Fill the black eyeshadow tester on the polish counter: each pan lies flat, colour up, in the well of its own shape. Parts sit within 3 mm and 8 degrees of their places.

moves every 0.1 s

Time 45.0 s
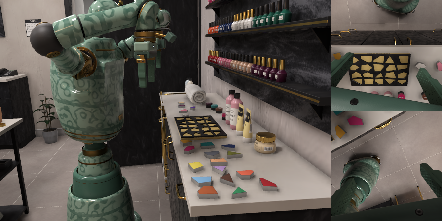C514 R488532473500600500482500402110e421495454 L492529569499600500517500599110e500473641

hold
B502498502
B505492508
R500500500 L500500500 B511484515
B517477522
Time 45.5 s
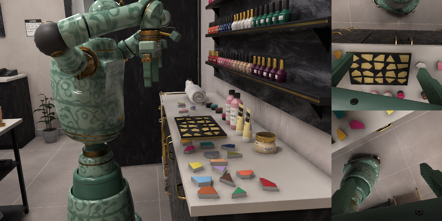C514 R492532472500600500484500401110e425495451 L494529568499600500515500599110e500473639

B522471528
B524467533
B526464536
B527464536
B526465534
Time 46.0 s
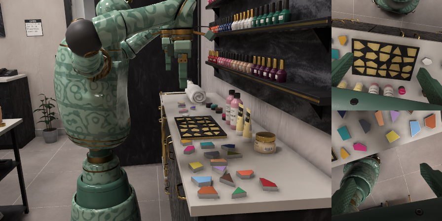C514 R518532462500600500497500400110e452495435 L508529558499600500502500600110e504473631

B524468531
R499499501 L499499501 B521472528
B516479521
B510485514
B504493506
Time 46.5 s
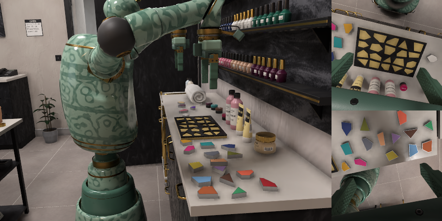C514 R535533459499600500505500400110e473495425 L517529553499600500494500600110e508473625

hold
hold
hold
hold
hold
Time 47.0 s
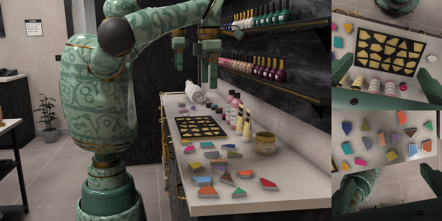C514 R535533459500600500505500400110e474495425 L517529553499600500494500600110e508473625

hold
hold
hold
hold
R500503498500500500460 L500503505500499500460
R502507494500499500460 L501508513500496500460
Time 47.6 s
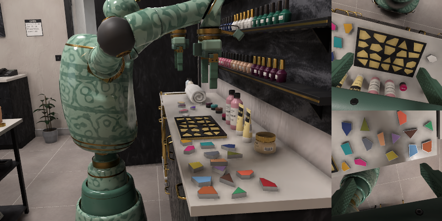C514 R535533458500600500505500400110e474496424 L517529554499600500494500600095e508473625

R504516487500499500460e500515496 L503516526500492500460
R507524481500498500465 L505524539500489500478
R509531475500497500500 L506532550500486500500
R510534473500497499500 L506536556500484500500
R509536472500497499500 L506537559500484500500
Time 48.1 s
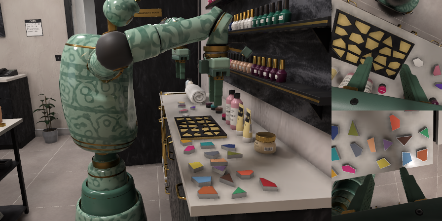C514 R538546448499600500509501400045e472505422 L520543575499600500473500596048e507481646

R509536471500497499500 L507537559501484500500
R510536471500497499500 L507537559501484500500
R510537471499497499500 L507537559501483500500
R510537471499497499500 L507537560501483500500
R510536471500497500500 L507537559501484500500
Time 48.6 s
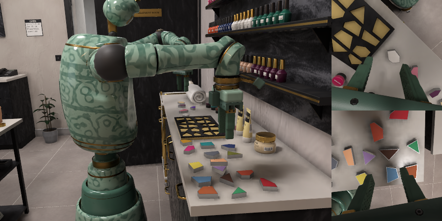C514 R543566433500600500515500401045e472511421 L524563605499600500446500584048e496494671

R511537470500497499500 L507538560501484500500
R511536472 L508537559501484499500
R510533474499498499500 L507534554501485499500
R508528477499497499500 L506529547501487499500
R506520484 L505520534501490500500
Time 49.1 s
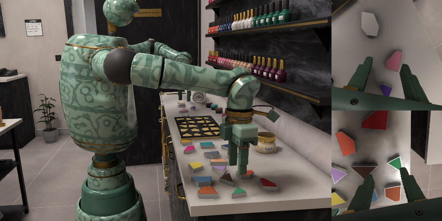C514 R547584418500600500519500402045e477513423 L527581633499600500425500566048e481507685

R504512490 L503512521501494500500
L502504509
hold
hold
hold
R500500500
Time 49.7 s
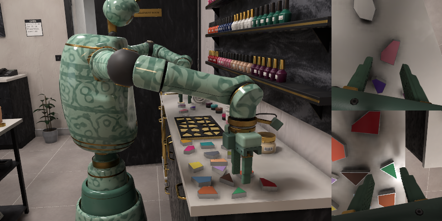C514 R548587416500600500520500402045e479514423 L528585639499600500422499562048e479508686

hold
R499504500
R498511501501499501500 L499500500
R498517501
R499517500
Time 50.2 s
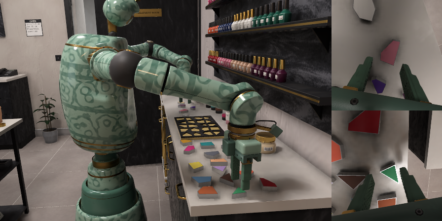C514 R548592416499600501521501402045e480515424 L528585639499600501422499562048e479508686

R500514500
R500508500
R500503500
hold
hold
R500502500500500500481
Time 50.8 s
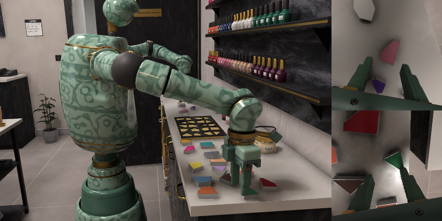C514 R548595416499600500520501402045e481516424 L528585639499600500422499562048e479508686

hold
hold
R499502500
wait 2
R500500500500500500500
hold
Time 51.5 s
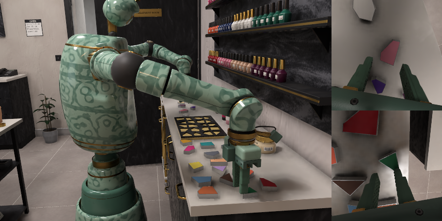C514 R548595416500600500520500402026e481516424 L528585639499600500422499562048e479508686

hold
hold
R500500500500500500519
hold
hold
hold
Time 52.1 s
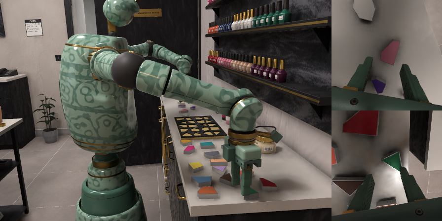C514 R548595416500600500520500402045e481516424 L528585639499600500422499562048e479508686

hold
hold
R499495500501500500500
R499489501
R500482500
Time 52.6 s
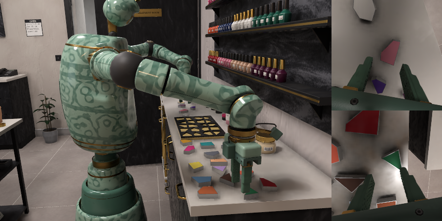C514 R548592416500600501520501402045e480515424 L528585639499600501422499562048e479508686

R503478500
R507481499
R511486498
R513496498
R513504498500501500500
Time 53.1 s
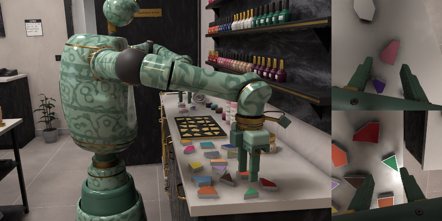C514 R553586415500600501520501402045e483514425 L528585639499600500422499562048e479508686

R510506499
R506504499
hold
hold
R500500500
hold
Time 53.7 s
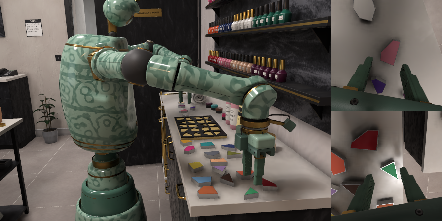C514 R555587415500600501520501402045e487514427 L528585639499600500422499562048e479508686

R500501500
R500507500
R501515499500499500500
R501518499
R500517500
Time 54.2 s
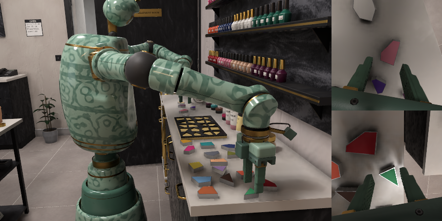C514 R556593414499600501520501402045e489516428 L528585639499600500422499562048e479508686

R499511500
R499506500
hold
hold
hold
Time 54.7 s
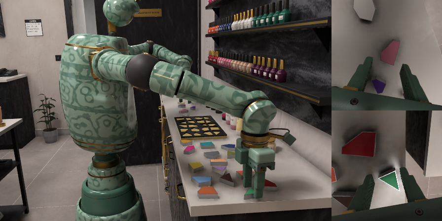C514 R556596414500600501520501402045e489517428 L528585639499600500422499562048e479508686

R500499500500500500481
hold
hold
R499500500
R499500500500500500494
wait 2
R500494500
R499487501
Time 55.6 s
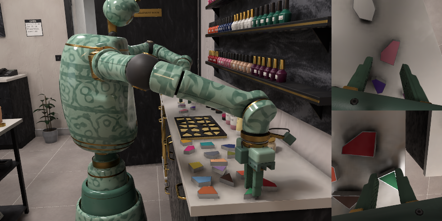C514 R556595414499600501520501402029e489517428 L528585639499600500422499562048e479508686

R499480506500499499500
R498477513500496500500
R496474528500492500500e490488495
R495476542500488500500e492488496
R494483555500484500500e495491498
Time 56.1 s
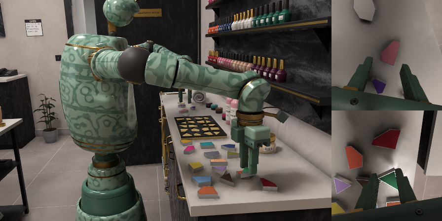C514 R555585423501600500528500404029e484512426 L528585639499600501422499562048e479508686

R493492562501482501500
R492497565501482501500
R493499565501481501500
R493500566501481500500
R492501567500481500500e522492514
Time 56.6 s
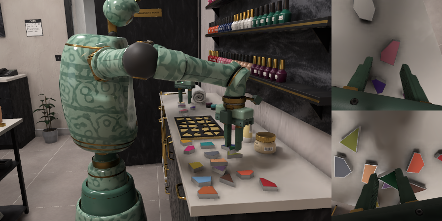C514 R553582458500600500560500420029e489510428 L528585639499600501422499562048e479508686

R492500566500481500500e527491519
R493500566501481500500e529493522
R492500567501481500500e531494526
R492500566501481500500e532494530
R493500566501481500500
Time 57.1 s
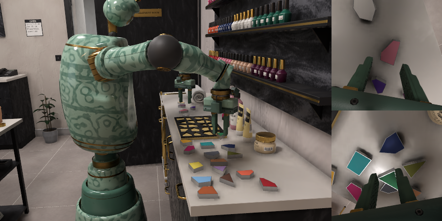C514 R550582492500600500583500445029e504506440 L528585639499600501422499562048e479508686

R493500566501481500500
R493500565500482500500
R492500566500481500500
R493500565501481500500
R493500565501481500500
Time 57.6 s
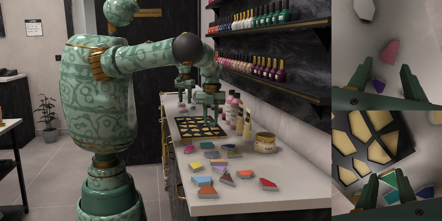C514 R547582527500600500597500476029e521505463 L528585639499600501422499562048e479509686

R493503564501482500500
R493507564501482500500
R494509559501483499500
R494511552501485499500
R496509536501490499500
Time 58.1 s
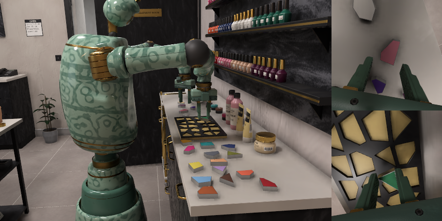C514 R544586558500600500600500507029e528510490 L528585639499600501422499562048e479509686

R498506520501495500500
R500503508501498500500
R500501502500499500500
hold
hold
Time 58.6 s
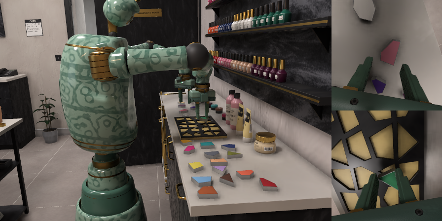C514 R544587564500600501599500512029e529512496 L528585639499600500422499562048e479509687

R500505499
R501510498
R501512498e500504502
R500510499e500502503
R499506500e500503502
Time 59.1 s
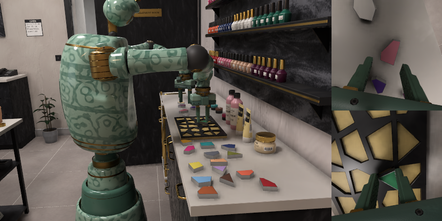C514 R544592563500600500599500512029e529514496 L528585639499600500422499562048e479508686

R499503500500501500510
R500501499500501500504
hold
hold
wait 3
R500494500
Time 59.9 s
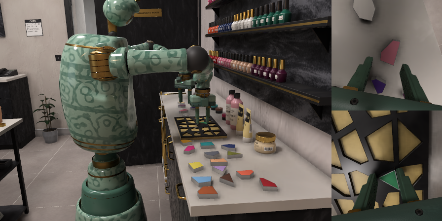C514 R544593563500600500599500511033e529515496 L528585639499600500422499562048e479508686

R500487499500499500500
R500480495500498500500
R501478488500497500500
R504479474500493500500
R506483461500489500517
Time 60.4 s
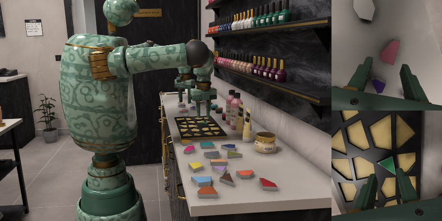C514 R545584558500600501599500517033e528509490 L528585639499600500422499562048e479508686

R508491449500486500500
R509497443499484500500
R509500440499483500500
R509500440500483500500
R509500439500483500500
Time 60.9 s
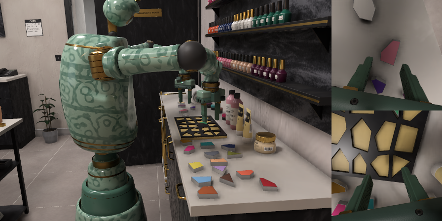C514 R549581529500600501590500544050e521511463 L528585639499600500422499562048e479508686

R509500440499483500500
R509500442499484500500
R509501441500483500500
R509504440500483500500
R509506442500484499500
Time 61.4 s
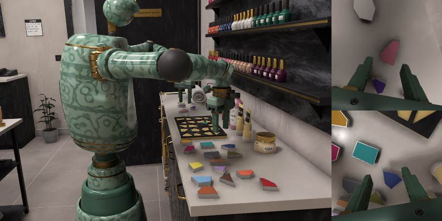C514 R553582498500600501572499569050e507516442 L528585639499600500422499562048e479508686

R508510446499485499500e477506477
R507511453499487500500
R505509468499491500500
R503506481500494500500
R501503492
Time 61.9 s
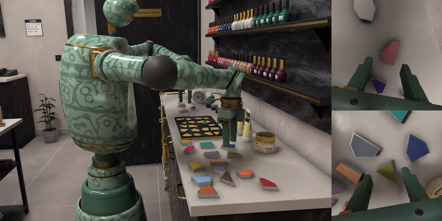C514 R556587477500600501557500582050e499519434 L528585639499600500422499562048e479508687

R500501498
hold
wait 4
R499499501
hold
hold
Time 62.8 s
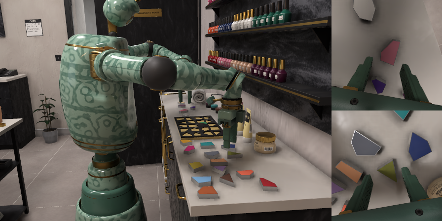C514 R556587476500600501557500582050e498519434 L528585639499600500422499562048e479508686

hold
R499508499
R499516498499501500500
R499520498
R500518499
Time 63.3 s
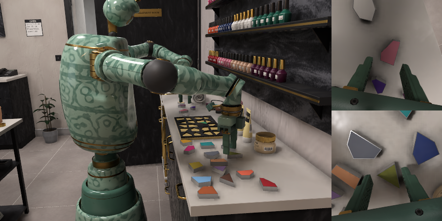C514 R556594476499600500557501582050e499521435 L528585639499600500422499562048e479508686

R500512499
R499506500
hold
hold
hold
R500500500500500500481
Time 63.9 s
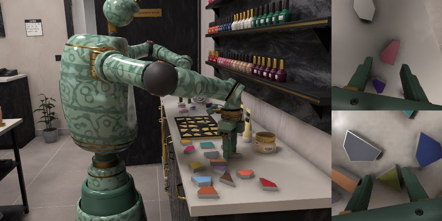C514 R555596476500600500557501582050e499523435 L528585639499600500422499562048e479508687

hold
hold
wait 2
R499500500500500499494
hold
R499500500500500500500
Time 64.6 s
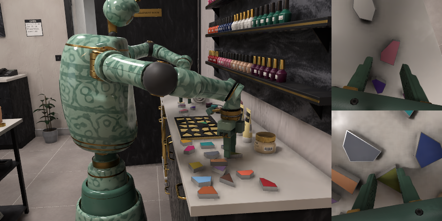C514 R555596476500600500557500582035e499523435 L528585639499600500422499562048e479508686

R500500500
hold
R500496500
R500491500
R499484501500501500500
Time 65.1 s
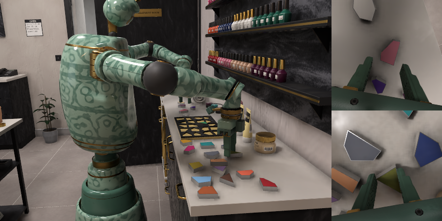C514 R556595476500600500557500582035e499522435 L528585639499600500422499562048e479509686

R499478504500503500500
R499475511500508500500
R499474520500515500500
R499479528500520500500
R498488533500524501500
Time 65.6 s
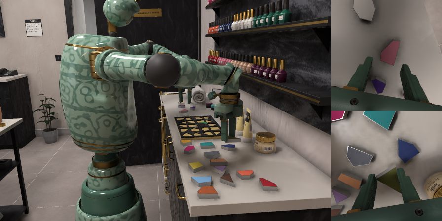C514 R555583483500600500572500569035e502517437 L528585639499600501422499562048e479508686

R498496535500526501500e518490518
R498498536500526500500e518490519
R498499536500526500500e517492519
R498500536501527500500e517493521
R499499536501527500500
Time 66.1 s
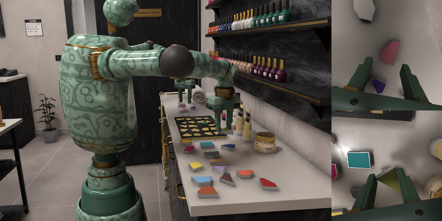C514 R555582502500600499596500528035e511512447 L528585639499600501422499562048e479508686

R498499535500526500500
R498500535500526500500
R498499536500527500500
R498501536501527500500
R498504535501527500500
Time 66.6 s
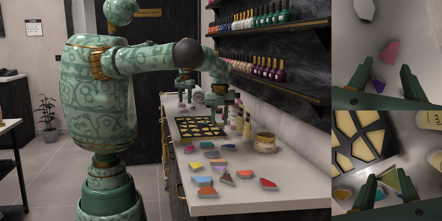C514 R555582521499600500598500480035e520509461 L528585639499600501422499562048e479508686

R498508533500525499500
R498510530500522499500
R499510524500518500500
R499507515501511500500
R499504508501506500500
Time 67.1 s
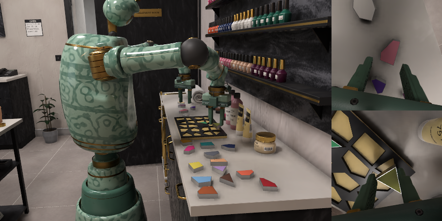C514 R555587535500600500585500447035e525509473 L528585639499600500422499562048e479508686

hold
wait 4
R500500499
hold
hold
hold
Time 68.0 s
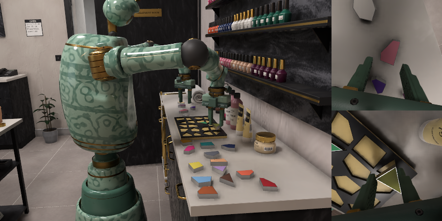C514 R555587535500600500584500446035e525509474 L528585639499600500422499562048e479508686

R499505500
R499511500500501500500
R499512500
R499510500
R499507500
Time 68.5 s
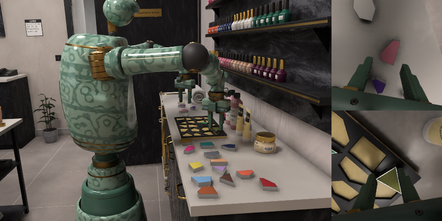C514 R555593535500600500583500445035e526512474 L528585639499600500422499562048e479508686

R500504500500500499510
R500501500500500499504
R499500500500500500500
hold
hold
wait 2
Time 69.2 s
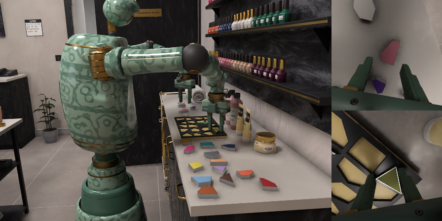C514 R555593535500600500583500445039e526513474 L528585639499600500422499562048e479508686

R500494499
R500487498
R500481494500499500500
R501478487500497500500
R503479472500494500500
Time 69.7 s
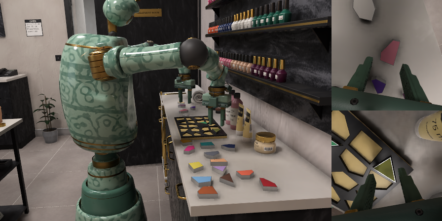C514 R555586533500600500584500446039e524509471 L528585639499600500422499562048e479508686

R505484457500491500526
R506494444500489500500
R506504439499487500500
R506510441499488501500e478509462
R505512450499490501500e481509471
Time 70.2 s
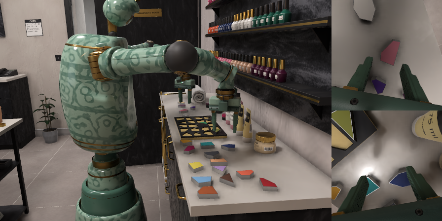C514 R558585503500600500594500466065e514510451 L528585639499600500422499562048e479508686

R504510464500493500500e486508480
R502506480500495500500
R501503491
hold
hold
hold
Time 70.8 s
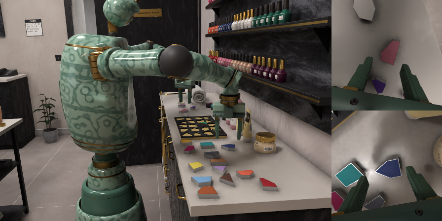C514 R558588495499600500596501471065e510513445 L528585639499600500422499562048e479509687

hold
R500507501
R500515502500501499500
R500519501
R500516500
R500510500
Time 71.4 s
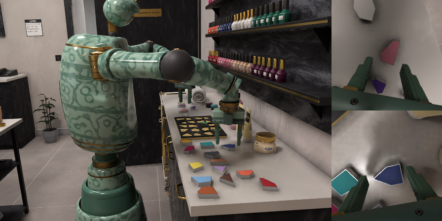C514 R558595495500600500596500471065e511516446 L528585639499600500422499562048e479509686

R500505500
R499502500
hold
hold
R500499500500500500480
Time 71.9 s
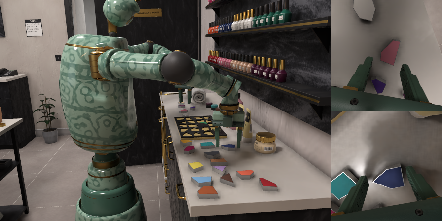C514 R558596495500600500596500471065e511517446 L528585639499600500422499562048e479508686

hold
R500500500
hold
R499500500
R499500500500500500494
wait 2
R499494500 L500499500500498500521
R499487500 L499500500500495500500
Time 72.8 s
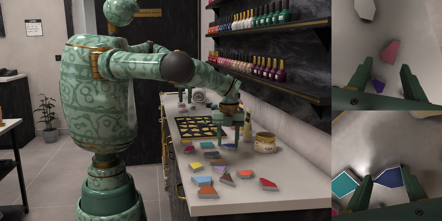C514 R558595495500600500596500471050e511517446 L528585639499600500421499561063e479509686

R498480502500502500500 L498500500500491500500
R495477504500504500500 L498501500500486500500
R491475508500509500500 L498500500500483500500
R486476513500514500500 L498500500500480500500
R482484517500518500500 L497499500500479499500
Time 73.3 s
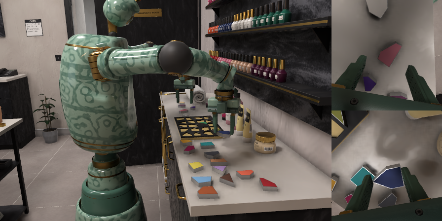C514 R554583499501600500590499456050e510510445 L527585639499600501407499536069e478510687

R479492520500520501500 L497500500500479499500
R478497520500521501500 L498500500500479500500
R479499520500521500500e505488509 L498499500499480500500
R479500520500521500500 L498499500500480500500
R478500520501521500500 L497499501500479500500
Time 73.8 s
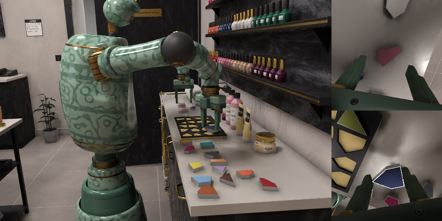C514 R544582509501600499570499428050e512504449 L527585639499600500400499502069e477511688

R478499520501521500500 L497499500500479500500
R478500519500521501500 L497499500500479500500
R479499520500521501500 L498500500500480500500
R479500520500521500500 L498500500500480500500e497499502
R478503520500521500500 L497500500500479500500
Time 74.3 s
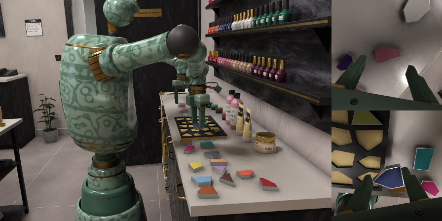C514 R533582521501600499534499406050e516500456 L525585639499600500408499461069e476512688

R479506519501521500500 L497501500500479500500
R481509518501519500500 L498505500500481500500
R484511515500516500500 L498507500500484500500
R488509511500512501500 L499506500500489500500
R493506507501507500500 L499504500500494500500
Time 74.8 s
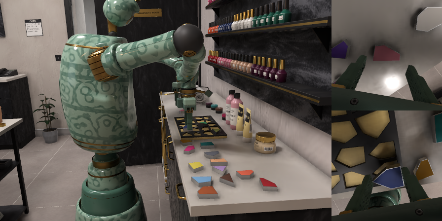C514 R525587529500600499506499400050e520499465 L524588639498600500422499437069e476514688

hold
R498501500
hold
hold
R501505500 L499508500
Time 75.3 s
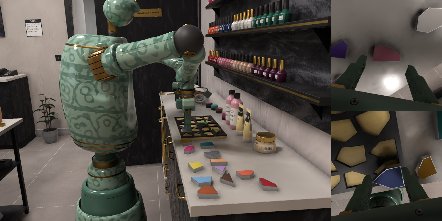C514 R524588530501600500505500400050e520499466 L524588639498600500423499436069e476514688

R502510500 L499516500499500499500
R501512500 L499519500
R500510500 L500516500
R499507500 L500511500
R500503500 L499506500
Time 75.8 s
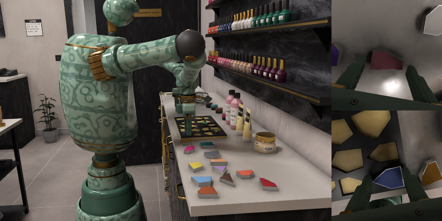C514 R524593530501600500505500400050e522503467 L524596639499600499423499436069e477517688

R500501500
hold
R500500500500500500510 L500500500500500500480
R500500500500500500504 L500500500
hold
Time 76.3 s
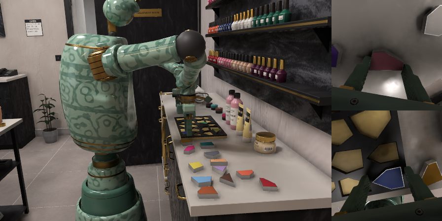C514 R525593530500600500505500400054e522503467 L524596639499600499423499436053e477517688

hold
hold
L499500500500500500494
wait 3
R500494500 L500494500
R500488499500501500500 L500487499
R500481495500503500500 L499480495500498500500
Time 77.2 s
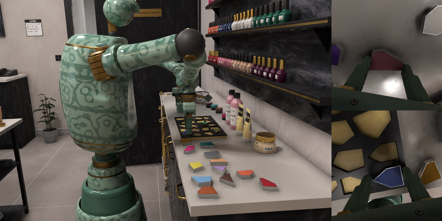C514 R525591530501600500504500400054e521501466 L524594639499600499423499436053e476517688

R501478488500506500500 L499476488501497500500
R505479475500512500500 L499474475501495500500e515488493
R508484462500518500494 L499476462500492500500e524489488
R510491451500524501500 L498483452500489500500e533492481
R512496445500527500500e467511451 L498491446500488501500
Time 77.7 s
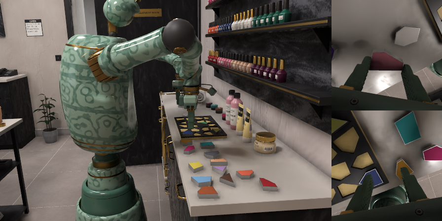C514 R528582515500600500479500402048e511496451 L524583624499600500431500427053e485512683

R512499443499528500500e464521450 L497498443499488501500
R512501441499529500500e462523456 L498499442499488500500
R512501442499529500500e462520463 L498500444499488499500
R512500443499528500500e461520470 L498500444499488500500
R512499443500528500500e464515475 L498500444499488500500
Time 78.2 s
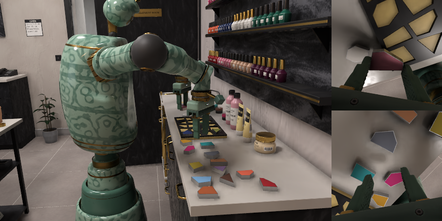C514 R533582485500600500433500425048e491507430 L522582595499600500449500414053e506513664

R512500442500529500500 L498499443500487500500
R512500441499529500500 L498499443500487499500
R512501441499529500500 L497500444500488500500
R513503443499528500500 L498503445499488500500
R513506443499528500500 L498507445499488500500
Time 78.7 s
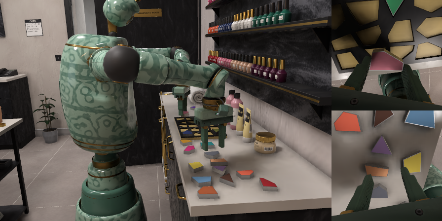C514 R539583454500600501405500468048e476512422 L521583566498600501470501405053e520517637

R511510447499526500500 L499509449499489499500
R509511455499522499500 L498511457499490499500
R507509469499515499500 L499509470499493499500
R505506482499509500500 L500507483500496500500
R502503493499504500500 L500503494
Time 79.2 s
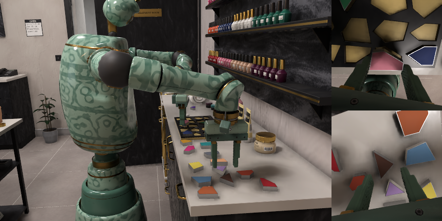C514 R542587434500600500400500502048e474514422 L520587546499600501484501401053e522523617

L500501499
hold
R500499500
R500501500 L499501501
R500507500 L497505501
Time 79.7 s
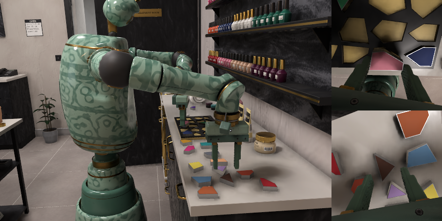C514 R543588433500600500400500503048e474514422 L520588546499600501485501401053e522523617

R499514499 L495510502
R499518499 L496512501
R499516500 L499511500499500499500
R499511500 L500508500
R500505500 L500504501
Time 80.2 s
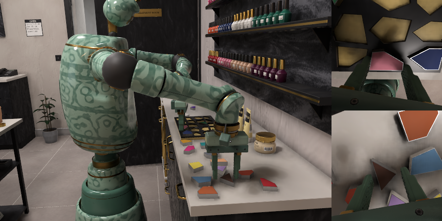C514 R542596433500600499400500503048e476516422 L518593546499600500485500401053e522527617

hold
hold
R500500500500500500481 L500500500500500500510
L499500500500500500504
L499500500
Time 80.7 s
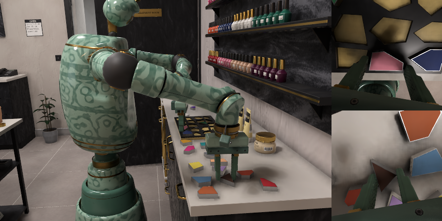C514 R543596433500600499400500503033e476516422 L518594546499600500485500401057e522527617

R499500500500500500493
hold
hold
R499494500 L500494500
R499487501 L500487501
R500480505500497500500 L500481504500498500500
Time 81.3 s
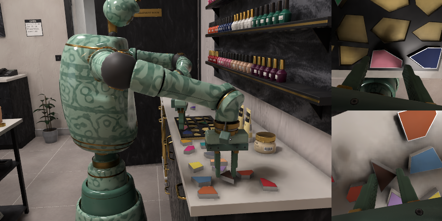C514 R542594433500600500400500503032e475515422 L519591546500600500485500401057e522525617

R500476511500493500500 L500478509500496500500
R501474523500486500500 L503478518500493500500
R502476535500478500500 L505483527500489500488
R502484546500472501500 L506490535500486500500
R503492551500469501500 L506497539501484501500
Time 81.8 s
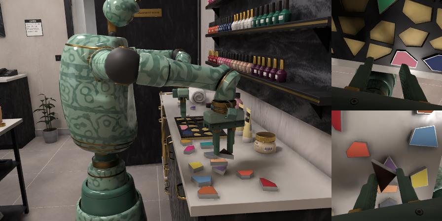C514 R544582450500600499405499468032e477513423 L521582559500600500503500400045e521520629

R503497553500467500500 L507500541501483501500
R503499553501467500500 L508500541500483500500
R502500553501467500500e530492517 L507499541500483500500
R502500553500467500500 L507500541500483500500
R502499552500467500500 L507500541500484500500
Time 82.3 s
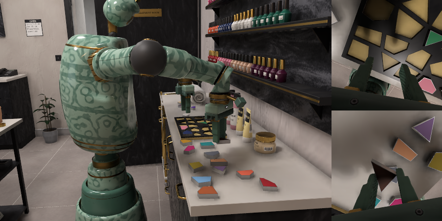C514 R546582477500600499441499419032e492509430 L525582580499600500533500406045e515521649

R502499553501467500500 L508500541501484500500
R503499552501467500500 L507499540501483500500
R503500551500467500500 L507500540501483500500
R503500552500467500500 L507500541500484500500
R502500552501467500500 L507500541500484500500
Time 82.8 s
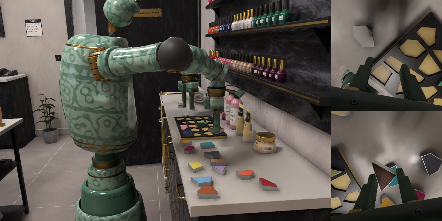C514 R549582504500600499497499400032e509508445 L530582601499600500560500420045e505521666

R502499553501467500500 L507499541500483500500
R503499552501467500500 L507499541501483500500
R503500553500467500500 L507499541501483500500
R503500552500467500500 L507500540500483500500
R502499552501467499500 L507500540500483500500
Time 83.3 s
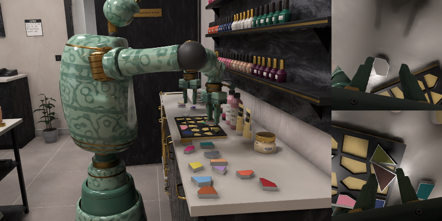C514 R551582532499600499555500417032e522511466 L534582622499600500582501442045e492521679

R502499552501467499500 L507500541500483500500
R503499551500468499500 L507499540501484500500
R503500552500467500500 L507500540501484500500
R503503553501467500500 L507503541500483500500
R503506551501467499500 L507507540500483500500
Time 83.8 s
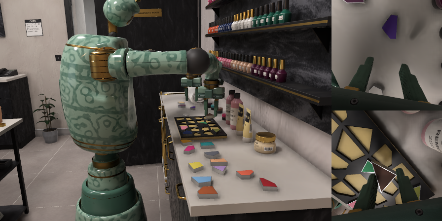C514 R553583559499600499593501462032e529516490 L538583644499600499595501469045e482521686

R503509547501470499500 L506509536500485500500
R502510540500474499500 L505511531501487500500
R502509528500482499500 L504509522501491500500
R501506516500490499500 L502506513500495500500
R501503506501495499500 L500503505500498500500
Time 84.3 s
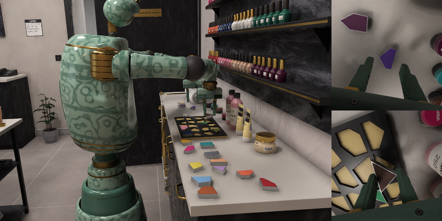C514 R554587575500600499600500496032e528523509 L541588656498600499599502486045e478523688

hold
L500499499
hold
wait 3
L499499499
hold
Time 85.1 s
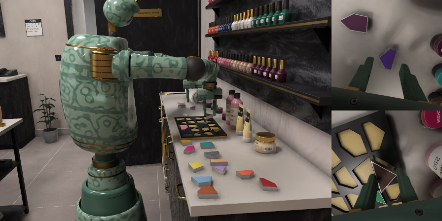C514 R554587575500600500600500497032e528524509 L541588656498600500599502486045e478523688

hold
hold
R500505499 L499507499
R500510499500501500500 L499515499
R500512499 L500519499500500499500
R500510499 L500517499
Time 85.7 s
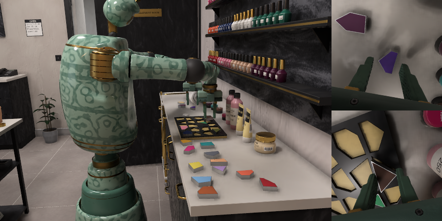C514 R555591575500600500600500496032e528526509 L541593655499600500599501486045e478525687

R499507500 L499511500
R500503500 L499505500
R500501500 L499502500
hold
hold
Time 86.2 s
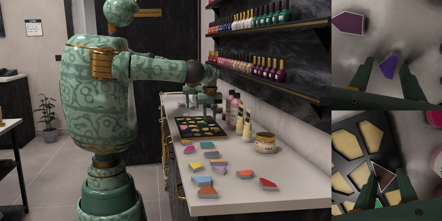C514 R554593575500600500600500496032e527527509 L541596655499600500599501486045e478526687

R500499499500500500510 L500499500500500500480
R500499499500500500504
hold
hold
R499500500
L500500500500500500494
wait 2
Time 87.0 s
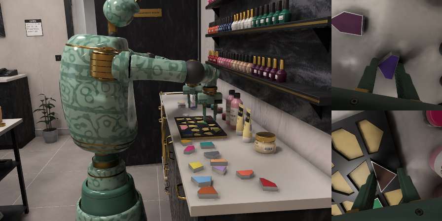C514 R554593575500600500600500496036e527527509 L541596655499600500599501486030e478526687

R500493500 L499494499
R500487499 L499487499
R499480495 L500480498500503500500
R496478488 L500476495500507500500
R495479475500501500500 L502474488500515500500
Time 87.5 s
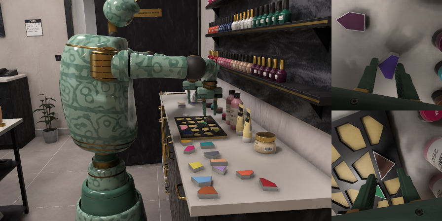C514 R554585572500600500600500496036e528523506 L541588654499600500598501480030e478524687

R493484462500502500536 L503475483500522500500
R491491451 L504483478500528500500e513489494
R489497445499502501500 L504492475500532500500
R489499442499503501500 L505497474500534500500
R489500442 L505499474500534500500
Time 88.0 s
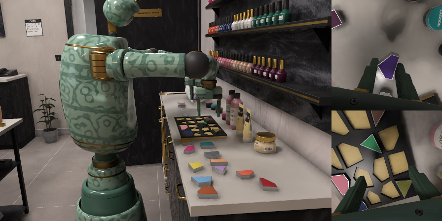C514 R548582545501600500600499492072e527518480 L543582642499600500573501432030e484520684

R489500442500502501500 L505499475500533500500
R489500442500502501500 L504500475500533500500
R489500442499503501500 L505499475500534500500
R489500442 L505499474500534500500
R489500443499502500500 L505499475500533500500
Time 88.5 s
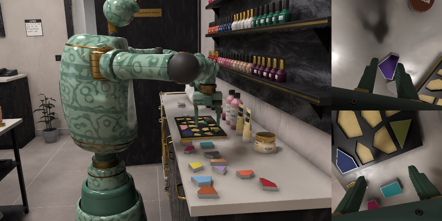C514 R542581516500600500599500488072e516518453 L546582629498600500520501402030e493518678

R489500441500502500500 L505500475499534500500
R489500441500503501500 L505499475499534499500
R489500442 L504499474500533499500
R489500442499502501500 L505499474500534500500
R489500442499503500500 L505499475500534500500
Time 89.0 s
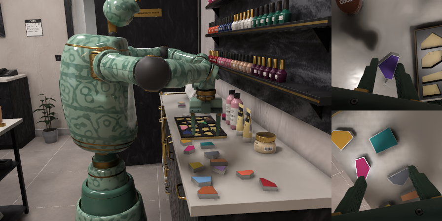C514 R536581486500600500599500484072e494519431 L548582616499600500460500408030e501516670

R489500443 L504500475500533500500
R489500443499502500500 L504500475500533500500
R489500443500503500500 L505499475499533500500
R489500442500503500500 L505500475499534500500
R490503443499502500500 L505502475500534500500
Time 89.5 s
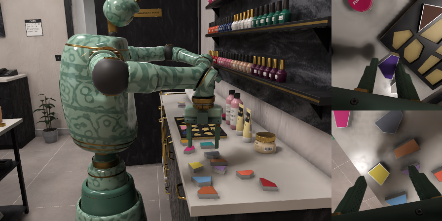C514 R530582456500600500598500480072e470518420 L551583602498600500414499448030e509514661

R490506444499502500500 L505505476500533499500
R491510449 L504509478499530499500
R492511456500502500500 L503511481499526500500
R494509469 L502509487500518500500
R496506482499501500500 L502506492500511500500
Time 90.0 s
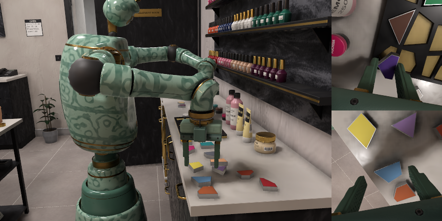C514 R525587434500600500597500477072e457518418 L553587593499600500400499491030e514515652

R498503493
R499500498
hold
hold
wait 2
R500500501
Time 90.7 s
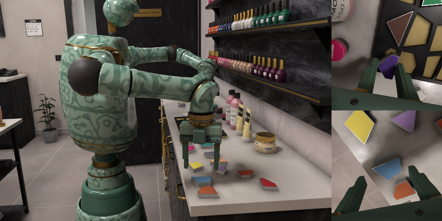C514 R525587433500600499597500477072e456518418 L553587592499600500400498493030e514515651

L500500501
R500500501
L499500500500501500500
hold
hold
R499508501500501500500 L500505501
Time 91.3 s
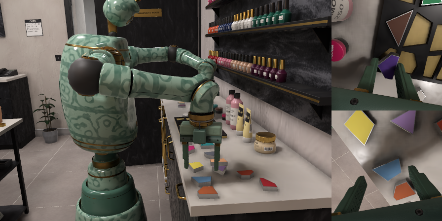C514 R525587433500600499597500477072e456518418 L553588592499600500400499494030e514515651

R499516501 L500511501501500500500
R499519501 L499513501
R499517500 L500511500
R499511500 L500507500
R499506500 L499504500
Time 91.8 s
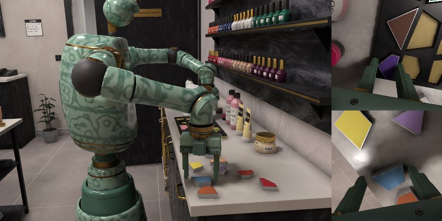C514 R525596433499600499597500476072e458518418 L553593593498600501400498494030e515518650

L499501500
hold
R500500501
R500500501500500500480 L500500500500500500510
L500500500500500500504
hold
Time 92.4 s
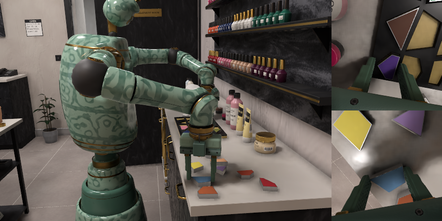C514 R525596433499600499597500476057e458519418 L553594593498600501400499494035e515519650

hold
R500499500500500500494
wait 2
R499494500 L499494500
R499487501 L499487501
R500481505500502500500 L498480503500497499500
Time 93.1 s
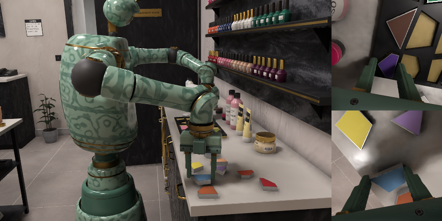C514 R525594433499600499597500476057e458518418 L553591593499600501400499494034e515517651

R501477512500504500500 L497478507500493500500
R502475525500508500500 L495480514500485500500
R504475538500511500500 L492484521500477500527
R505483549500515500500 L490491527500471500500
R506492555500517500500 L489496530500467500500
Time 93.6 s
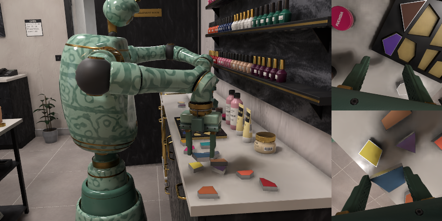C514 R527582448500600499592500460057e462518419 L550582601499600500407499463061e510513659

R506498558500518500500e538500508 L488500531500465500500
R506500558501518500500 L488500531500466500500
R507499557501518500500 L488500531500466500500
R506500558501518500500 L488500531500465500500
R506499557501518500500 L489500531500466500500
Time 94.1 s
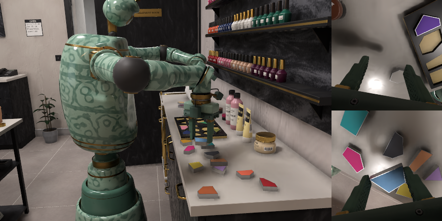C514 R531582475500600499577500436057e484518425 L544582616499600500441500419061e499515672

R506500557501518500500 L488500531500466501500
R506500557501519500500 L488499532500465500500
R506500558500519500500 L488500532500465500500
R506499557500518500500 L488500531500466500500
R506499557501518499500 L488500531500466500500
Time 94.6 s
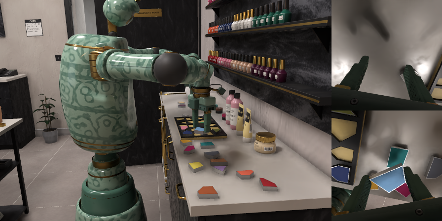C514 R536582508499600499549499413057e508517443 L538582634499600500506500400061e486518683

R506499557501518499500 L488500531500465500500
R506500558501518500500 L487500531500465501500
R507499558500518500500 L488499531500466501500
R507499558501518499500 L488500531501466500500
R507499557501519499500 L488500531501465500500
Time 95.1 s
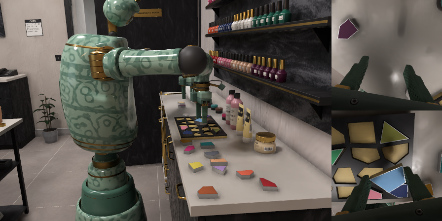C514 R540582538500600499519499402057e524514470 L533582650499600500564500423061e473519690

R506500556501519499500 L488500531500466500500
R507503556501518499500 L488503531500466500500
R507506557501517500500 L488507531500466500500
R506509552501516500500 L489510528500469500500
R506511544501514499500 L491511523500474500500
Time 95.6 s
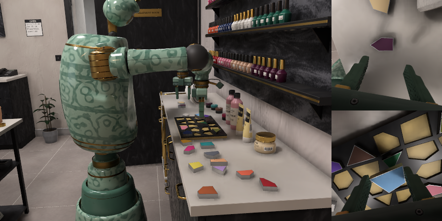C514 R544585568499600499487499401057e529514500 L527585666499600499597501474061e461520693

R504509529501510499500 L494509515501482500500
R503506517501506499500 L496505509501489500500
R502503507 L498502504
L499500501500499500500
R501499499500500500500
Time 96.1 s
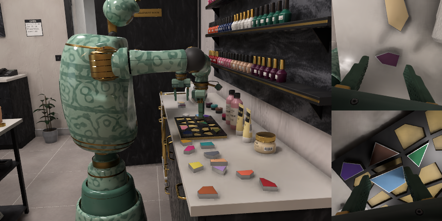C514 R545588577500600500477500403057e528516509 L525588671499600500600501493061e458520694

hold
R500499499
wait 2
R500500499 L500500499
R500500498
hold
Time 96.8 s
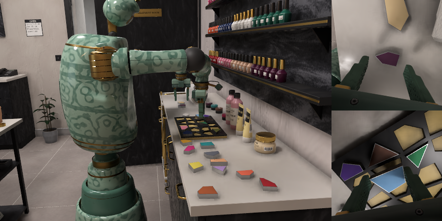C514 R545588576500600500477500403057e528516509 L525588671499600500600501493061e458520694

hold
hold
R500504500 L500507499
R501510500 L500515499
R501512500 L500518500
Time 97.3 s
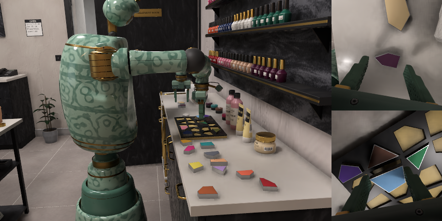C514 R545589576500600499477500403057e528517509 L525590671499600500600501493061e459521694

R500510500500501500500 L499516500
R500506500 L499510500e501499500
R500503500 L499505500e501498500
L500501500
hold
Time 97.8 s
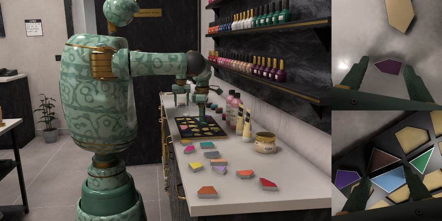C514 R546593576500600499476499403057e528520509 L525596671499600500600501493061e460521693

hold
R499500499500500500510 L500499500500500500481
R499500499500500500504
hold
L499500500
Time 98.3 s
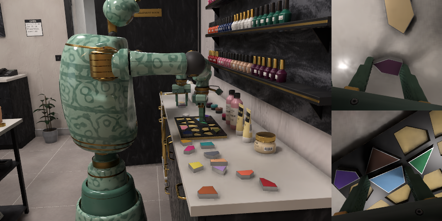C514 R546593576500600499476499403061e528519509 L525596671499600500600501493046e460521693

L499500500500500500494
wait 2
R500494500 L500494499
R500487500 L500488499
R500480496500498500500 L500480495500502500500
R499478491500495500500 L500476487500504500500
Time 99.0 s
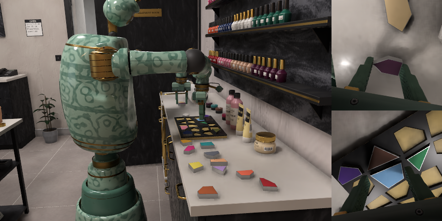C514 R546589576500600499477499403061e528517508 L525592670499600500600501492046e459521694

R499479481500490500500 L501474473500508500500
R499484472500485500507 L502477459500511500500
R498491464500480501500 L504484448500515500500
R498497460500477501500 L505492441499517500500
R498499458500476500500 L505497438499518500500e539499487
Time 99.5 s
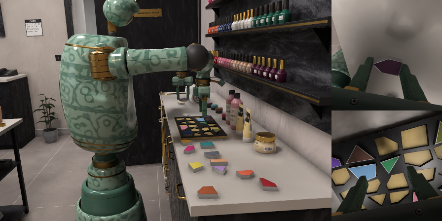C514 R545582563500600500501500400068e529513492 L526583652499600500596501473046e469520691

R499500457500477500500 L504499438500518500500
R498500458499477500500 L504499439500518500500
R498500458499477501500 L503500439499518500500
R499500458499477500500 L504500438499518500500
R498500458500477500500 L504499438499518500500
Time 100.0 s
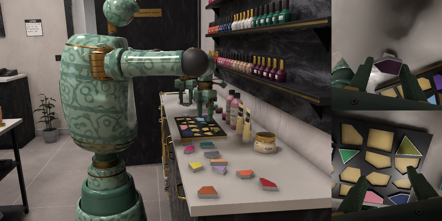C514 R544582539500600500547500412068e524516470 L528582616499600500581501441046e493521678

R498500458500477500500 L504499439500518500500
R498499458500477501500 L504499439500518500500
R499500458499477501500 L504499439499517500500
R498500459499477500500 L504499439499517500500
R498500459500477500500 L504500439499518499500
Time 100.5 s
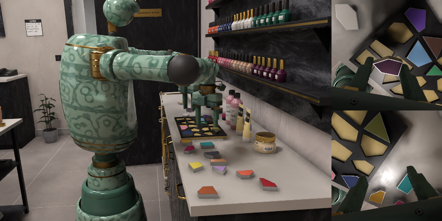C514 R542582517500600500579500439068e514520451 L530582584498600501558501418046e513522654

R498499458500477500500 L504499439499518499500
R498500458500477500500 L504499440499518500500
R498500458499476500500 L504499439500518500500
R499504458499476500500 L505502440500518499500
R499506459500477500500 L505506440499518499500
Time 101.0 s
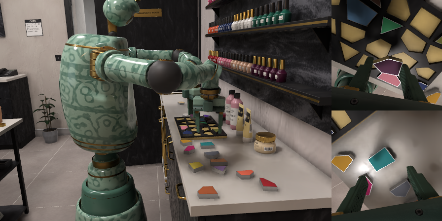C514 R541582495500600500597500477068e500522436 L532582552499600501528502404046e522520623

R498510462500479500500 L504509445499516499500
R498511467500481500500 L504511452499514499500
R499509478500487500500 L503509468499509500500
R500506488500493499500 L503506482499505500500
R500503495499497499500 L502503493
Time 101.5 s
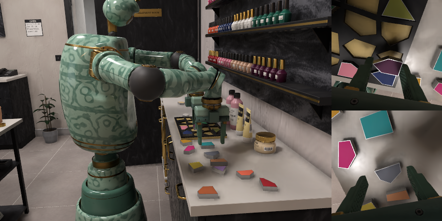C514 R540587480500600500600500505068e490524429 L533587531499600501507501400046e520522601

R499500499499499500500 L501501498500501499500
R499499500
L500499501
R500501500 L500500501
R500508501 L500505501
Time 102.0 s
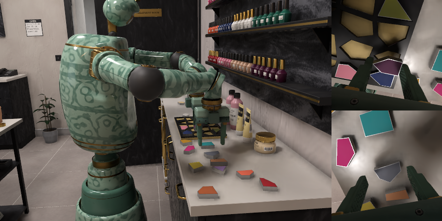C514 R540588480500600500600500506068e490524429 L533588530500600501506501400046e520523601

R500515500 L500511501
R500518500 L500513501
R500516500500500499500 L500511501
R500511501 L500507500
R500506501 L499504500
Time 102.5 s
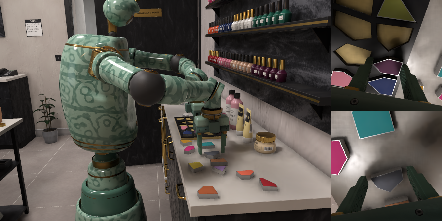C514 R541596480500600500600500506068e491527430 L533593531500600501506501400046e520526600

hold
R499500500
hold
R499499500500500500480 L500500500500500500510
L500500500500500500504
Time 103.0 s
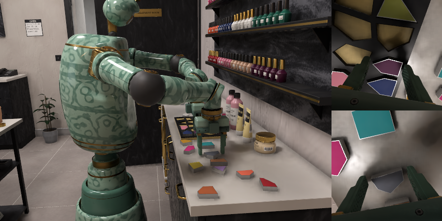C514 R540596480500600500600500506054e490528430 L533593531500600501506501400053e520526600

R500500500
hold
hold
R500500500500500500494
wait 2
R499494500 L500494500
R499487501 L499487501
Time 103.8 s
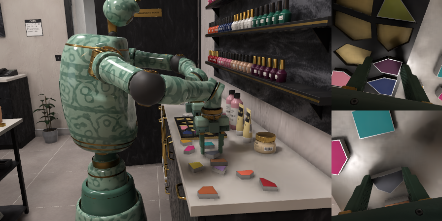C514 R540596480500600500600500506052e490528430 L533593531500600501506501400050e520526600

R500480503500502500500 L499480505500501500500
R500477506500505500500 L498478511500503501500
R501475514500512500500 L498480522500506501500
R502475521500518500500 L496484533500508500510
R503483527500523500500 L495490543500510500500
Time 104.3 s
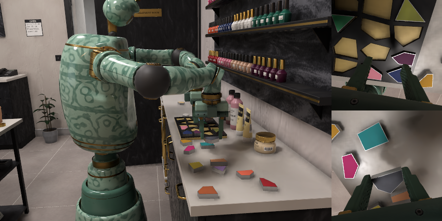C514 R541583486500600500599499486052e494523431 L532582541500600500497500400059e522519610

R503492530500525500500 L495496548500512500500
R504497531500527501500 L495500551500513501500
R504499531501527501500 L494501551500513501500
R504499531501527500500 L494501551500512500500
R503500531500527499500 L494500551500512500500
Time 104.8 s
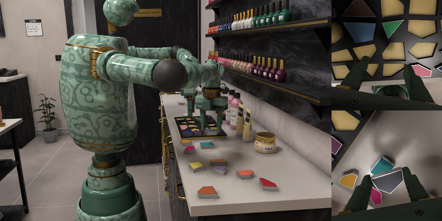C514 R544582502500600500581500441052e505522440 L530582567500600499475499403060e520516636

R503499531500527499500 L494500551501512501500
R503499531500527500500 L495500551501513501500
R503499530500527500500 L495500550501513500500
R503500531500527500500 L494501551501513500500
R503503531501527500500 L494504551500512500500
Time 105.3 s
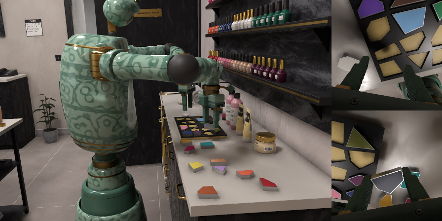C514 R546582519500600499544499410052e516519453 L528583594499600500453499412060e510513659

R503506531501527500500 L495507550500512500500
R503509528500525500500 L495510545501511500500
R503511524500521500500 L496511539501510500500
R502509516501515499500 L497510528500507501500
R500506509501509499500 L498506516500504501500
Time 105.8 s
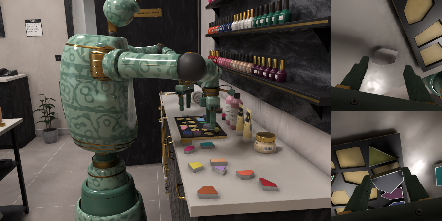C514 R548587531500600500508500400052e522519464 L526588614498600499439498421060e496513675

R500503504 L498502506
L499500501
hold
L500500500
R499500499 L500501500
R499505499 L500507500500500499500
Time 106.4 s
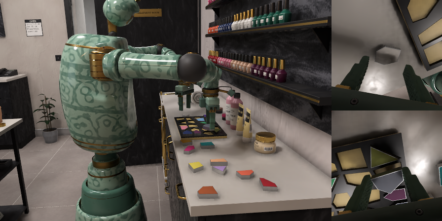C514 R548588531500600500506500400052e522519465 L526588614498600499439498421060e495514676

R500510499499501500500 L500514500
R500511499 L500518500
R500510499500500500500 L499516500501500500500
R499507500 L499511500
R500503500 L500505499
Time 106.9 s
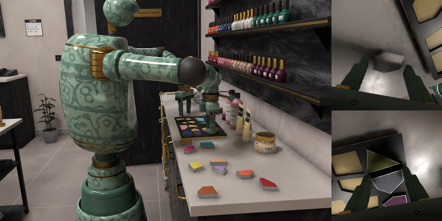C514 R548593531500600500506500400052e522522466 L526596614499600500439500421060e496517675

R500501500
L499500500
L499500500
R499499500500500500510 L499500500500500500480
R499500500500500500504
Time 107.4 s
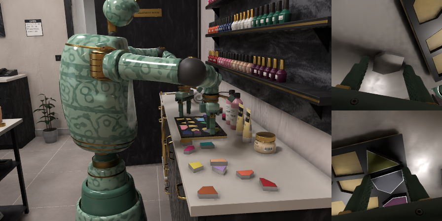C514 R548593531500600500506500400052e522523466 L526596614499600500439500421060e496518675

hold
hold
R500499500
L500500500500500500494
hold
hold
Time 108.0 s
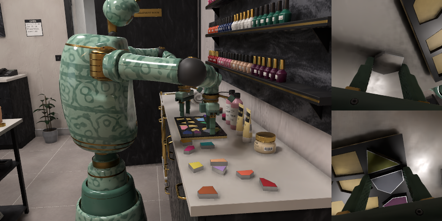C514 R548593531500600500506500400056e522523466 L526596614499600500439500421044e496518675

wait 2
R499494500 L499494500
R499487499 L500487500
R500481494500502500500 L501480498500499500500
R499478486500505500500 L502477496500497500500
R499479471500510500500 L504478492500493500500
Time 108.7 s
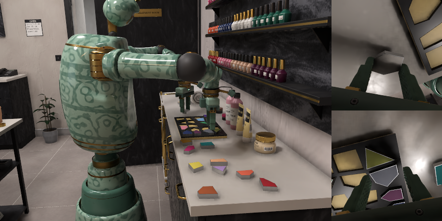C514 R548586528500600500503500400056e521518463 L527589614499600500440500420044e496514676

R498483456500515500496 L507482488500489500500
R498491444500520501500 L510489484500486500500
R498497436500522501500 L511496483500484500500
R498500433500523500500 L512500482500483500500
R497499433499523500500 L512500482500483500500
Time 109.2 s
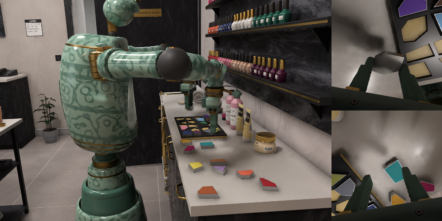C514 R547582500500600500469500405052e506515441 L532585606499600500462500407044e502514669

R497499433499524500500 L511499482500483500500
R498501434500523501500 L511500483500484499500
R498504433500523500500 L512501483500484499500
R498507435499523500500 L511502483500484500500
R498510440499521500500 L510504484499485500500
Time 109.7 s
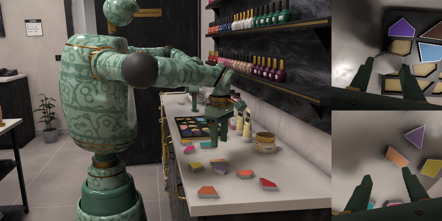C514 R545583468500600500435500424052e485516426 L537585598499600501488500401044e509516661

R498511449499518500500 L509506486499487500500
R498509465499512500500 L507506491500491499500
R499506479499507500500 L504504495500495499500
R500503491500503500500 L501502498
hold
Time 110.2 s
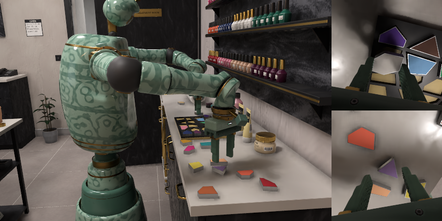C514 R544588448499600500419500442052e478518423 L541588592499600500506500400044e511519657

R500499500 L499499500500500500500
hold
hold
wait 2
R499499502 L500500501
hold
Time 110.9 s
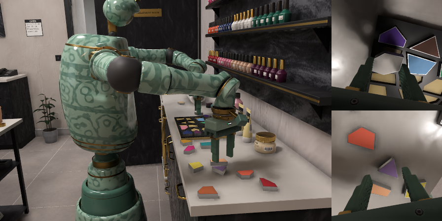C514 R544588449500600500419500442052e478518423 L541588592499600500506500400044e511519657

hold
R500500500
hold
R500504499 L499502499
R500512498499500500500 L499507499
R501517498 L499511499
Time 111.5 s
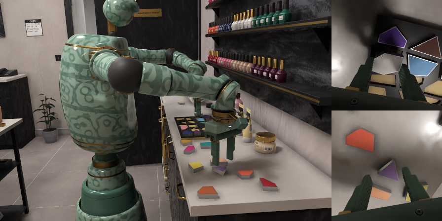C514 R544591448499600499419499442052e479518423 L541590592499600500506500400044e511520656

R500518500 L499512499
R500514500 L499509500
R499508500 L499505500
R499503500 L499502500
R499501500
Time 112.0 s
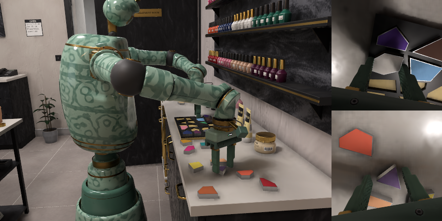C514 R544596448499600499419499442052e480520424 L540593592499600500506500400044e512522656

hold
R500500500500500500481 L500500500500500500510
L500500500500500500504
hold
hold
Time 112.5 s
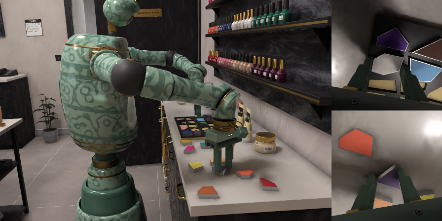C514 R544596448499600499419499442036e480520424 L541594592499600500506500400048e512523656

hold
R499500500500500500494
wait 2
R499494500 L499494500
R499487501 L499487501
R499480503500497500500 L499480503
R499476506500493500500 L499478505
R497475514500485500500 L498480510500499500500
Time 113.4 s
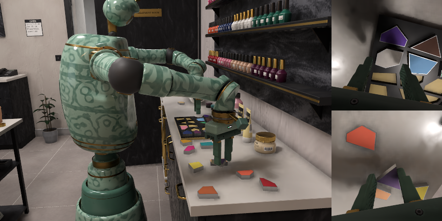C514 R544590449500600499421499439036e479518423 L540588593499600500506500400048e511519657

R495476521500478500500 L497483516500499500521
R494483526500472500500 L496491522500499501500
R494491530500468501500 L496497525
R494497531500466501500 L497500525500499500500
R494499531500466500500e511498505 L497499525
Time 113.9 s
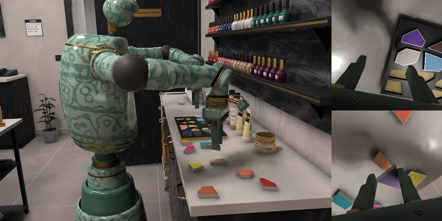C514 R542582463500600499462499407036e482517424 L539582604499600500508500400069e505516666

R493500531500466500500e511497505 L496499525500498500500
R493500531500466500500e514498507 L496500525
R493500531501467501500 L496500525
R493499531501467501500 L496500525501499500500
R493499531500467500500 L496499525e484495514
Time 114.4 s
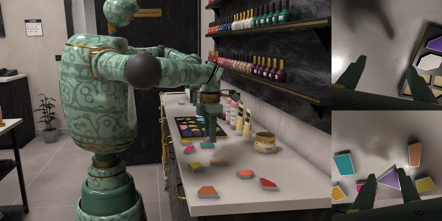C514 R539582478500600499517499401036e489517428 L538582616499600499510499400069e496515675

R493500530500466500500 L496500525500499500500e484495513
R493500531500466500500 L497499525500499500500
R494500531500467500500 L497500525500499500500
R493499531501467500500 L496500525500499500500
R493499531501466500500 L496500525500498500500
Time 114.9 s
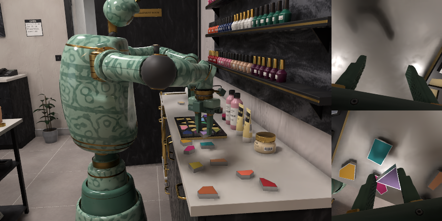C514 R536582496500600499575499434036e499518435 L536582630499600499512499401069e488514682

R493500531500466500500 L496499525
R493500531500466500500 L496499525501499500500
R494499531500466500500 L496500525501499500500
R494499531500466500500 L496500525
R493500531500467500500 L496499525500499500500
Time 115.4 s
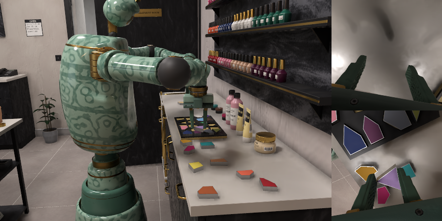C514 R533582510500600499599500484036e509520445 L535582642499600500514500401069e479514687

R493500530501467500500 L497499525500498500500
R493500530501467500500 L497500525
R494500531500466500500 L496500525
R494499531500466500500 L496499525500499500500
R493499531500466500500 L496499525
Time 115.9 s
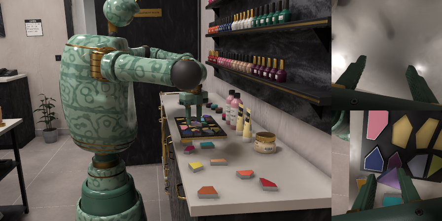C514 R530582528500600499587500549036e518523457 L533582656499600499516500401069e471515690

R493499531500466500500 L496500525501498500500
R493500531500466500500 L496500525
R493500531501467500500 L496500525500499500500
R493500530501466500500 L496499525500499500500
R494499530501466500500 L496499524500499500500
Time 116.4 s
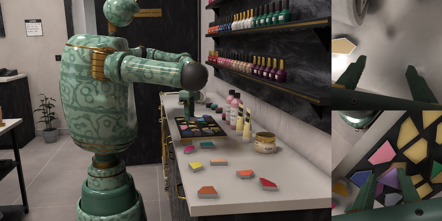C514 R527582543500600500548501588036e525527473 L532582668499600499518500402069e464516693

R493499531500466500500 L496499525500499500500
R493499531500466500500 L496500525500499500500
R494500531501466499500 L496500525501498500500
R494503531501466499500 L496500525
R494507530501467500500e497518531 L496500524500499500500
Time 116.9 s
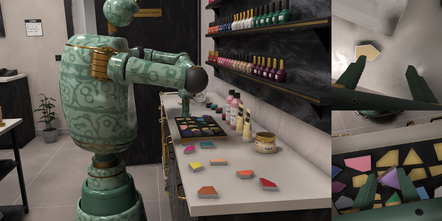C514 R525582559500600500487500599036e527532489 L530582681499600500520500402069e460516694

R494509527500470500500e495521528 L497502522500499500500
R494511523500474500500 L497504519
R496510517501482499500 L498504513
R498506510501490499500 L499502508
R499502503501495500500
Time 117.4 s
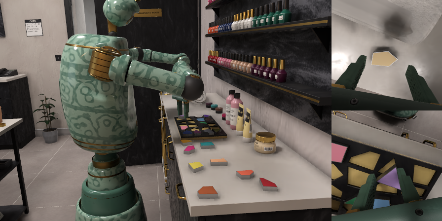C514 R522587572500600500446500584036e525540500 L529584691499600500521500402069e458517694

hold
R499500500500500500500
R499500500
R500500500
R500505498
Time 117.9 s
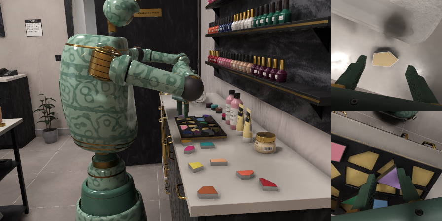C514 R522588572500600500443500582036e525541501 L529584691499600500521500402069e458517694

R500510497
R499512498
R499510499
R500507500
R500504500500500500510
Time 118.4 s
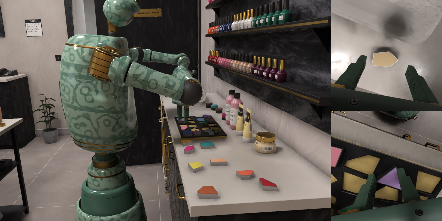C514 R522593571500600500443500582036e524545500 L529584691499600500521500402069e458517694

R500502500500500500504
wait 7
R499499499
hold
R500500499
hold
hold
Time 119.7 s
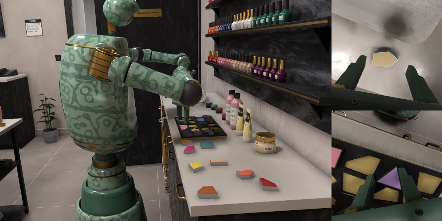C514 R522594571500600500443500582040e524545499 L529584691499600500521500402069e458517694

R499494500
R499487499
R500480494500499500500
R500477486500497500500
R501479472500494500500
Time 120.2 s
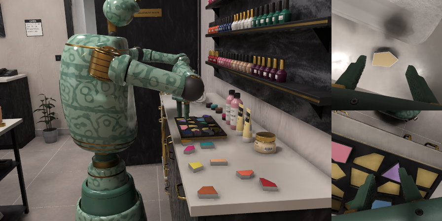C514 R522586569500600500442500581040e526539497 L529584691499600500521500402069e458517694

R501483458499492500507
R501490445499489500500e495498448
R502496439500487501500e488505441
R502500436500487501500e481508438
R502501435499487500500
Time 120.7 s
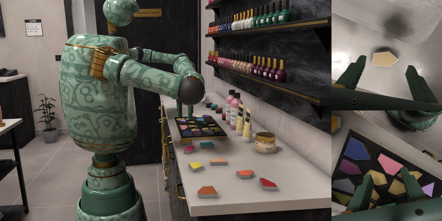C514 R523582541500600500427500568047e521539470 L529584691499600500521500402069e458517694

R502500436499487500500
R501501436499487500500
R501504435499487500500 L499500500
R502507436499487500500
R502510442499488500500
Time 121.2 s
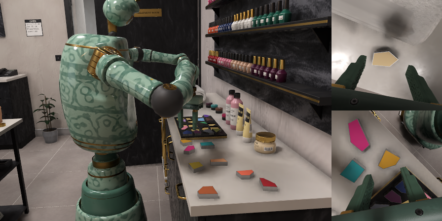C514 R523582511501600500414500552047e500539440 L529584691499600500521500402069e458517694

R502512450499490500500
R501510464499493500500
R501507478500496500500
R500503491500498500500
R499501497
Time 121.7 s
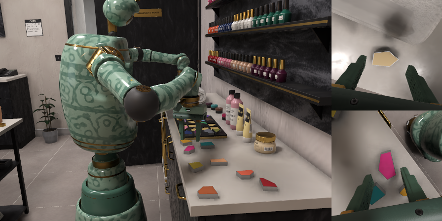C514 R523587492500600500408500539047e486538430 L529584691499600500521500402069e458517694

hold
hold
R500508499
R501516499499500500500
R500520499
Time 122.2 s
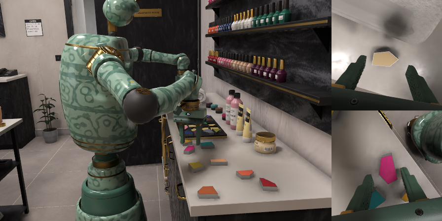C514 R523592491500600499408501539047e486540430 L529584691499600500521500402069e458517694

R500518500
R500512500
R500506500
R500502500
hold
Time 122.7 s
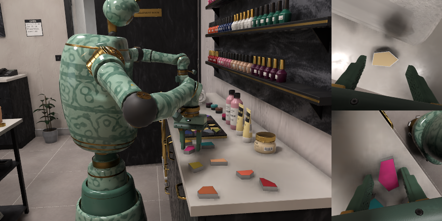C514 R523596491500600499408501539047e485542431 L529584691499600500521500402069e458517694

hold
R499499500500500500481
hold
R499500499
R500500499500500500494
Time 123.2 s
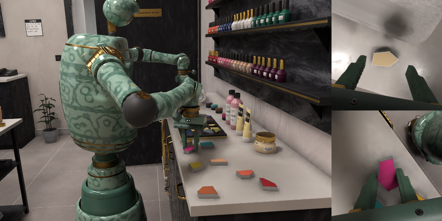C514 R523596491500600499408501539032e485542431 L529584691499600500521500402069e458517694

R500500500
hold
hold
R499494500
R499488500
R501481501500503500500
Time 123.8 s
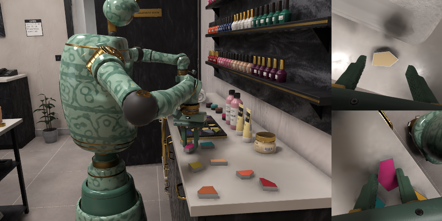C514 R523593491500600499408501539032e485541430 L529584691499600500521500402069e458517694

R502477504500507500500
R503474510500514500500
R504476515500520500500
R506483518500526500500
R508492521500530500500
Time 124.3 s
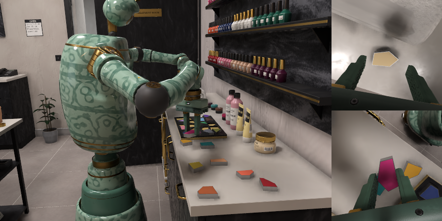C514 R526582498500600499426501568032e493536433 L529584691499600500521500402069e458517694

R508498522500532500500
R508499522501533500500
R507499522501532500500
R507499521500531500500e518501517
R507500522500532499500
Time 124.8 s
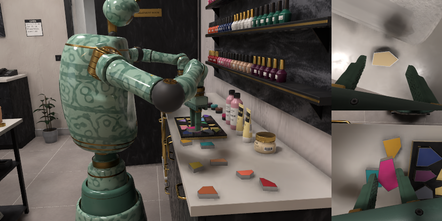C514 R530582508500600499470501595032e504536442 L529584691499600500521500402069e458517694

R508500522500532499500
R508499521500532500500
R507499521501532500500
R507499522501532499500
R507499522500532499500
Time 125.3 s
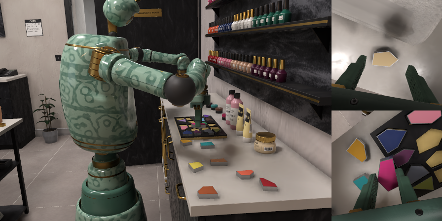C514 R535582521500600499534501594032e513533451 L529584691499600500521500402069e458517694

R508499522500532500500
R508500521500532500500
R507500521501532499500
R507499521501532499500
R507499521500532500500
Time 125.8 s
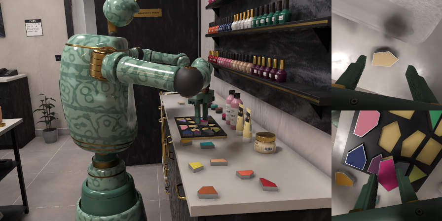C514 R539582532500600499580500560032e520529461 L529584691499600500521500402069e458517694

R508500522500532500500
R508503522500532500500e509498522
R507505521501532499500
R506508520501529499500
R506510517501525499500
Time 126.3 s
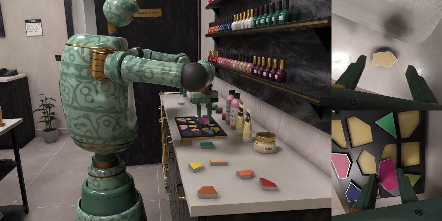C514 R543585543501600499600500509032e525527472 L529584691499600500521500402069e458517694

R504509512500517500500
R502506507500510500500
R500503502500505500500
hold
hold
R500499500
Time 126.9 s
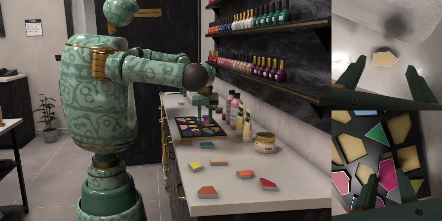C514 R544588545500600499600500495032e526528476 L529584691499600500521500402069e458517694

R500500500
R499505501
R499510501501500500500
R500511501
R500510500
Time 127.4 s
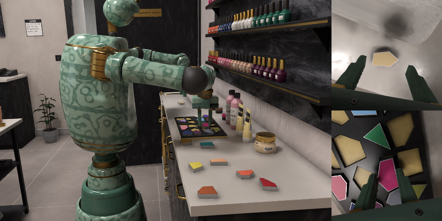C514 R544592546500600500600500495032e525530476 L529584691499600500521500402069e458517694

R499507500
R499504500500500500510
R500501500500500500504
R500500499
hold
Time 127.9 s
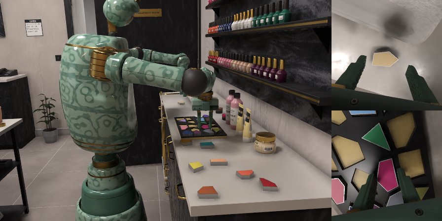C514 R544593546500600500600500495036e525532477 L529584691499600500521500402069e458517694

hold
hold
R499494500
R500487499
R501481495500499500500
R502478487
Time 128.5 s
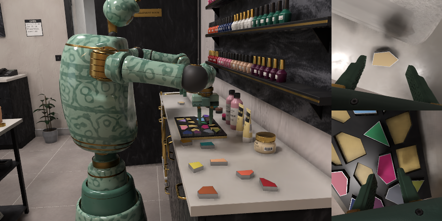C514 R545588544500600500600500496036e525529475 L529584691499600500521500402069e458517694

R504480473500498500500
R506484458500496500526
R508491447500495500500
R510496441499495500500
R510499437499494500500
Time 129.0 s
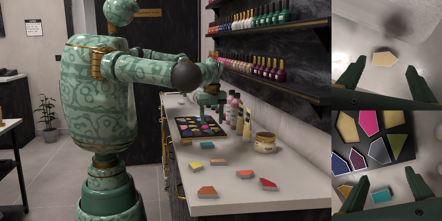C514 R548582519501600500600499503062e518525457 L529584691499600500521500402069e458517694

R510500438500494501500
R510500438500494501500
R510500436499494500500
R510500438499495500500
R510500437499495500500
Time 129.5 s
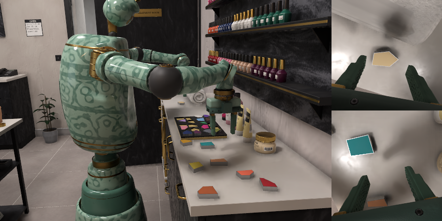C514 R553582486500600500599500514062e502525438 L529584691499600500521500402069e458517694

R511500438500494500500
R511500438500494500500
R510503437499494500500
R510507439499494499500
R510510444499495499500
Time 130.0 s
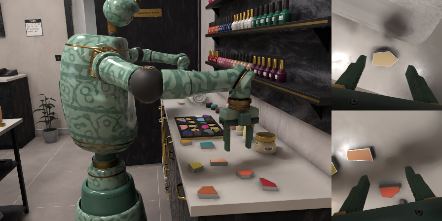C514 R558584454500600500597500524062e491525429 L529584691499600500521500402069e458517694

R508511452499496500500
R505509467499497500500
R503507481
R502503492500499499500
R501501498
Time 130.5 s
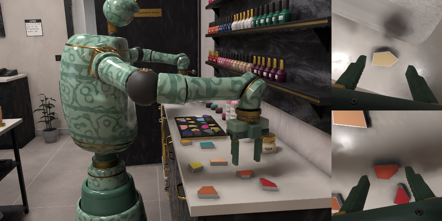C514 R559588441500600500596500528062e489527429 L529584691499600500521500402069e458517694

hold
hold
hold
hold
R499507501
R498515501
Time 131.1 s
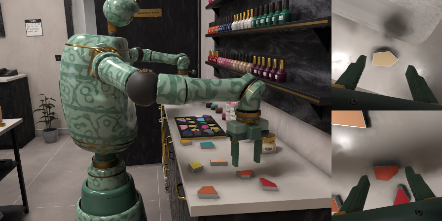C514 R559590441500600499596500528062e489527429 L529584691499600500521500402069e458517694

R498518501
R499516500
R500511500
R499506500
hold
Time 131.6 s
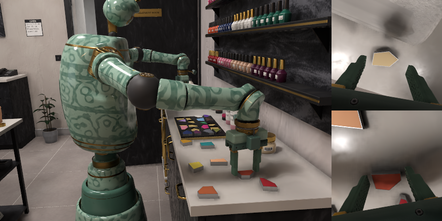C514 R559596441500600500596500528062e489530429 L529584691499600500521500402069e458517694

hold
hold
R500499500500500500481
hold
R500500500
R500500500500500500494
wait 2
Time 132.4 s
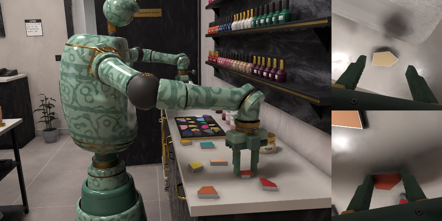C514 R559596441500600500596500528046e489530429 L529584691499600500521500402069e458517694

R500494500
R499488501
R498480505500502500500
R497477512500504500500
R495474525500508500500
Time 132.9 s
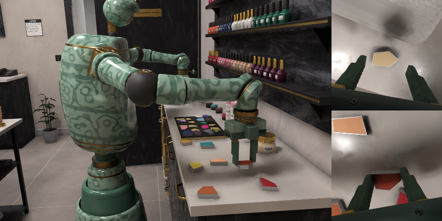C514 R558588445500600499597500524046e488527428 L529584691499600500521500402069e458517694

R492476538500512501500
R489484550500516501500
R488493556501518500500
R487498559501519500500
R487499558501518501500
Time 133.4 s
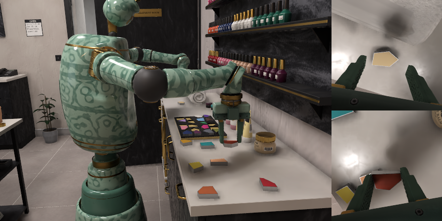C514 R553582472500600499600500494046e493526431 L529584691499600500521500402069e458517694

R487500559500519501500
R487499558500519500500
R487500559501519500500
R487500559501519500500
R488500558500519500500e529494531
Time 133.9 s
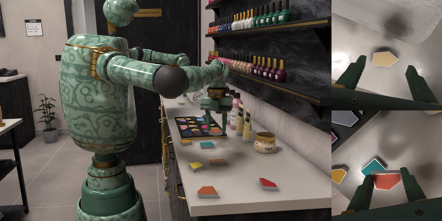C514 R548582503500600499592500461046e506526442 L529584691499600500521500402069e458517694

R488499557500519500500
R487499558501519500500
R487500558501519500500
R488499558501519500500
R488499557501519500500
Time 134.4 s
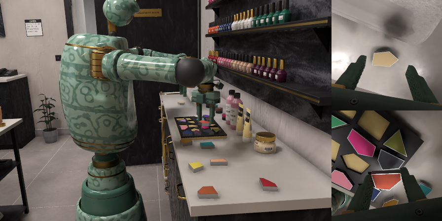C514 R542582533500600499574499433046e521522462 L529584691499600500521500402069e458517694

R487500558500519500500
R487500559500519500500
R487503559501519500500
R488506556501518500500
R489509551501517500500
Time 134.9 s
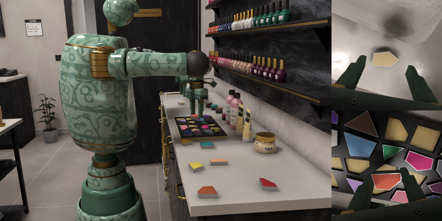C514 R537584563499600498547499412046e529519490 L529584691499600500521500402069e458516694

R490510544501514499500e499507543
R493508531501510499500e498508529
R496506518501506500500
R499503507501503500500
R500501502
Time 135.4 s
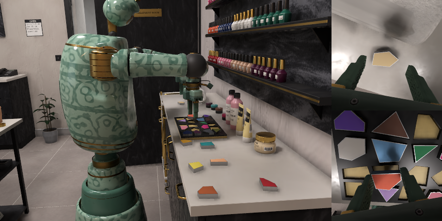C514 R534588575500600499535499406046e528521505 L529584691499600500521500402069e458517694

hold
hold
R500504500
R500510501
R500512501
R500510500
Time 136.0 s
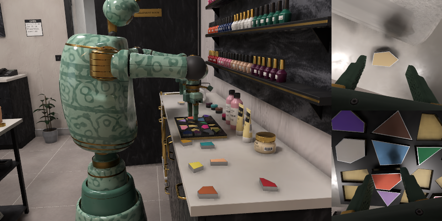C514 R535591576500600499535499406046e528523505 L529584691499600500521500402069e458517694

R500506499
R500503499500500500510
R500501500500500500504
hold
hold
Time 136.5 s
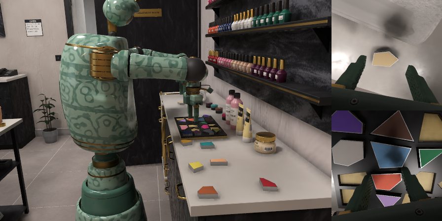C514 R535593576500600499535499406050e528525505 L529584691499600500521500402069e458517694

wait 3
R500494499
R499488499
R499481495500497500500
R497478489500493500500
R496479477500485500500
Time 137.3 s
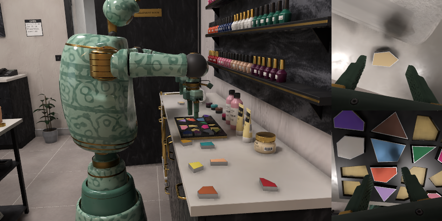C514 R534587574500600499538499407050e529520503 L529584692499600500521500402069e458517694

R494484465500477500505
R492491455500471500500
R491497449500468500500
R490500446499466500500e492512447
R490501447499466500500
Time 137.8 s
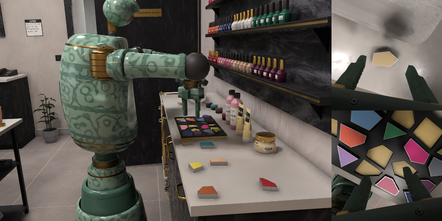C514 R530582551501600500580499439055e527521479 L529584691499600500521500402069e458517694

R490501447499465501500
R490501446499465501500
R490504446499466500500
R490507447499466500500
R491510452499468500500
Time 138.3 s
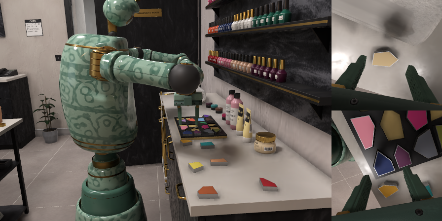C514 R524583524501600500600499497055e514526452 L529584691499600500521500402069e458517694

R492512458499473500500
R494511470499481500500
R497507483499489500500
R499503492
R499501498500499501500
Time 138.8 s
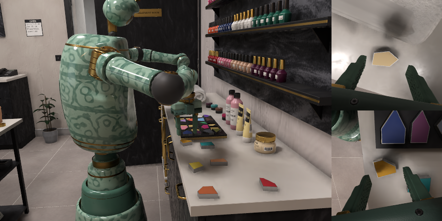C514 R522587510501600500596499527055e504530440 L529584691499600500521500402069e458517694

R499500500
R500500500500500500500
R500501500
R499508501
R498515501
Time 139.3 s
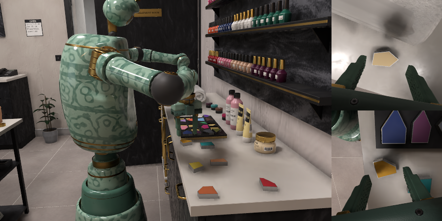C514 R521589510500600500596500528055e504531440 L529584691499600500521500402069e458517694

R499518500
R499516500
R499511500
R500506500
hold
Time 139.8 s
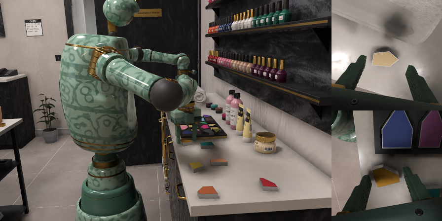C514 R521596510500600500596500528055e503535441 L529584691499600500521500402069e458517694

hold
R499499500500500500480
R499500500
hold
hold
hold
R500500500500500500493
R500500500500500500504
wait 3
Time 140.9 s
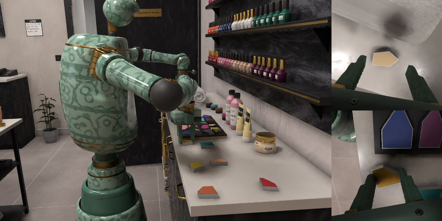C514 R521596510500600500596500528040e503535441 L529584691499600500521500402069e458517694

hold
R500494500
R500488500
R501481503500503500500
R504477507500507500500
R509475515500515500500
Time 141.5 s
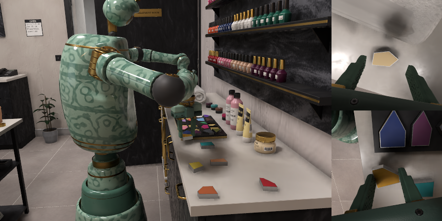C514 R522589512501600500597499523040e505531442 L529584691499600500521500402069e458517694

R514476523500523500500e522487522
R518483530500530500500
R520492533500533501500
R522497535501535500500
R522499536501536499500
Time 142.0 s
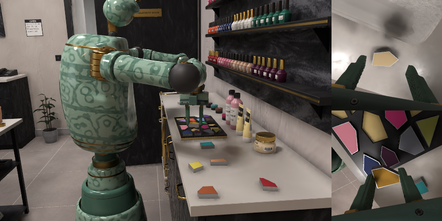C514 R532582527500600499596500471040e518525456 L529584691499600500521500402069e458517694

R522500536500536499500
R521500535500535500500
R522499535501535500500
R521500535501535499500
R521503535501536499500
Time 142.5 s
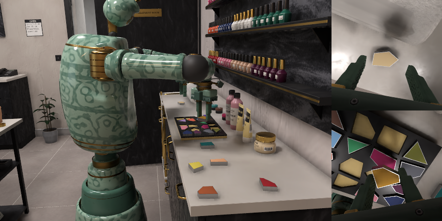C514 R544582545499600499559500419040e526520476 L529584691499600500521500402069e458517694

R521506535501535499500
R520509532500532499500
R518511527500528499500
R512510519501520499500
R507507510501511499500
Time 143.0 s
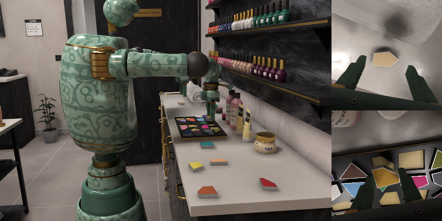C514 R554587560500600499510499400040e529520493 L529584692499600500521500402069e458517694

R503503504501505500500
hold
hold
hold
R500505498
R500511498e499511500
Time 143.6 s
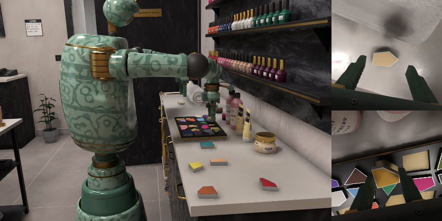C514 R555588561500600500506500400040e529521495 L529584691499600500521500402069e458517694

R500513498
R500511499500500499500
R500507500
R500503500500500500510
R500501500500500500504
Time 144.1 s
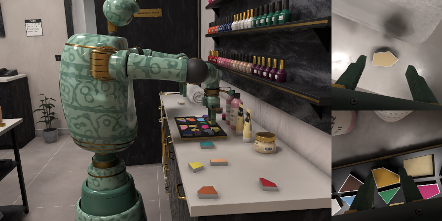C514 R555593561500600500506500400050e528525495 L529584691499600500521500402069e458516694

hold
R499500500
hold
hold
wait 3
R500493500
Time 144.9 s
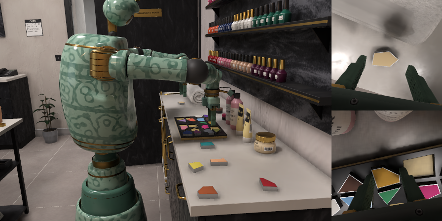C514 R555593561500600500506500400044e528525495 L529584691499600500521500402069e458516694

R500487499
R500481494500501500500
R501478486500503500500
R503479471500506500500
R505483456500510500508
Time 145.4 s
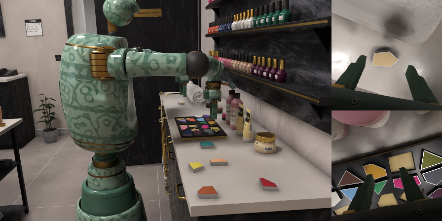C514 R556583552501600500499500400044e528519488 L529584692499600500521500402069e458516694

R506490443500513500500
R507496436499514501500
R508500434499514501500
R508500433500515500500
R508500434500515500500
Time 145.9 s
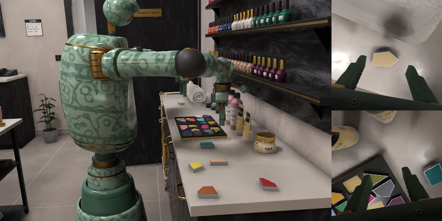C514 R559582519501600500474500403052e521516462 L529584691499600500521500402069e458516694

R508500432500515500500
R508500433499515501500
R508500434499515500500
R508499435500515500500
R508499435500515500500
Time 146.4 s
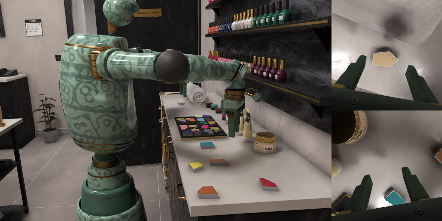C514 R562582484500600500449500414052e507516442 L529584691499600500521500402069e458516694

R508499433499514500500
R508500435499514500500
R508500435500515500500
R508500434500515500500
R508503434499514500500
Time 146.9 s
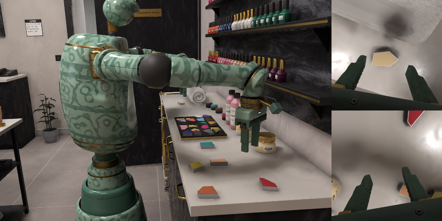C514 R566582449500600500428500431052e497517433 L529584691499600500521500402069e458516694

R508507436499514500500
R507510442499513500500
R506512449499512500500
R505509464499508499500
R503506479499505499500
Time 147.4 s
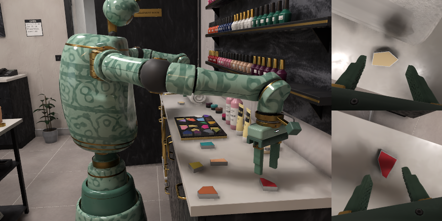C514 R568587424500600500416500446052e497520434 L529584691499600500521500402069e458516694

R502503492
R501501498
hold
hold
R499508499
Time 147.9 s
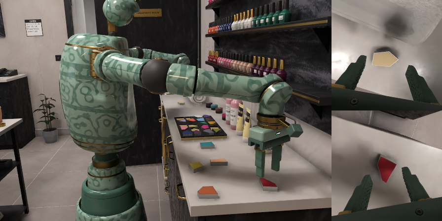C514 R568587423500600499415500447052e498521434 L529584691499600500521500402069e458516694

R498516499
R498520499
R499517500
R500511500
R500506500
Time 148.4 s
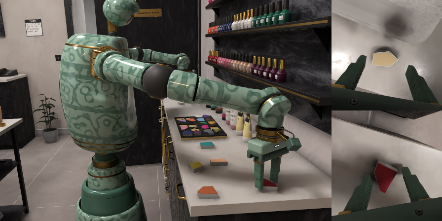C514 R568596422500600499415499447052e499524435 L529584691499600500521500402069e458516694

hold
hold
R499499500500500500480
hold
hold
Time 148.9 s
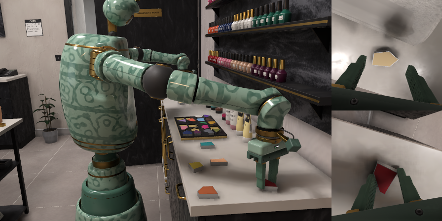C514 R568596422500600499415499447037e499525435 L529584691499600500521500402069e458516694

R500500500
hold
R500500500500500500493
R500500500500500500504
hold
hold
R499500500
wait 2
R499494500
R499488500500499500500
R498480504500497500500
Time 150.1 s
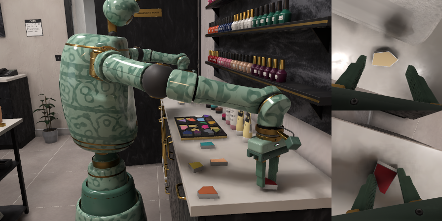C514 R568594422500600499415499447036e498524434 L529584691499600500521500402069e458516694

R496476511500493500500
R492474522500485500500
R488475533501478501500e486487490
R484483543501471501500e487490491
R482492549500468501500e491495494
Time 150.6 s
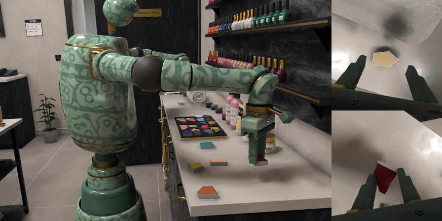C514 R564583436500600499436499424036e492518430 L529584691499600500521500402069e458517694

R481498551500466501500
R481500552501465501500
R481501551501466501500
R481500552501466500500
R481500552501465500500
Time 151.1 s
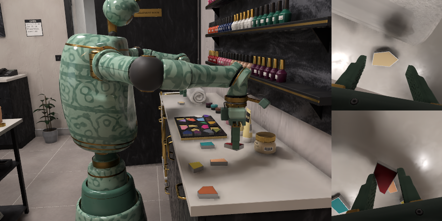C514 R555582462500600499491499400036e491518429 L529584691499600500521500402069e458516694

R481500552500465501500
R481500552500465501500
R481500552501465501500
R481500550501466501500e520500516
R481500551500466500500
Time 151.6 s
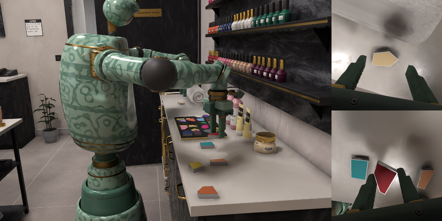C514 R546582489500600499552500414036e499520435 L529584691499600500521500402069e458516694

R481500551500466500500
R481500551501466500500
R481500551501466501500
R481499550500466500500
R481499551500466500500
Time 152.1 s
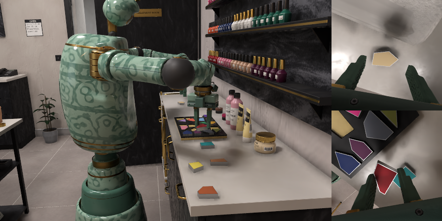C514 R537582516500600499592500461036e513521449 L529584691499600500521500402069e458517694

R482500550501467500500
R481500551501466500500
R482500550501466500500
R482502551500466500500
R482506549500467500500
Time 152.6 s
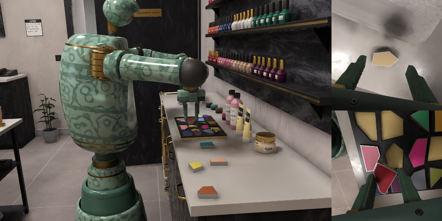C514 R528583543500600499598500521036e524524471 L529584691499600500521500402069e458517694

R483509546500469500500
R485510538501474500500
R489509527501482500500
R494506515501490500500
R498503506501496500500e499508506
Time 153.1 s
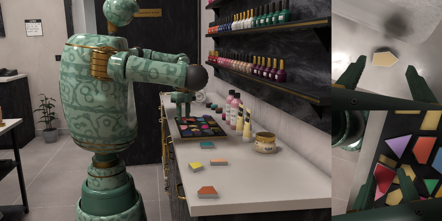C514 R522587561500600499581501559036e527530489 L529584691499600500521500402069e458517694

hold
R500500500500500500500
hold
hold
R501505500
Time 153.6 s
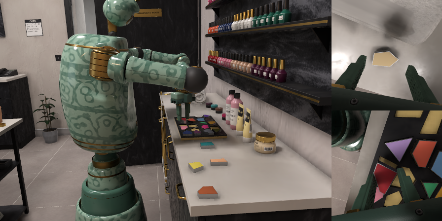C514 R522588561500600500580500560036e527531490 L529584691499600500521500402069e458517694

R502510500
R501511500
R500509500
R500506500
R500504500500499499510
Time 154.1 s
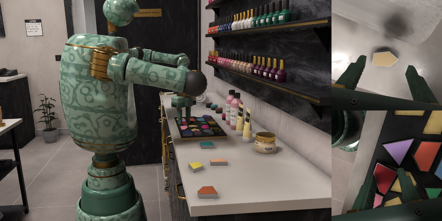C514 R523592561500600500580501560036e526535490 L529584691499600500521500402069e458517694

R500502500500499500504
R499500500500500500500
hold
hold
hold
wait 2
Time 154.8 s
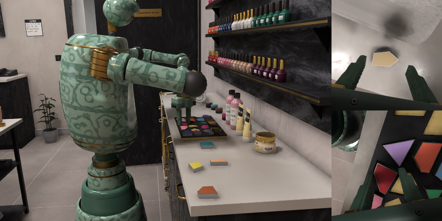C514 R523593562500600500580500560040e526535490 L529584691499600500521500402069e458517694

R500494500
R500488499
R501481494500499500500
R503478487500497500500
R507480474500493500500
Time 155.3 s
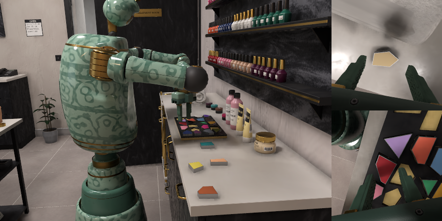C514 R523586559500600500579500561040e527530487 L529584692499600500521500402069e458517694

R511485461500490500500e495495461
R514491450500487500500e489502450
R515497443500486500500e483504446
R516500441499485500500e477507444
R516500440499485500500
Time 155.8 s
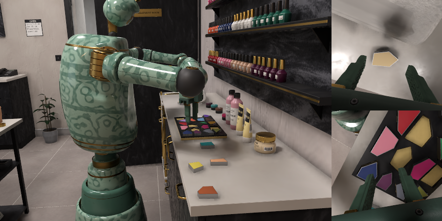C514 R530582534501600500563500578040e520530462 L529584691499600500521500402069e458517694

R516500441499485500500
R517500440500485500500
R517500440500484500500
R516500441499484500500
R516500441499485500500
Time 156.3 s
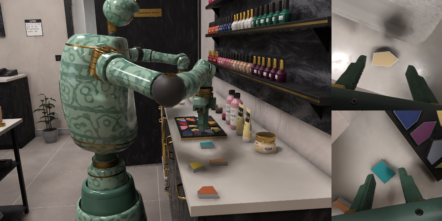C514 R537582505500600500541500591040e502531439 L529584691499600500521500402069e458517694

R516501442499485500500
R517504441499485500500
R517507441500485500500
R515510446500486500500
R512511454499488499500
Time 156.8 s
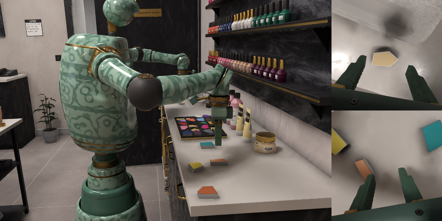C514 R546585472499600500514500599040e488531429 L529584691499600500521500402069e458517694

R508509468499491499500
R505506481
R503503492500498500500
R501501498
hold
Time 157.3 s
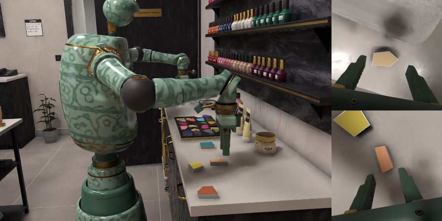C514 R548588462499600500505500600040e485531427 L529584691499600500521500402069e458517694

hold
hold
hold
R498507501
R497515501
R497518501
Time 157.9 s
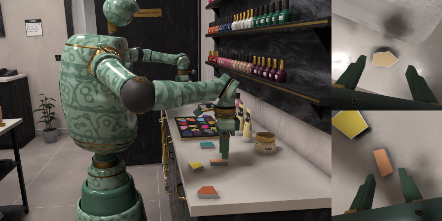C514 R547592463499600500505500600040e485532428 L529584691499600500521500402069e458517694

R499516500
R499511500
R499506500
R500502500
hold
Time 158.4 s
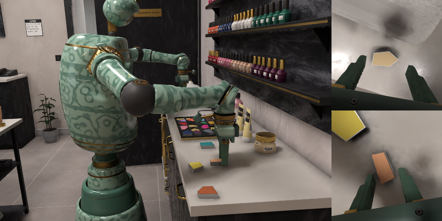C514 R547596462499600500505500600040e485534428 L529584691499600500521500402069e458517694

hold
R499499500500500499482
hold
R499500500500500500500
R500500500
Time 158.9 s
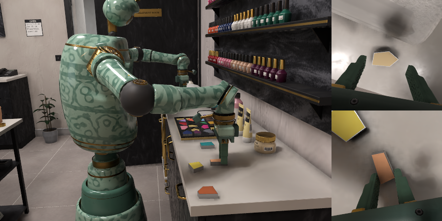C514 R547596462500600500505500600026e484534428 L529584691499600500521500402069e458517694

hold
R500500500500500500494
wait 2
R500494500
R499488501
R499480505500502500500
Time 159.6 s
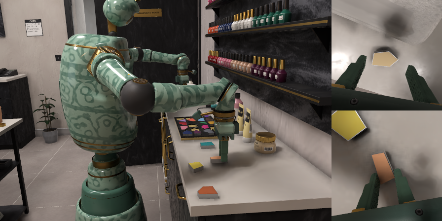C514 R547593463500600500505500600026e485533428 L529584691499600500521500402069e458517694

R498476513500504500500
R495475528500509500500
R493477543500514500500
R491484556500519501500
R490492562500521501500
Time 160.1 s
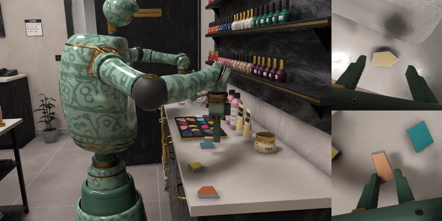C514 R545583480500600499525501597026e492531431 L529584691499600500521500402069e458517694

R489498565500522500500
R489499566501522500500
R489499565501522500500
R489500565501523500500
R490500564500523500500
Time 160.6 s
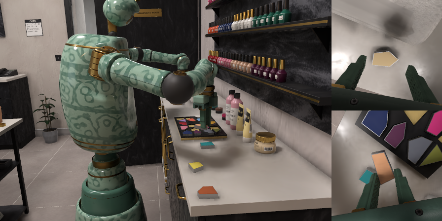C514 R540582517500600499563501577026e511532449 L529584691499600500521500402069e458517694

R490499565500522500500
R489499566501522500500
R489500565501522500500
R489500564501523500500
R490500565501523500500
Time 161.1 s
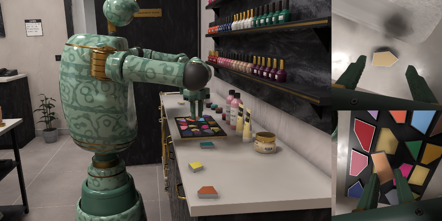C514 R536582552500600499589501546026e526527478 L529584691499600500521500402069e458517694

R490502565501522499500
R490505564501522499500e502501561
R491509559501520500500
R492511550502517500500
R495509535502512499500
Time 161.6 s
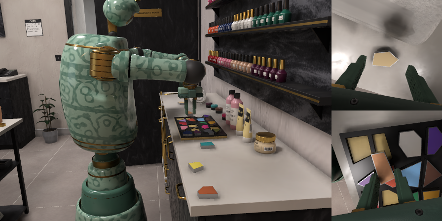C514 R531587582500600499599500513026e527527509 L529584692499600500521500402069e458517694

R497506520501508499500
R499503509
hold
hold
hold
hold
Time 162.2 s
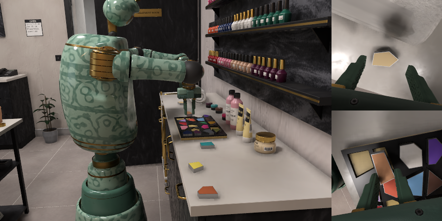C514 R531588585501600499600499509026e526528514 L529584691499600500521500402069e458517694

R500505500
R499510500501501501500
R499512500
R500510500
R500506500
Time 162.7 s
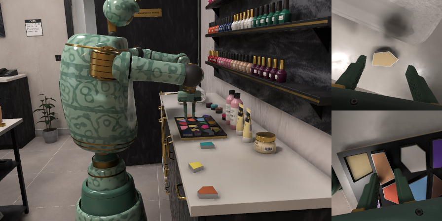C514 R531592586500600500600500508026e526531514 L529584691499600500521500402069e458517694

R500503500500500499510
R500501500500500499504
hold
hold
hold
hold
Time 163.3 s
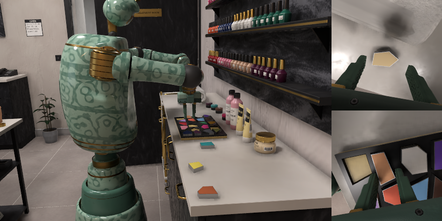C514 R531593586500600500600500508030e525531514 L529584691499600500521500402069e458517694

R499494499
R500488498
R501481494
R501478486
R503479471
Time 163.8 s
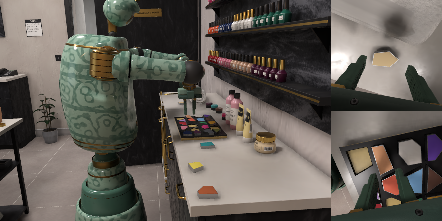C514 R532586583501600500600499508030e527527511 L529584692499600500521500402069e458517694

R505484457500500501532
R507491443499501501500
R508497436e500499439
R508500433499501500500e495502436
R508500434e489502437
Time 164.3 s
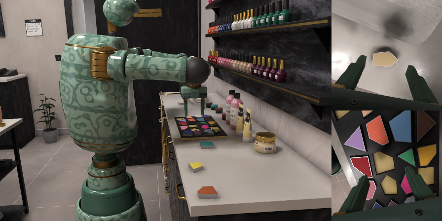C514 R534582555501600500600499506062e527524483 L529584691499600500521500402069e458517694

R509500433500501500500e483501437
R509500433e478502439
R508504433499501501500
R508507434499501501500
R507509440499501500500
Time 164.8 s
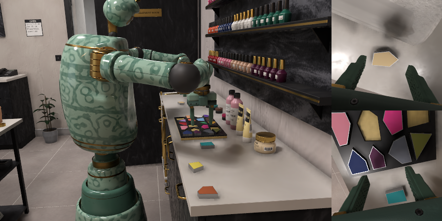C514 R538583520500600501600500505062e515525452 L529584691499600500521500402069e458517694

R506511448499501500500
R504510463
R503507478
R501503491
R500501497
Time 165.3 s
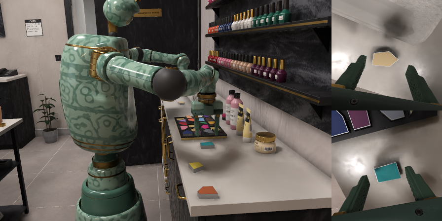C514 R540587503500600500600500504062e505527441 L529584691499600500521500402069e458517694

hold
hold
R499508500
R499515500500501500500
R499518500
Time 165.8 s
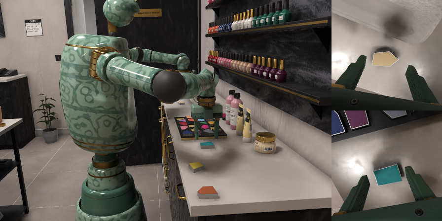C514 R540591503500600500600500503062e505529441 L529584691499600500521500402069e458517694

R499516500
R500512500
R500506500
R500502500
hold
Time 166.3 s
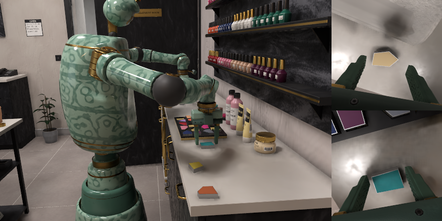C514 R540596503500600500600500503062e505532441 L529584691499600500521500402069e458517694

hold
R499499499500500500481
hold
hold
R500500500
hold
R500500500500500500494
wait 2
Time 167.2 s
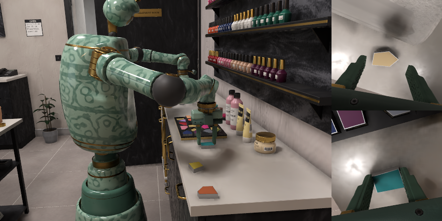C514 R540596503500600500600500503047e504532441 L529584691499600500521500402069e458517694

R499494500
R499488501
R501481503500503500500
R502476506500507500500
R505474513500514500500
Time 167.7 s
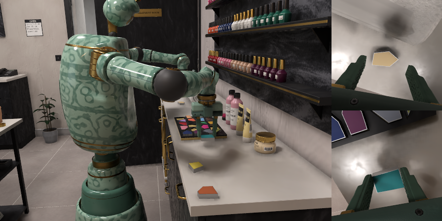C514 R540589505500600500600500498047e506528442 L529584691499600500521500402069e458517694

R507477519500521500500
R510485526500527500500
R511493529500530500500
R512497531501532500500
R511499530501532500500
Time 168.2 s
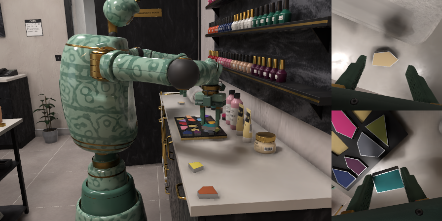C514 R546582517500600500588500453047e515522452 L529584691499600500521500402069e458517694

R511499530500533500500
R511499530500532500500
R511499531500532500500
R511500530501533499500
R511502530501533499500
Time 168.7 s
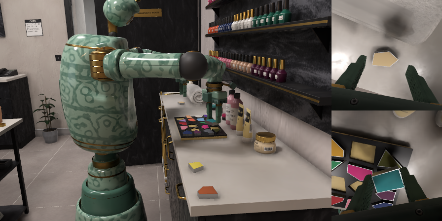C514 R552582533500600500546500411047e524518468 L529584691499600500521500402069e458517694

R511505530500532499500
R510508527500529500500
R509510523501525500500
R506509516501518500500
R503506509500511499500
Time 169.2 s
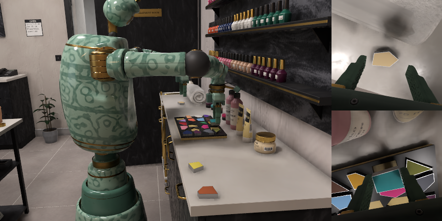C514 R558587547500600500498500400047e528518482 L529584691499600500521500402069e458517694

R501502504
hold
hold
hold
R500505499
R500511498
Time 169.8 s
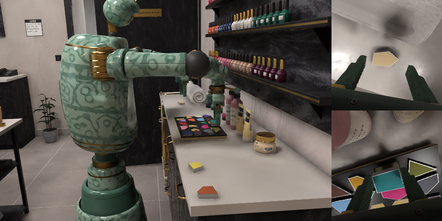C514 R558589547500600500496500400047e528518483 L529584691499600500521500402069e458517694

R500513498
R500511499
R499507500
R499503500500500500510
R500501500500500500504
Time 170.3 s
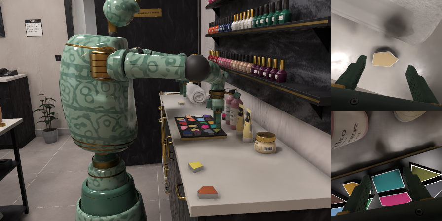C514 R558593547500600500496500400055e528521483 L529584691499600500521500402069e458517694

hold
hold
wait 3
R499494500
R499487499
R498481494500499500500
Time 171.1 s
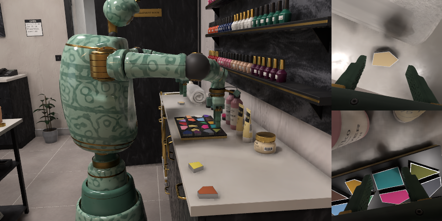C514 R558591547500600500496500400051e528520483 L529584691499600500521500402069e458517694

R495477488500498500500
R491479475500495500500
R486485463500493501508
R482492452500491501500
R480497447500490500500
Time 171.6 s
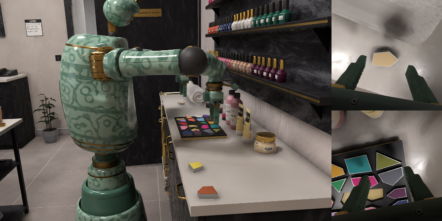C514 R551582530500600500508500400059e523515467 L529584691499600500521500402069e458517694

R480500444499489500500
R479500443499489501500
R479500444499489501500
R479501443500489501500
R479501443500489501500
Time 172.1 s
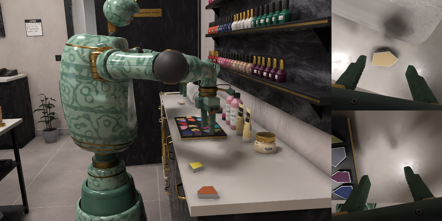C514 R540582501500600501527500404059e506516441 L529584691499600500521500402069e458517694

R479500443499489501500
R478500443499489500500
R478501443499489500500
R479504444499489501500
R480508445499489501500
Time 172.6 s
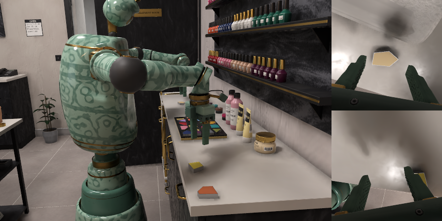C514 R528583472500600500546500411059e480518424 L529584691499600500521500402069e458517694

R482511448500490500500
R484511456500492500500
R488509468499494500500
R493507482
R497504492499499500500
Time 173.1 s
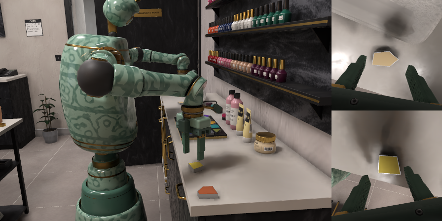C514 R522588455500600500556500417059e461519419 L529584691499600500521500402069e458517694

hold
hold
hold
R500507499
R500515499501500500500
R500518499
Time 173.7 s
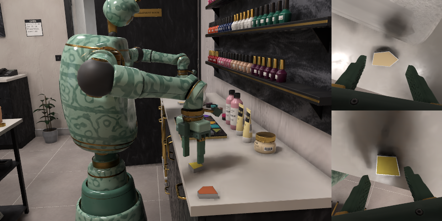C514 R522591455500600500556500417059e462519419 L529584691499600500521500402069e458517694

R500516500
R500511500
R500505500
R500502500
hold
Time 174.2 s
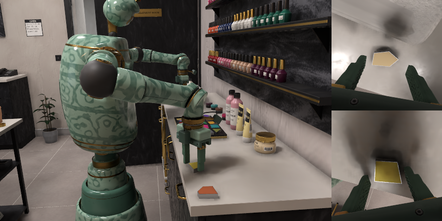C514 R522596455500600500556500417059e463520419 L529584691499600500521500402069e458517694

hold
R499499500500500500481
hold
hold
R500500500500500500494
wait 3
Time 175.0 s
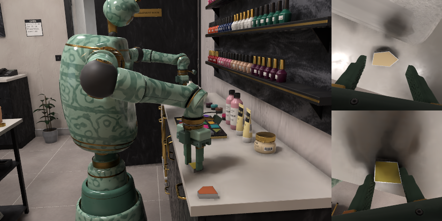C514 R522596455500600500556500417043e463520419 L529584691499600500521500402069e458517694

R499494499
R499487500
R499481506
R499477514 L500501500
R499475528500501500500
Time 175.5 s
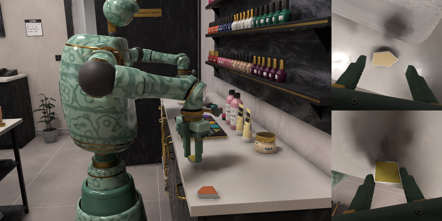C514 R522589457500600500556500417043e462519419 L529584691499600500521500402069e458517694

R498476543500502500500 L499502500
R497484555500502500500
R496493562500503501500e548499515
R495498565500503501500e555497521
R495499566501503500500
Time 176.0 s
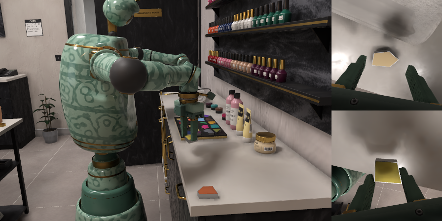C514 R521582485500600499552499415043e483518425 L529585691499600500521500402069e458517694

R495500566501503500500
R496500566501503500500
R496500567501503500500 L499499500500499500500
R496500567501503500500 L499500500
R495499566501503500500
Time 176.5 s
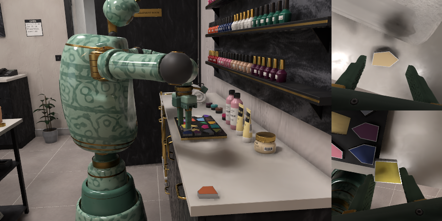C514 R520582519500600499547499412043e513517448 L529585691499600500522500403069e458517694

R495500566501503500500
R496500565501503500500
R497500566501503500500
R497499566501503500500e515501566
R496500566501504500500
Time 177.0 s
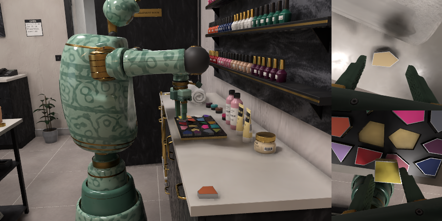C514 R519582553500600499543499410043e528515483 L529585691499600500522500402069e458517694

R496503566502504500500 L499500499
R497506565502503499500 L499502499
R497510561501503500500 L499504500
R497511551e491514547 L499506500
R498509536 L499506499
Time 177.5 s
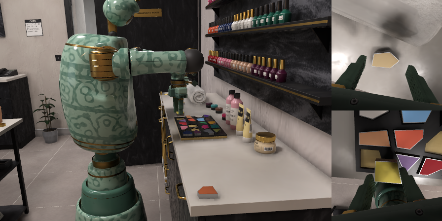C514 R517586585499600499538499407043e527518515 L528587692499600500522500402069e458517694

R500506521502501499500 L500504499
R501503509
R501501503
hold
R500500500 L499500500
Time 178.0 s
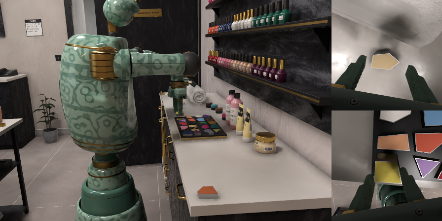C514 R517587591500600500537500407043e525520520 L528588691499600500522500403069e458518694

hold
hold
R502505499499500500500 L499507499
R503511499 L499515499500499500500
R502513500 L500518500
R501510500 L500516500
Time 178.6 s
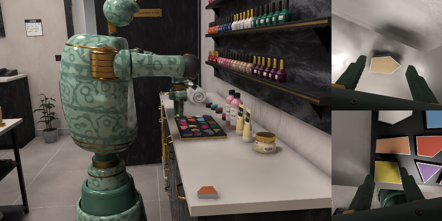C514 R518591590500600499537499407043e525523520 L528593691498600500523500403069e459519694

R500506500 L500511499
R500504499 L499506500
hold
hold
hold
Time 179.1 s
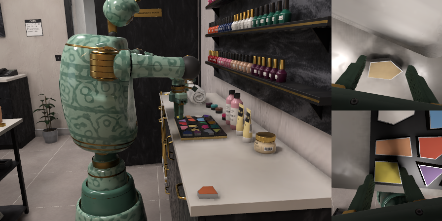C514 R518593590500600500537500407043e525524520 L528597691499600500523500403069e460519694

R500500499500500499510 L500499499500500500481
R500501499500500500504
R500500500500500500500
hold
hold
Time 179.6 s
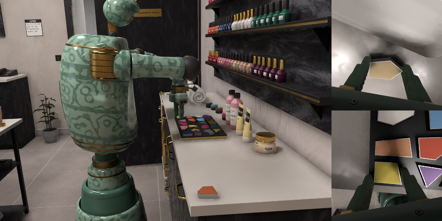C514 R518593590500600500537500407047e525524520 L528597691499600500523500403054e460519694

L499500500500500500494
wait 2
R499494500 L500494500
R499488499 L500487499
R500481494 L500480496500503500500
R501478487500499500500 L499476490500507500500
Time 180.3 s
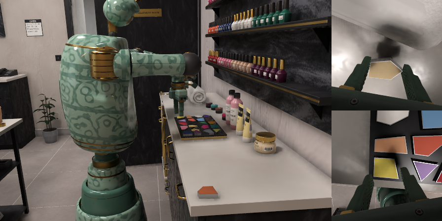C514 R518589590500600500537500407047e525521519 L528592691499600500522500402054e459518694

R502479474500498500500 L500474478500515500500e498492501
R503483460500496500517 L501475466500523500500
R504490448499495500500 L502483456500530500500
R505497442499495501500e506500444 L502492452500533500500
R505500441499495501500e502504441 L501497451499534500500
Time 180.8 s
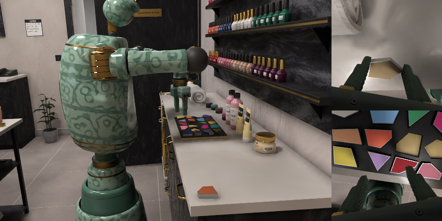C514 R520582566500600500544500410064e529516498 L529582671499600500473500404054e461516693

R505500440500494500500e497503438 L501499450499534501500
R505500439500494500500e491502438 L501499449499535500500
R505500439499494500500e486503439 L501499449500534500500
R504500439499494501500 L501499450500534500500
R504501439499494501500 L502500450499535500500
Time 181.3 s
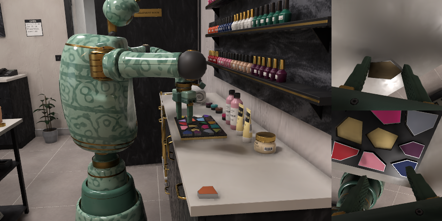C514 R521582538500600500552500415064e523517466 L529582647499600501426500433054e473513690

R505500439499494500500 L502500450499535500500
R505500439499494500500 L501499450499534500500
R505500439499495500500 L501499450500534500500e535492480
R505500440499495500500 L501499450500534500500e537491475
R505500439499494500500 L501499450500534500500
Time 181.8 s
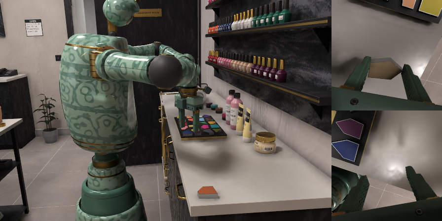C514 R524582503500600500562500421064e503519438 L529582618499600501400499496054e491510679

R505500439499494500500 L501499450499534500500
R505500440499495500500 L501500451499534500500
R505500440499495500500 L502499451499534500500
R505500440500494500500 L502499450499535500500
R505500439500494500500 L501499450500535500500
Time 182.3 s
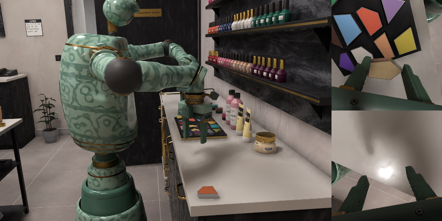C514 R526582472500600500570500428064e477519422 L530582593499600500417499556054e508508661

R505500439499494500500 L501499450500534499500
R505500440499495500500 L501499451499534500500
R505500441499495500500 L501499451499535500500
R505500441499494500500 L501500451500534500500
R506503440499494500500 L502503450500535499500
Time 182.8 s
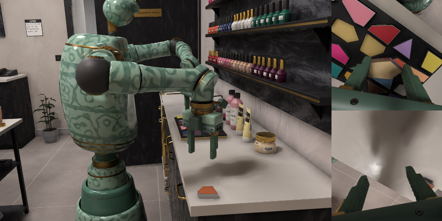C514 R527582440499600500577501436064e461517419 L530582567499600501466499594054e519506637

R505507442499495500500 L501506451499534500500
R505510446499495499500 L501509455499531500500
R504511454499495499500 L501510463500526500500
R503509468 L501509474500519499500
R502506481500498500500 L500506484499511499500
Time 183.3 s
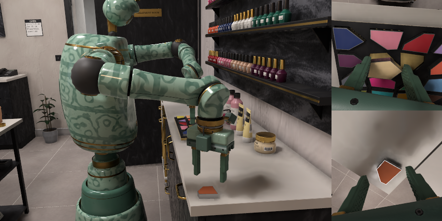C514 R529586418499600500581500441064e458517418 L530587548499600501511499599054e522508615

R501503493 L500503494499505500500
hold
L500500501500500500500
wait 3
L499499500
R500499501
hold
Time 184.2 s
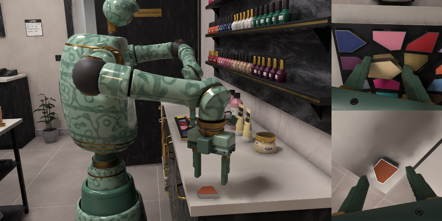C514 R529587416499600500581500442064e459518418 L530587546499600500515500599054e522509614

hold
hold
R499508501 L501506501
R498516501 L502512501
R498520500 L502513500
R500517500500500499500 L501511500
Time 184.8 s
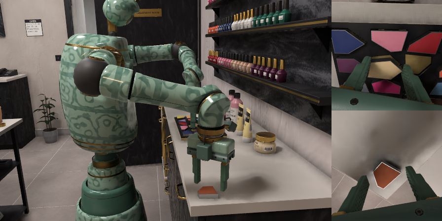C514 R529593416499600500581501442064e460518418 L531591546499600500515500599054e522511613

R499512500 L499507501
R499506501 L499504501
hold
R500500500
R500499500500500500481 L500500500500500500510
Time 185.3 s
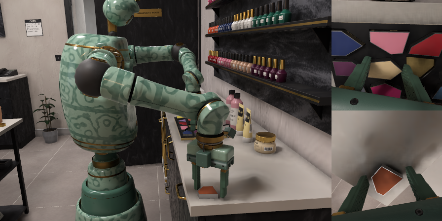C514 R529596416500600500581500442064e460519419 L531593546499600500515500599054e522513613

L500500500500500500504
hold
R500500500
R500500500500500500494
hold
hold
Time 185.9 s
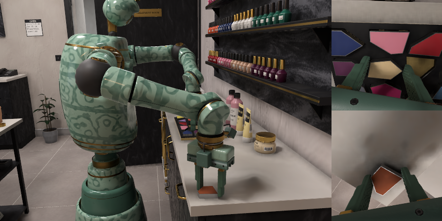C514 R529596416500600500581500442049e460519419 L531594546499600500515500599058e522513613

hold
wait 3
R499494500 L499494500
R499487501 L499487501
R499480505500502500500 L499480503
R500476512500504500500 L498478507
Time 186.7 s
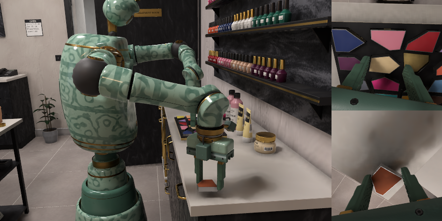C514 R529591418500600500580500440049e459518418 L531588547499600500515500599058e522510614

R500474525500507500500 L497480513
R499476537500511500500 L495484519500500500517
R499483549500515501500 L494490524
R500492555501517501500 L493496527
R500498557501518500500 L493500529
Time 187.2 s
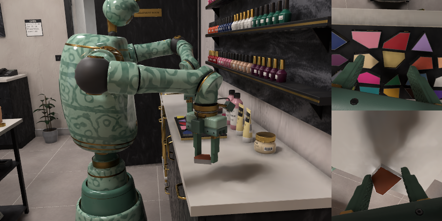C514 R529582437500600499566499425049e460517419 L529582557499600500514500599075e521504625

R500500557501518500500 L494501529
R499500557501518500500 L493500528
R499500558500518501500e532502507 L493499528
R499499557500518501500e535500510 L493500528
R500498556500518500500e537500513 L494500529
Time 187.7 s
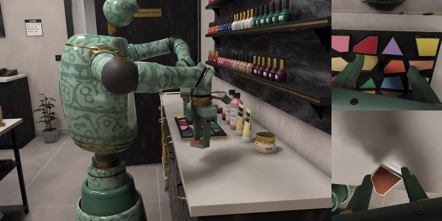C514 R530582467500600499539499408049e475519422 L525582572499600500515500599075e518503639

R499500557501518500500e539500516 L494497529
R499500557501519500500e542500521 L493495528
R500500557501519500500 L492493529
R500499557501518500500 L493491529
R499500556501518500500 L493490528
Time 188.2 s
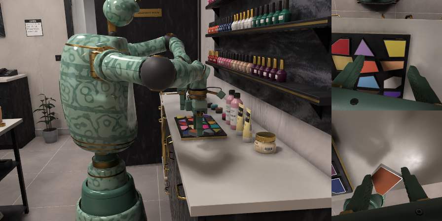C514 R531582499500600499504499400049e498519434 L522579588499600500515500599075e511500654

R499499556501518500500 L493490528
R500500556500518500500 L493490529
R500500556500518500500 L493490528
R500499557501519500500 L493490528
R499500556501518500500 L493490528
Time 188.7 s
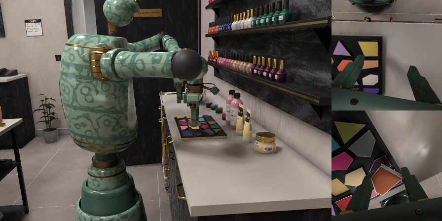C514 R531583529499600499471499404049e518516457 L519574603499600500515500599075e500497668

R499503556501518499500 L493490528
R499506556501518499500 L493490528
R500509552501517500500 L494491527
R500510544501514500500 L495492522
R500509530501510500500 L496494515
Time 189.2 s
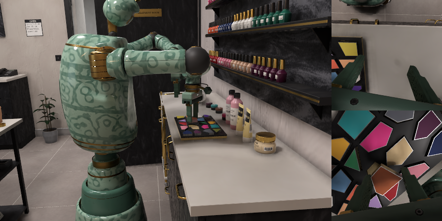C514 R532587555500600499445499416049e528515484 L516569616499600500515501599075e487496679

R500506517501506499500 L497496508
R501503507 L499498503
R500501502500501500500
hold
hold
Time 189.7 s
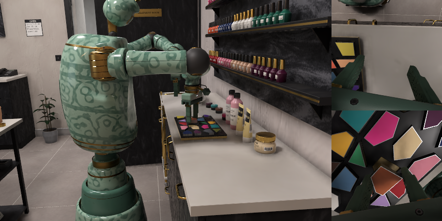C514 R532588558500600499442500419049e529516489 L516569618499600500515500599075e485496680

R500499499
hold
R500499498
R500499498
hold
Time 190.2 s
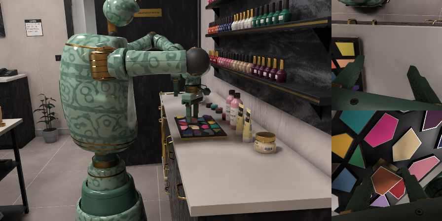C514 R532588558500600500442500419049e528516488 L516569618499600500515500599075e485496680

hold
hold
R501505500e500508499
R502510500
R501512499
R501510499
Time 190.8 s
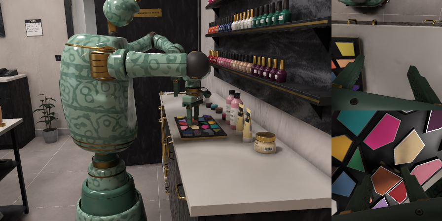C514 R533591558500600500442499419049e528519488 L516569618499600500515500599075e485496680

R500507500
R499504500500500500510
R499501500500500500504
hold
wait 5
R499500501
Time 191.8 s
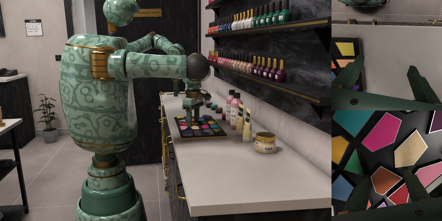C514 R533593558500600499442499419053e528521488 L516569618499600500515500599075e485496680

hold
hold
hold
R500494500
R499487499
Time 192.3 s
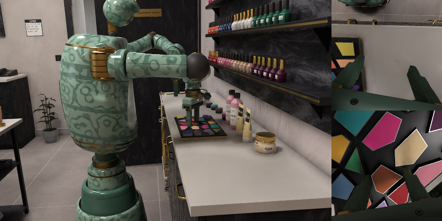C514 R533592558500600499442499419053e528520488 L516569618499600500515500599075e485496680

R499480495
R498478487
R497479473
R496483459500500500522
R494490448
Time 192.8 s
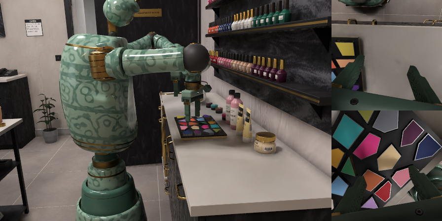C514 R531582545500600500442500419075e526513477 L516569618499600500515500599075e485496680

R493496441e481500443
R490500438
R489500439
R487498439
R485495438499500500500
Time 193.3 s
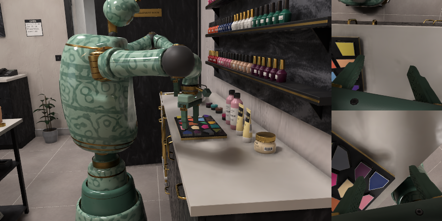C514 R525581514500600500442500419075e512513447 L516569618499600500515500599075e485496680

R482491436
R480488437
R478486437
R477485437
R475484436
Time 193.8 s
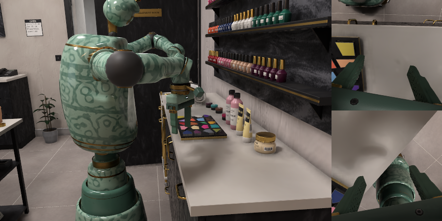C514 R514574481501600500442501419075e478514423 L516569618499600500515500599075e485496680

R473485437
R474487443
R477489450
R484492465
R490495478
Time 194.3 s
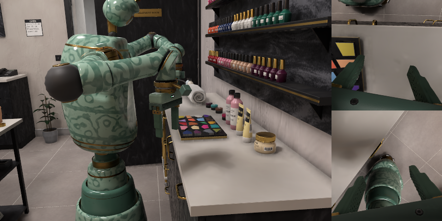C514 R502568458501600500442501418075e442521418 L516569618499600500515500599075e485496680

R496498490
hold
R500500499500500500500
hold
hold
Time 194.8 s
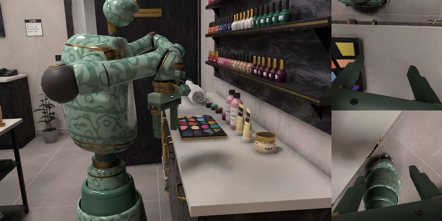C514 R501568456500600500442500418075e440522419 L516569618499600500515500599075e485496680

hold
hold
hold
hold
hold
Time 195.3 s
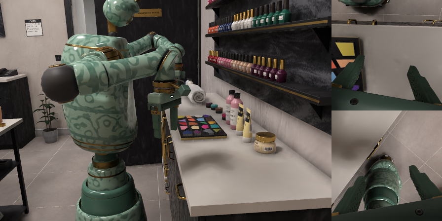C514 R501568456500600500442500418075e440522419 L516569618499600500515500599075e485496680

hold
hold
hold
hold
hold
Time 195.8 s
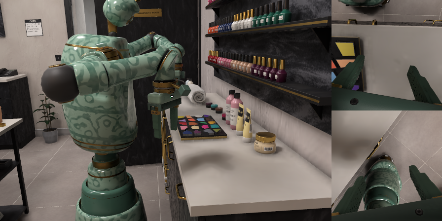C514 R501568456500600500442500418075e440522419 L516569618499600500515500599075e485496680

done
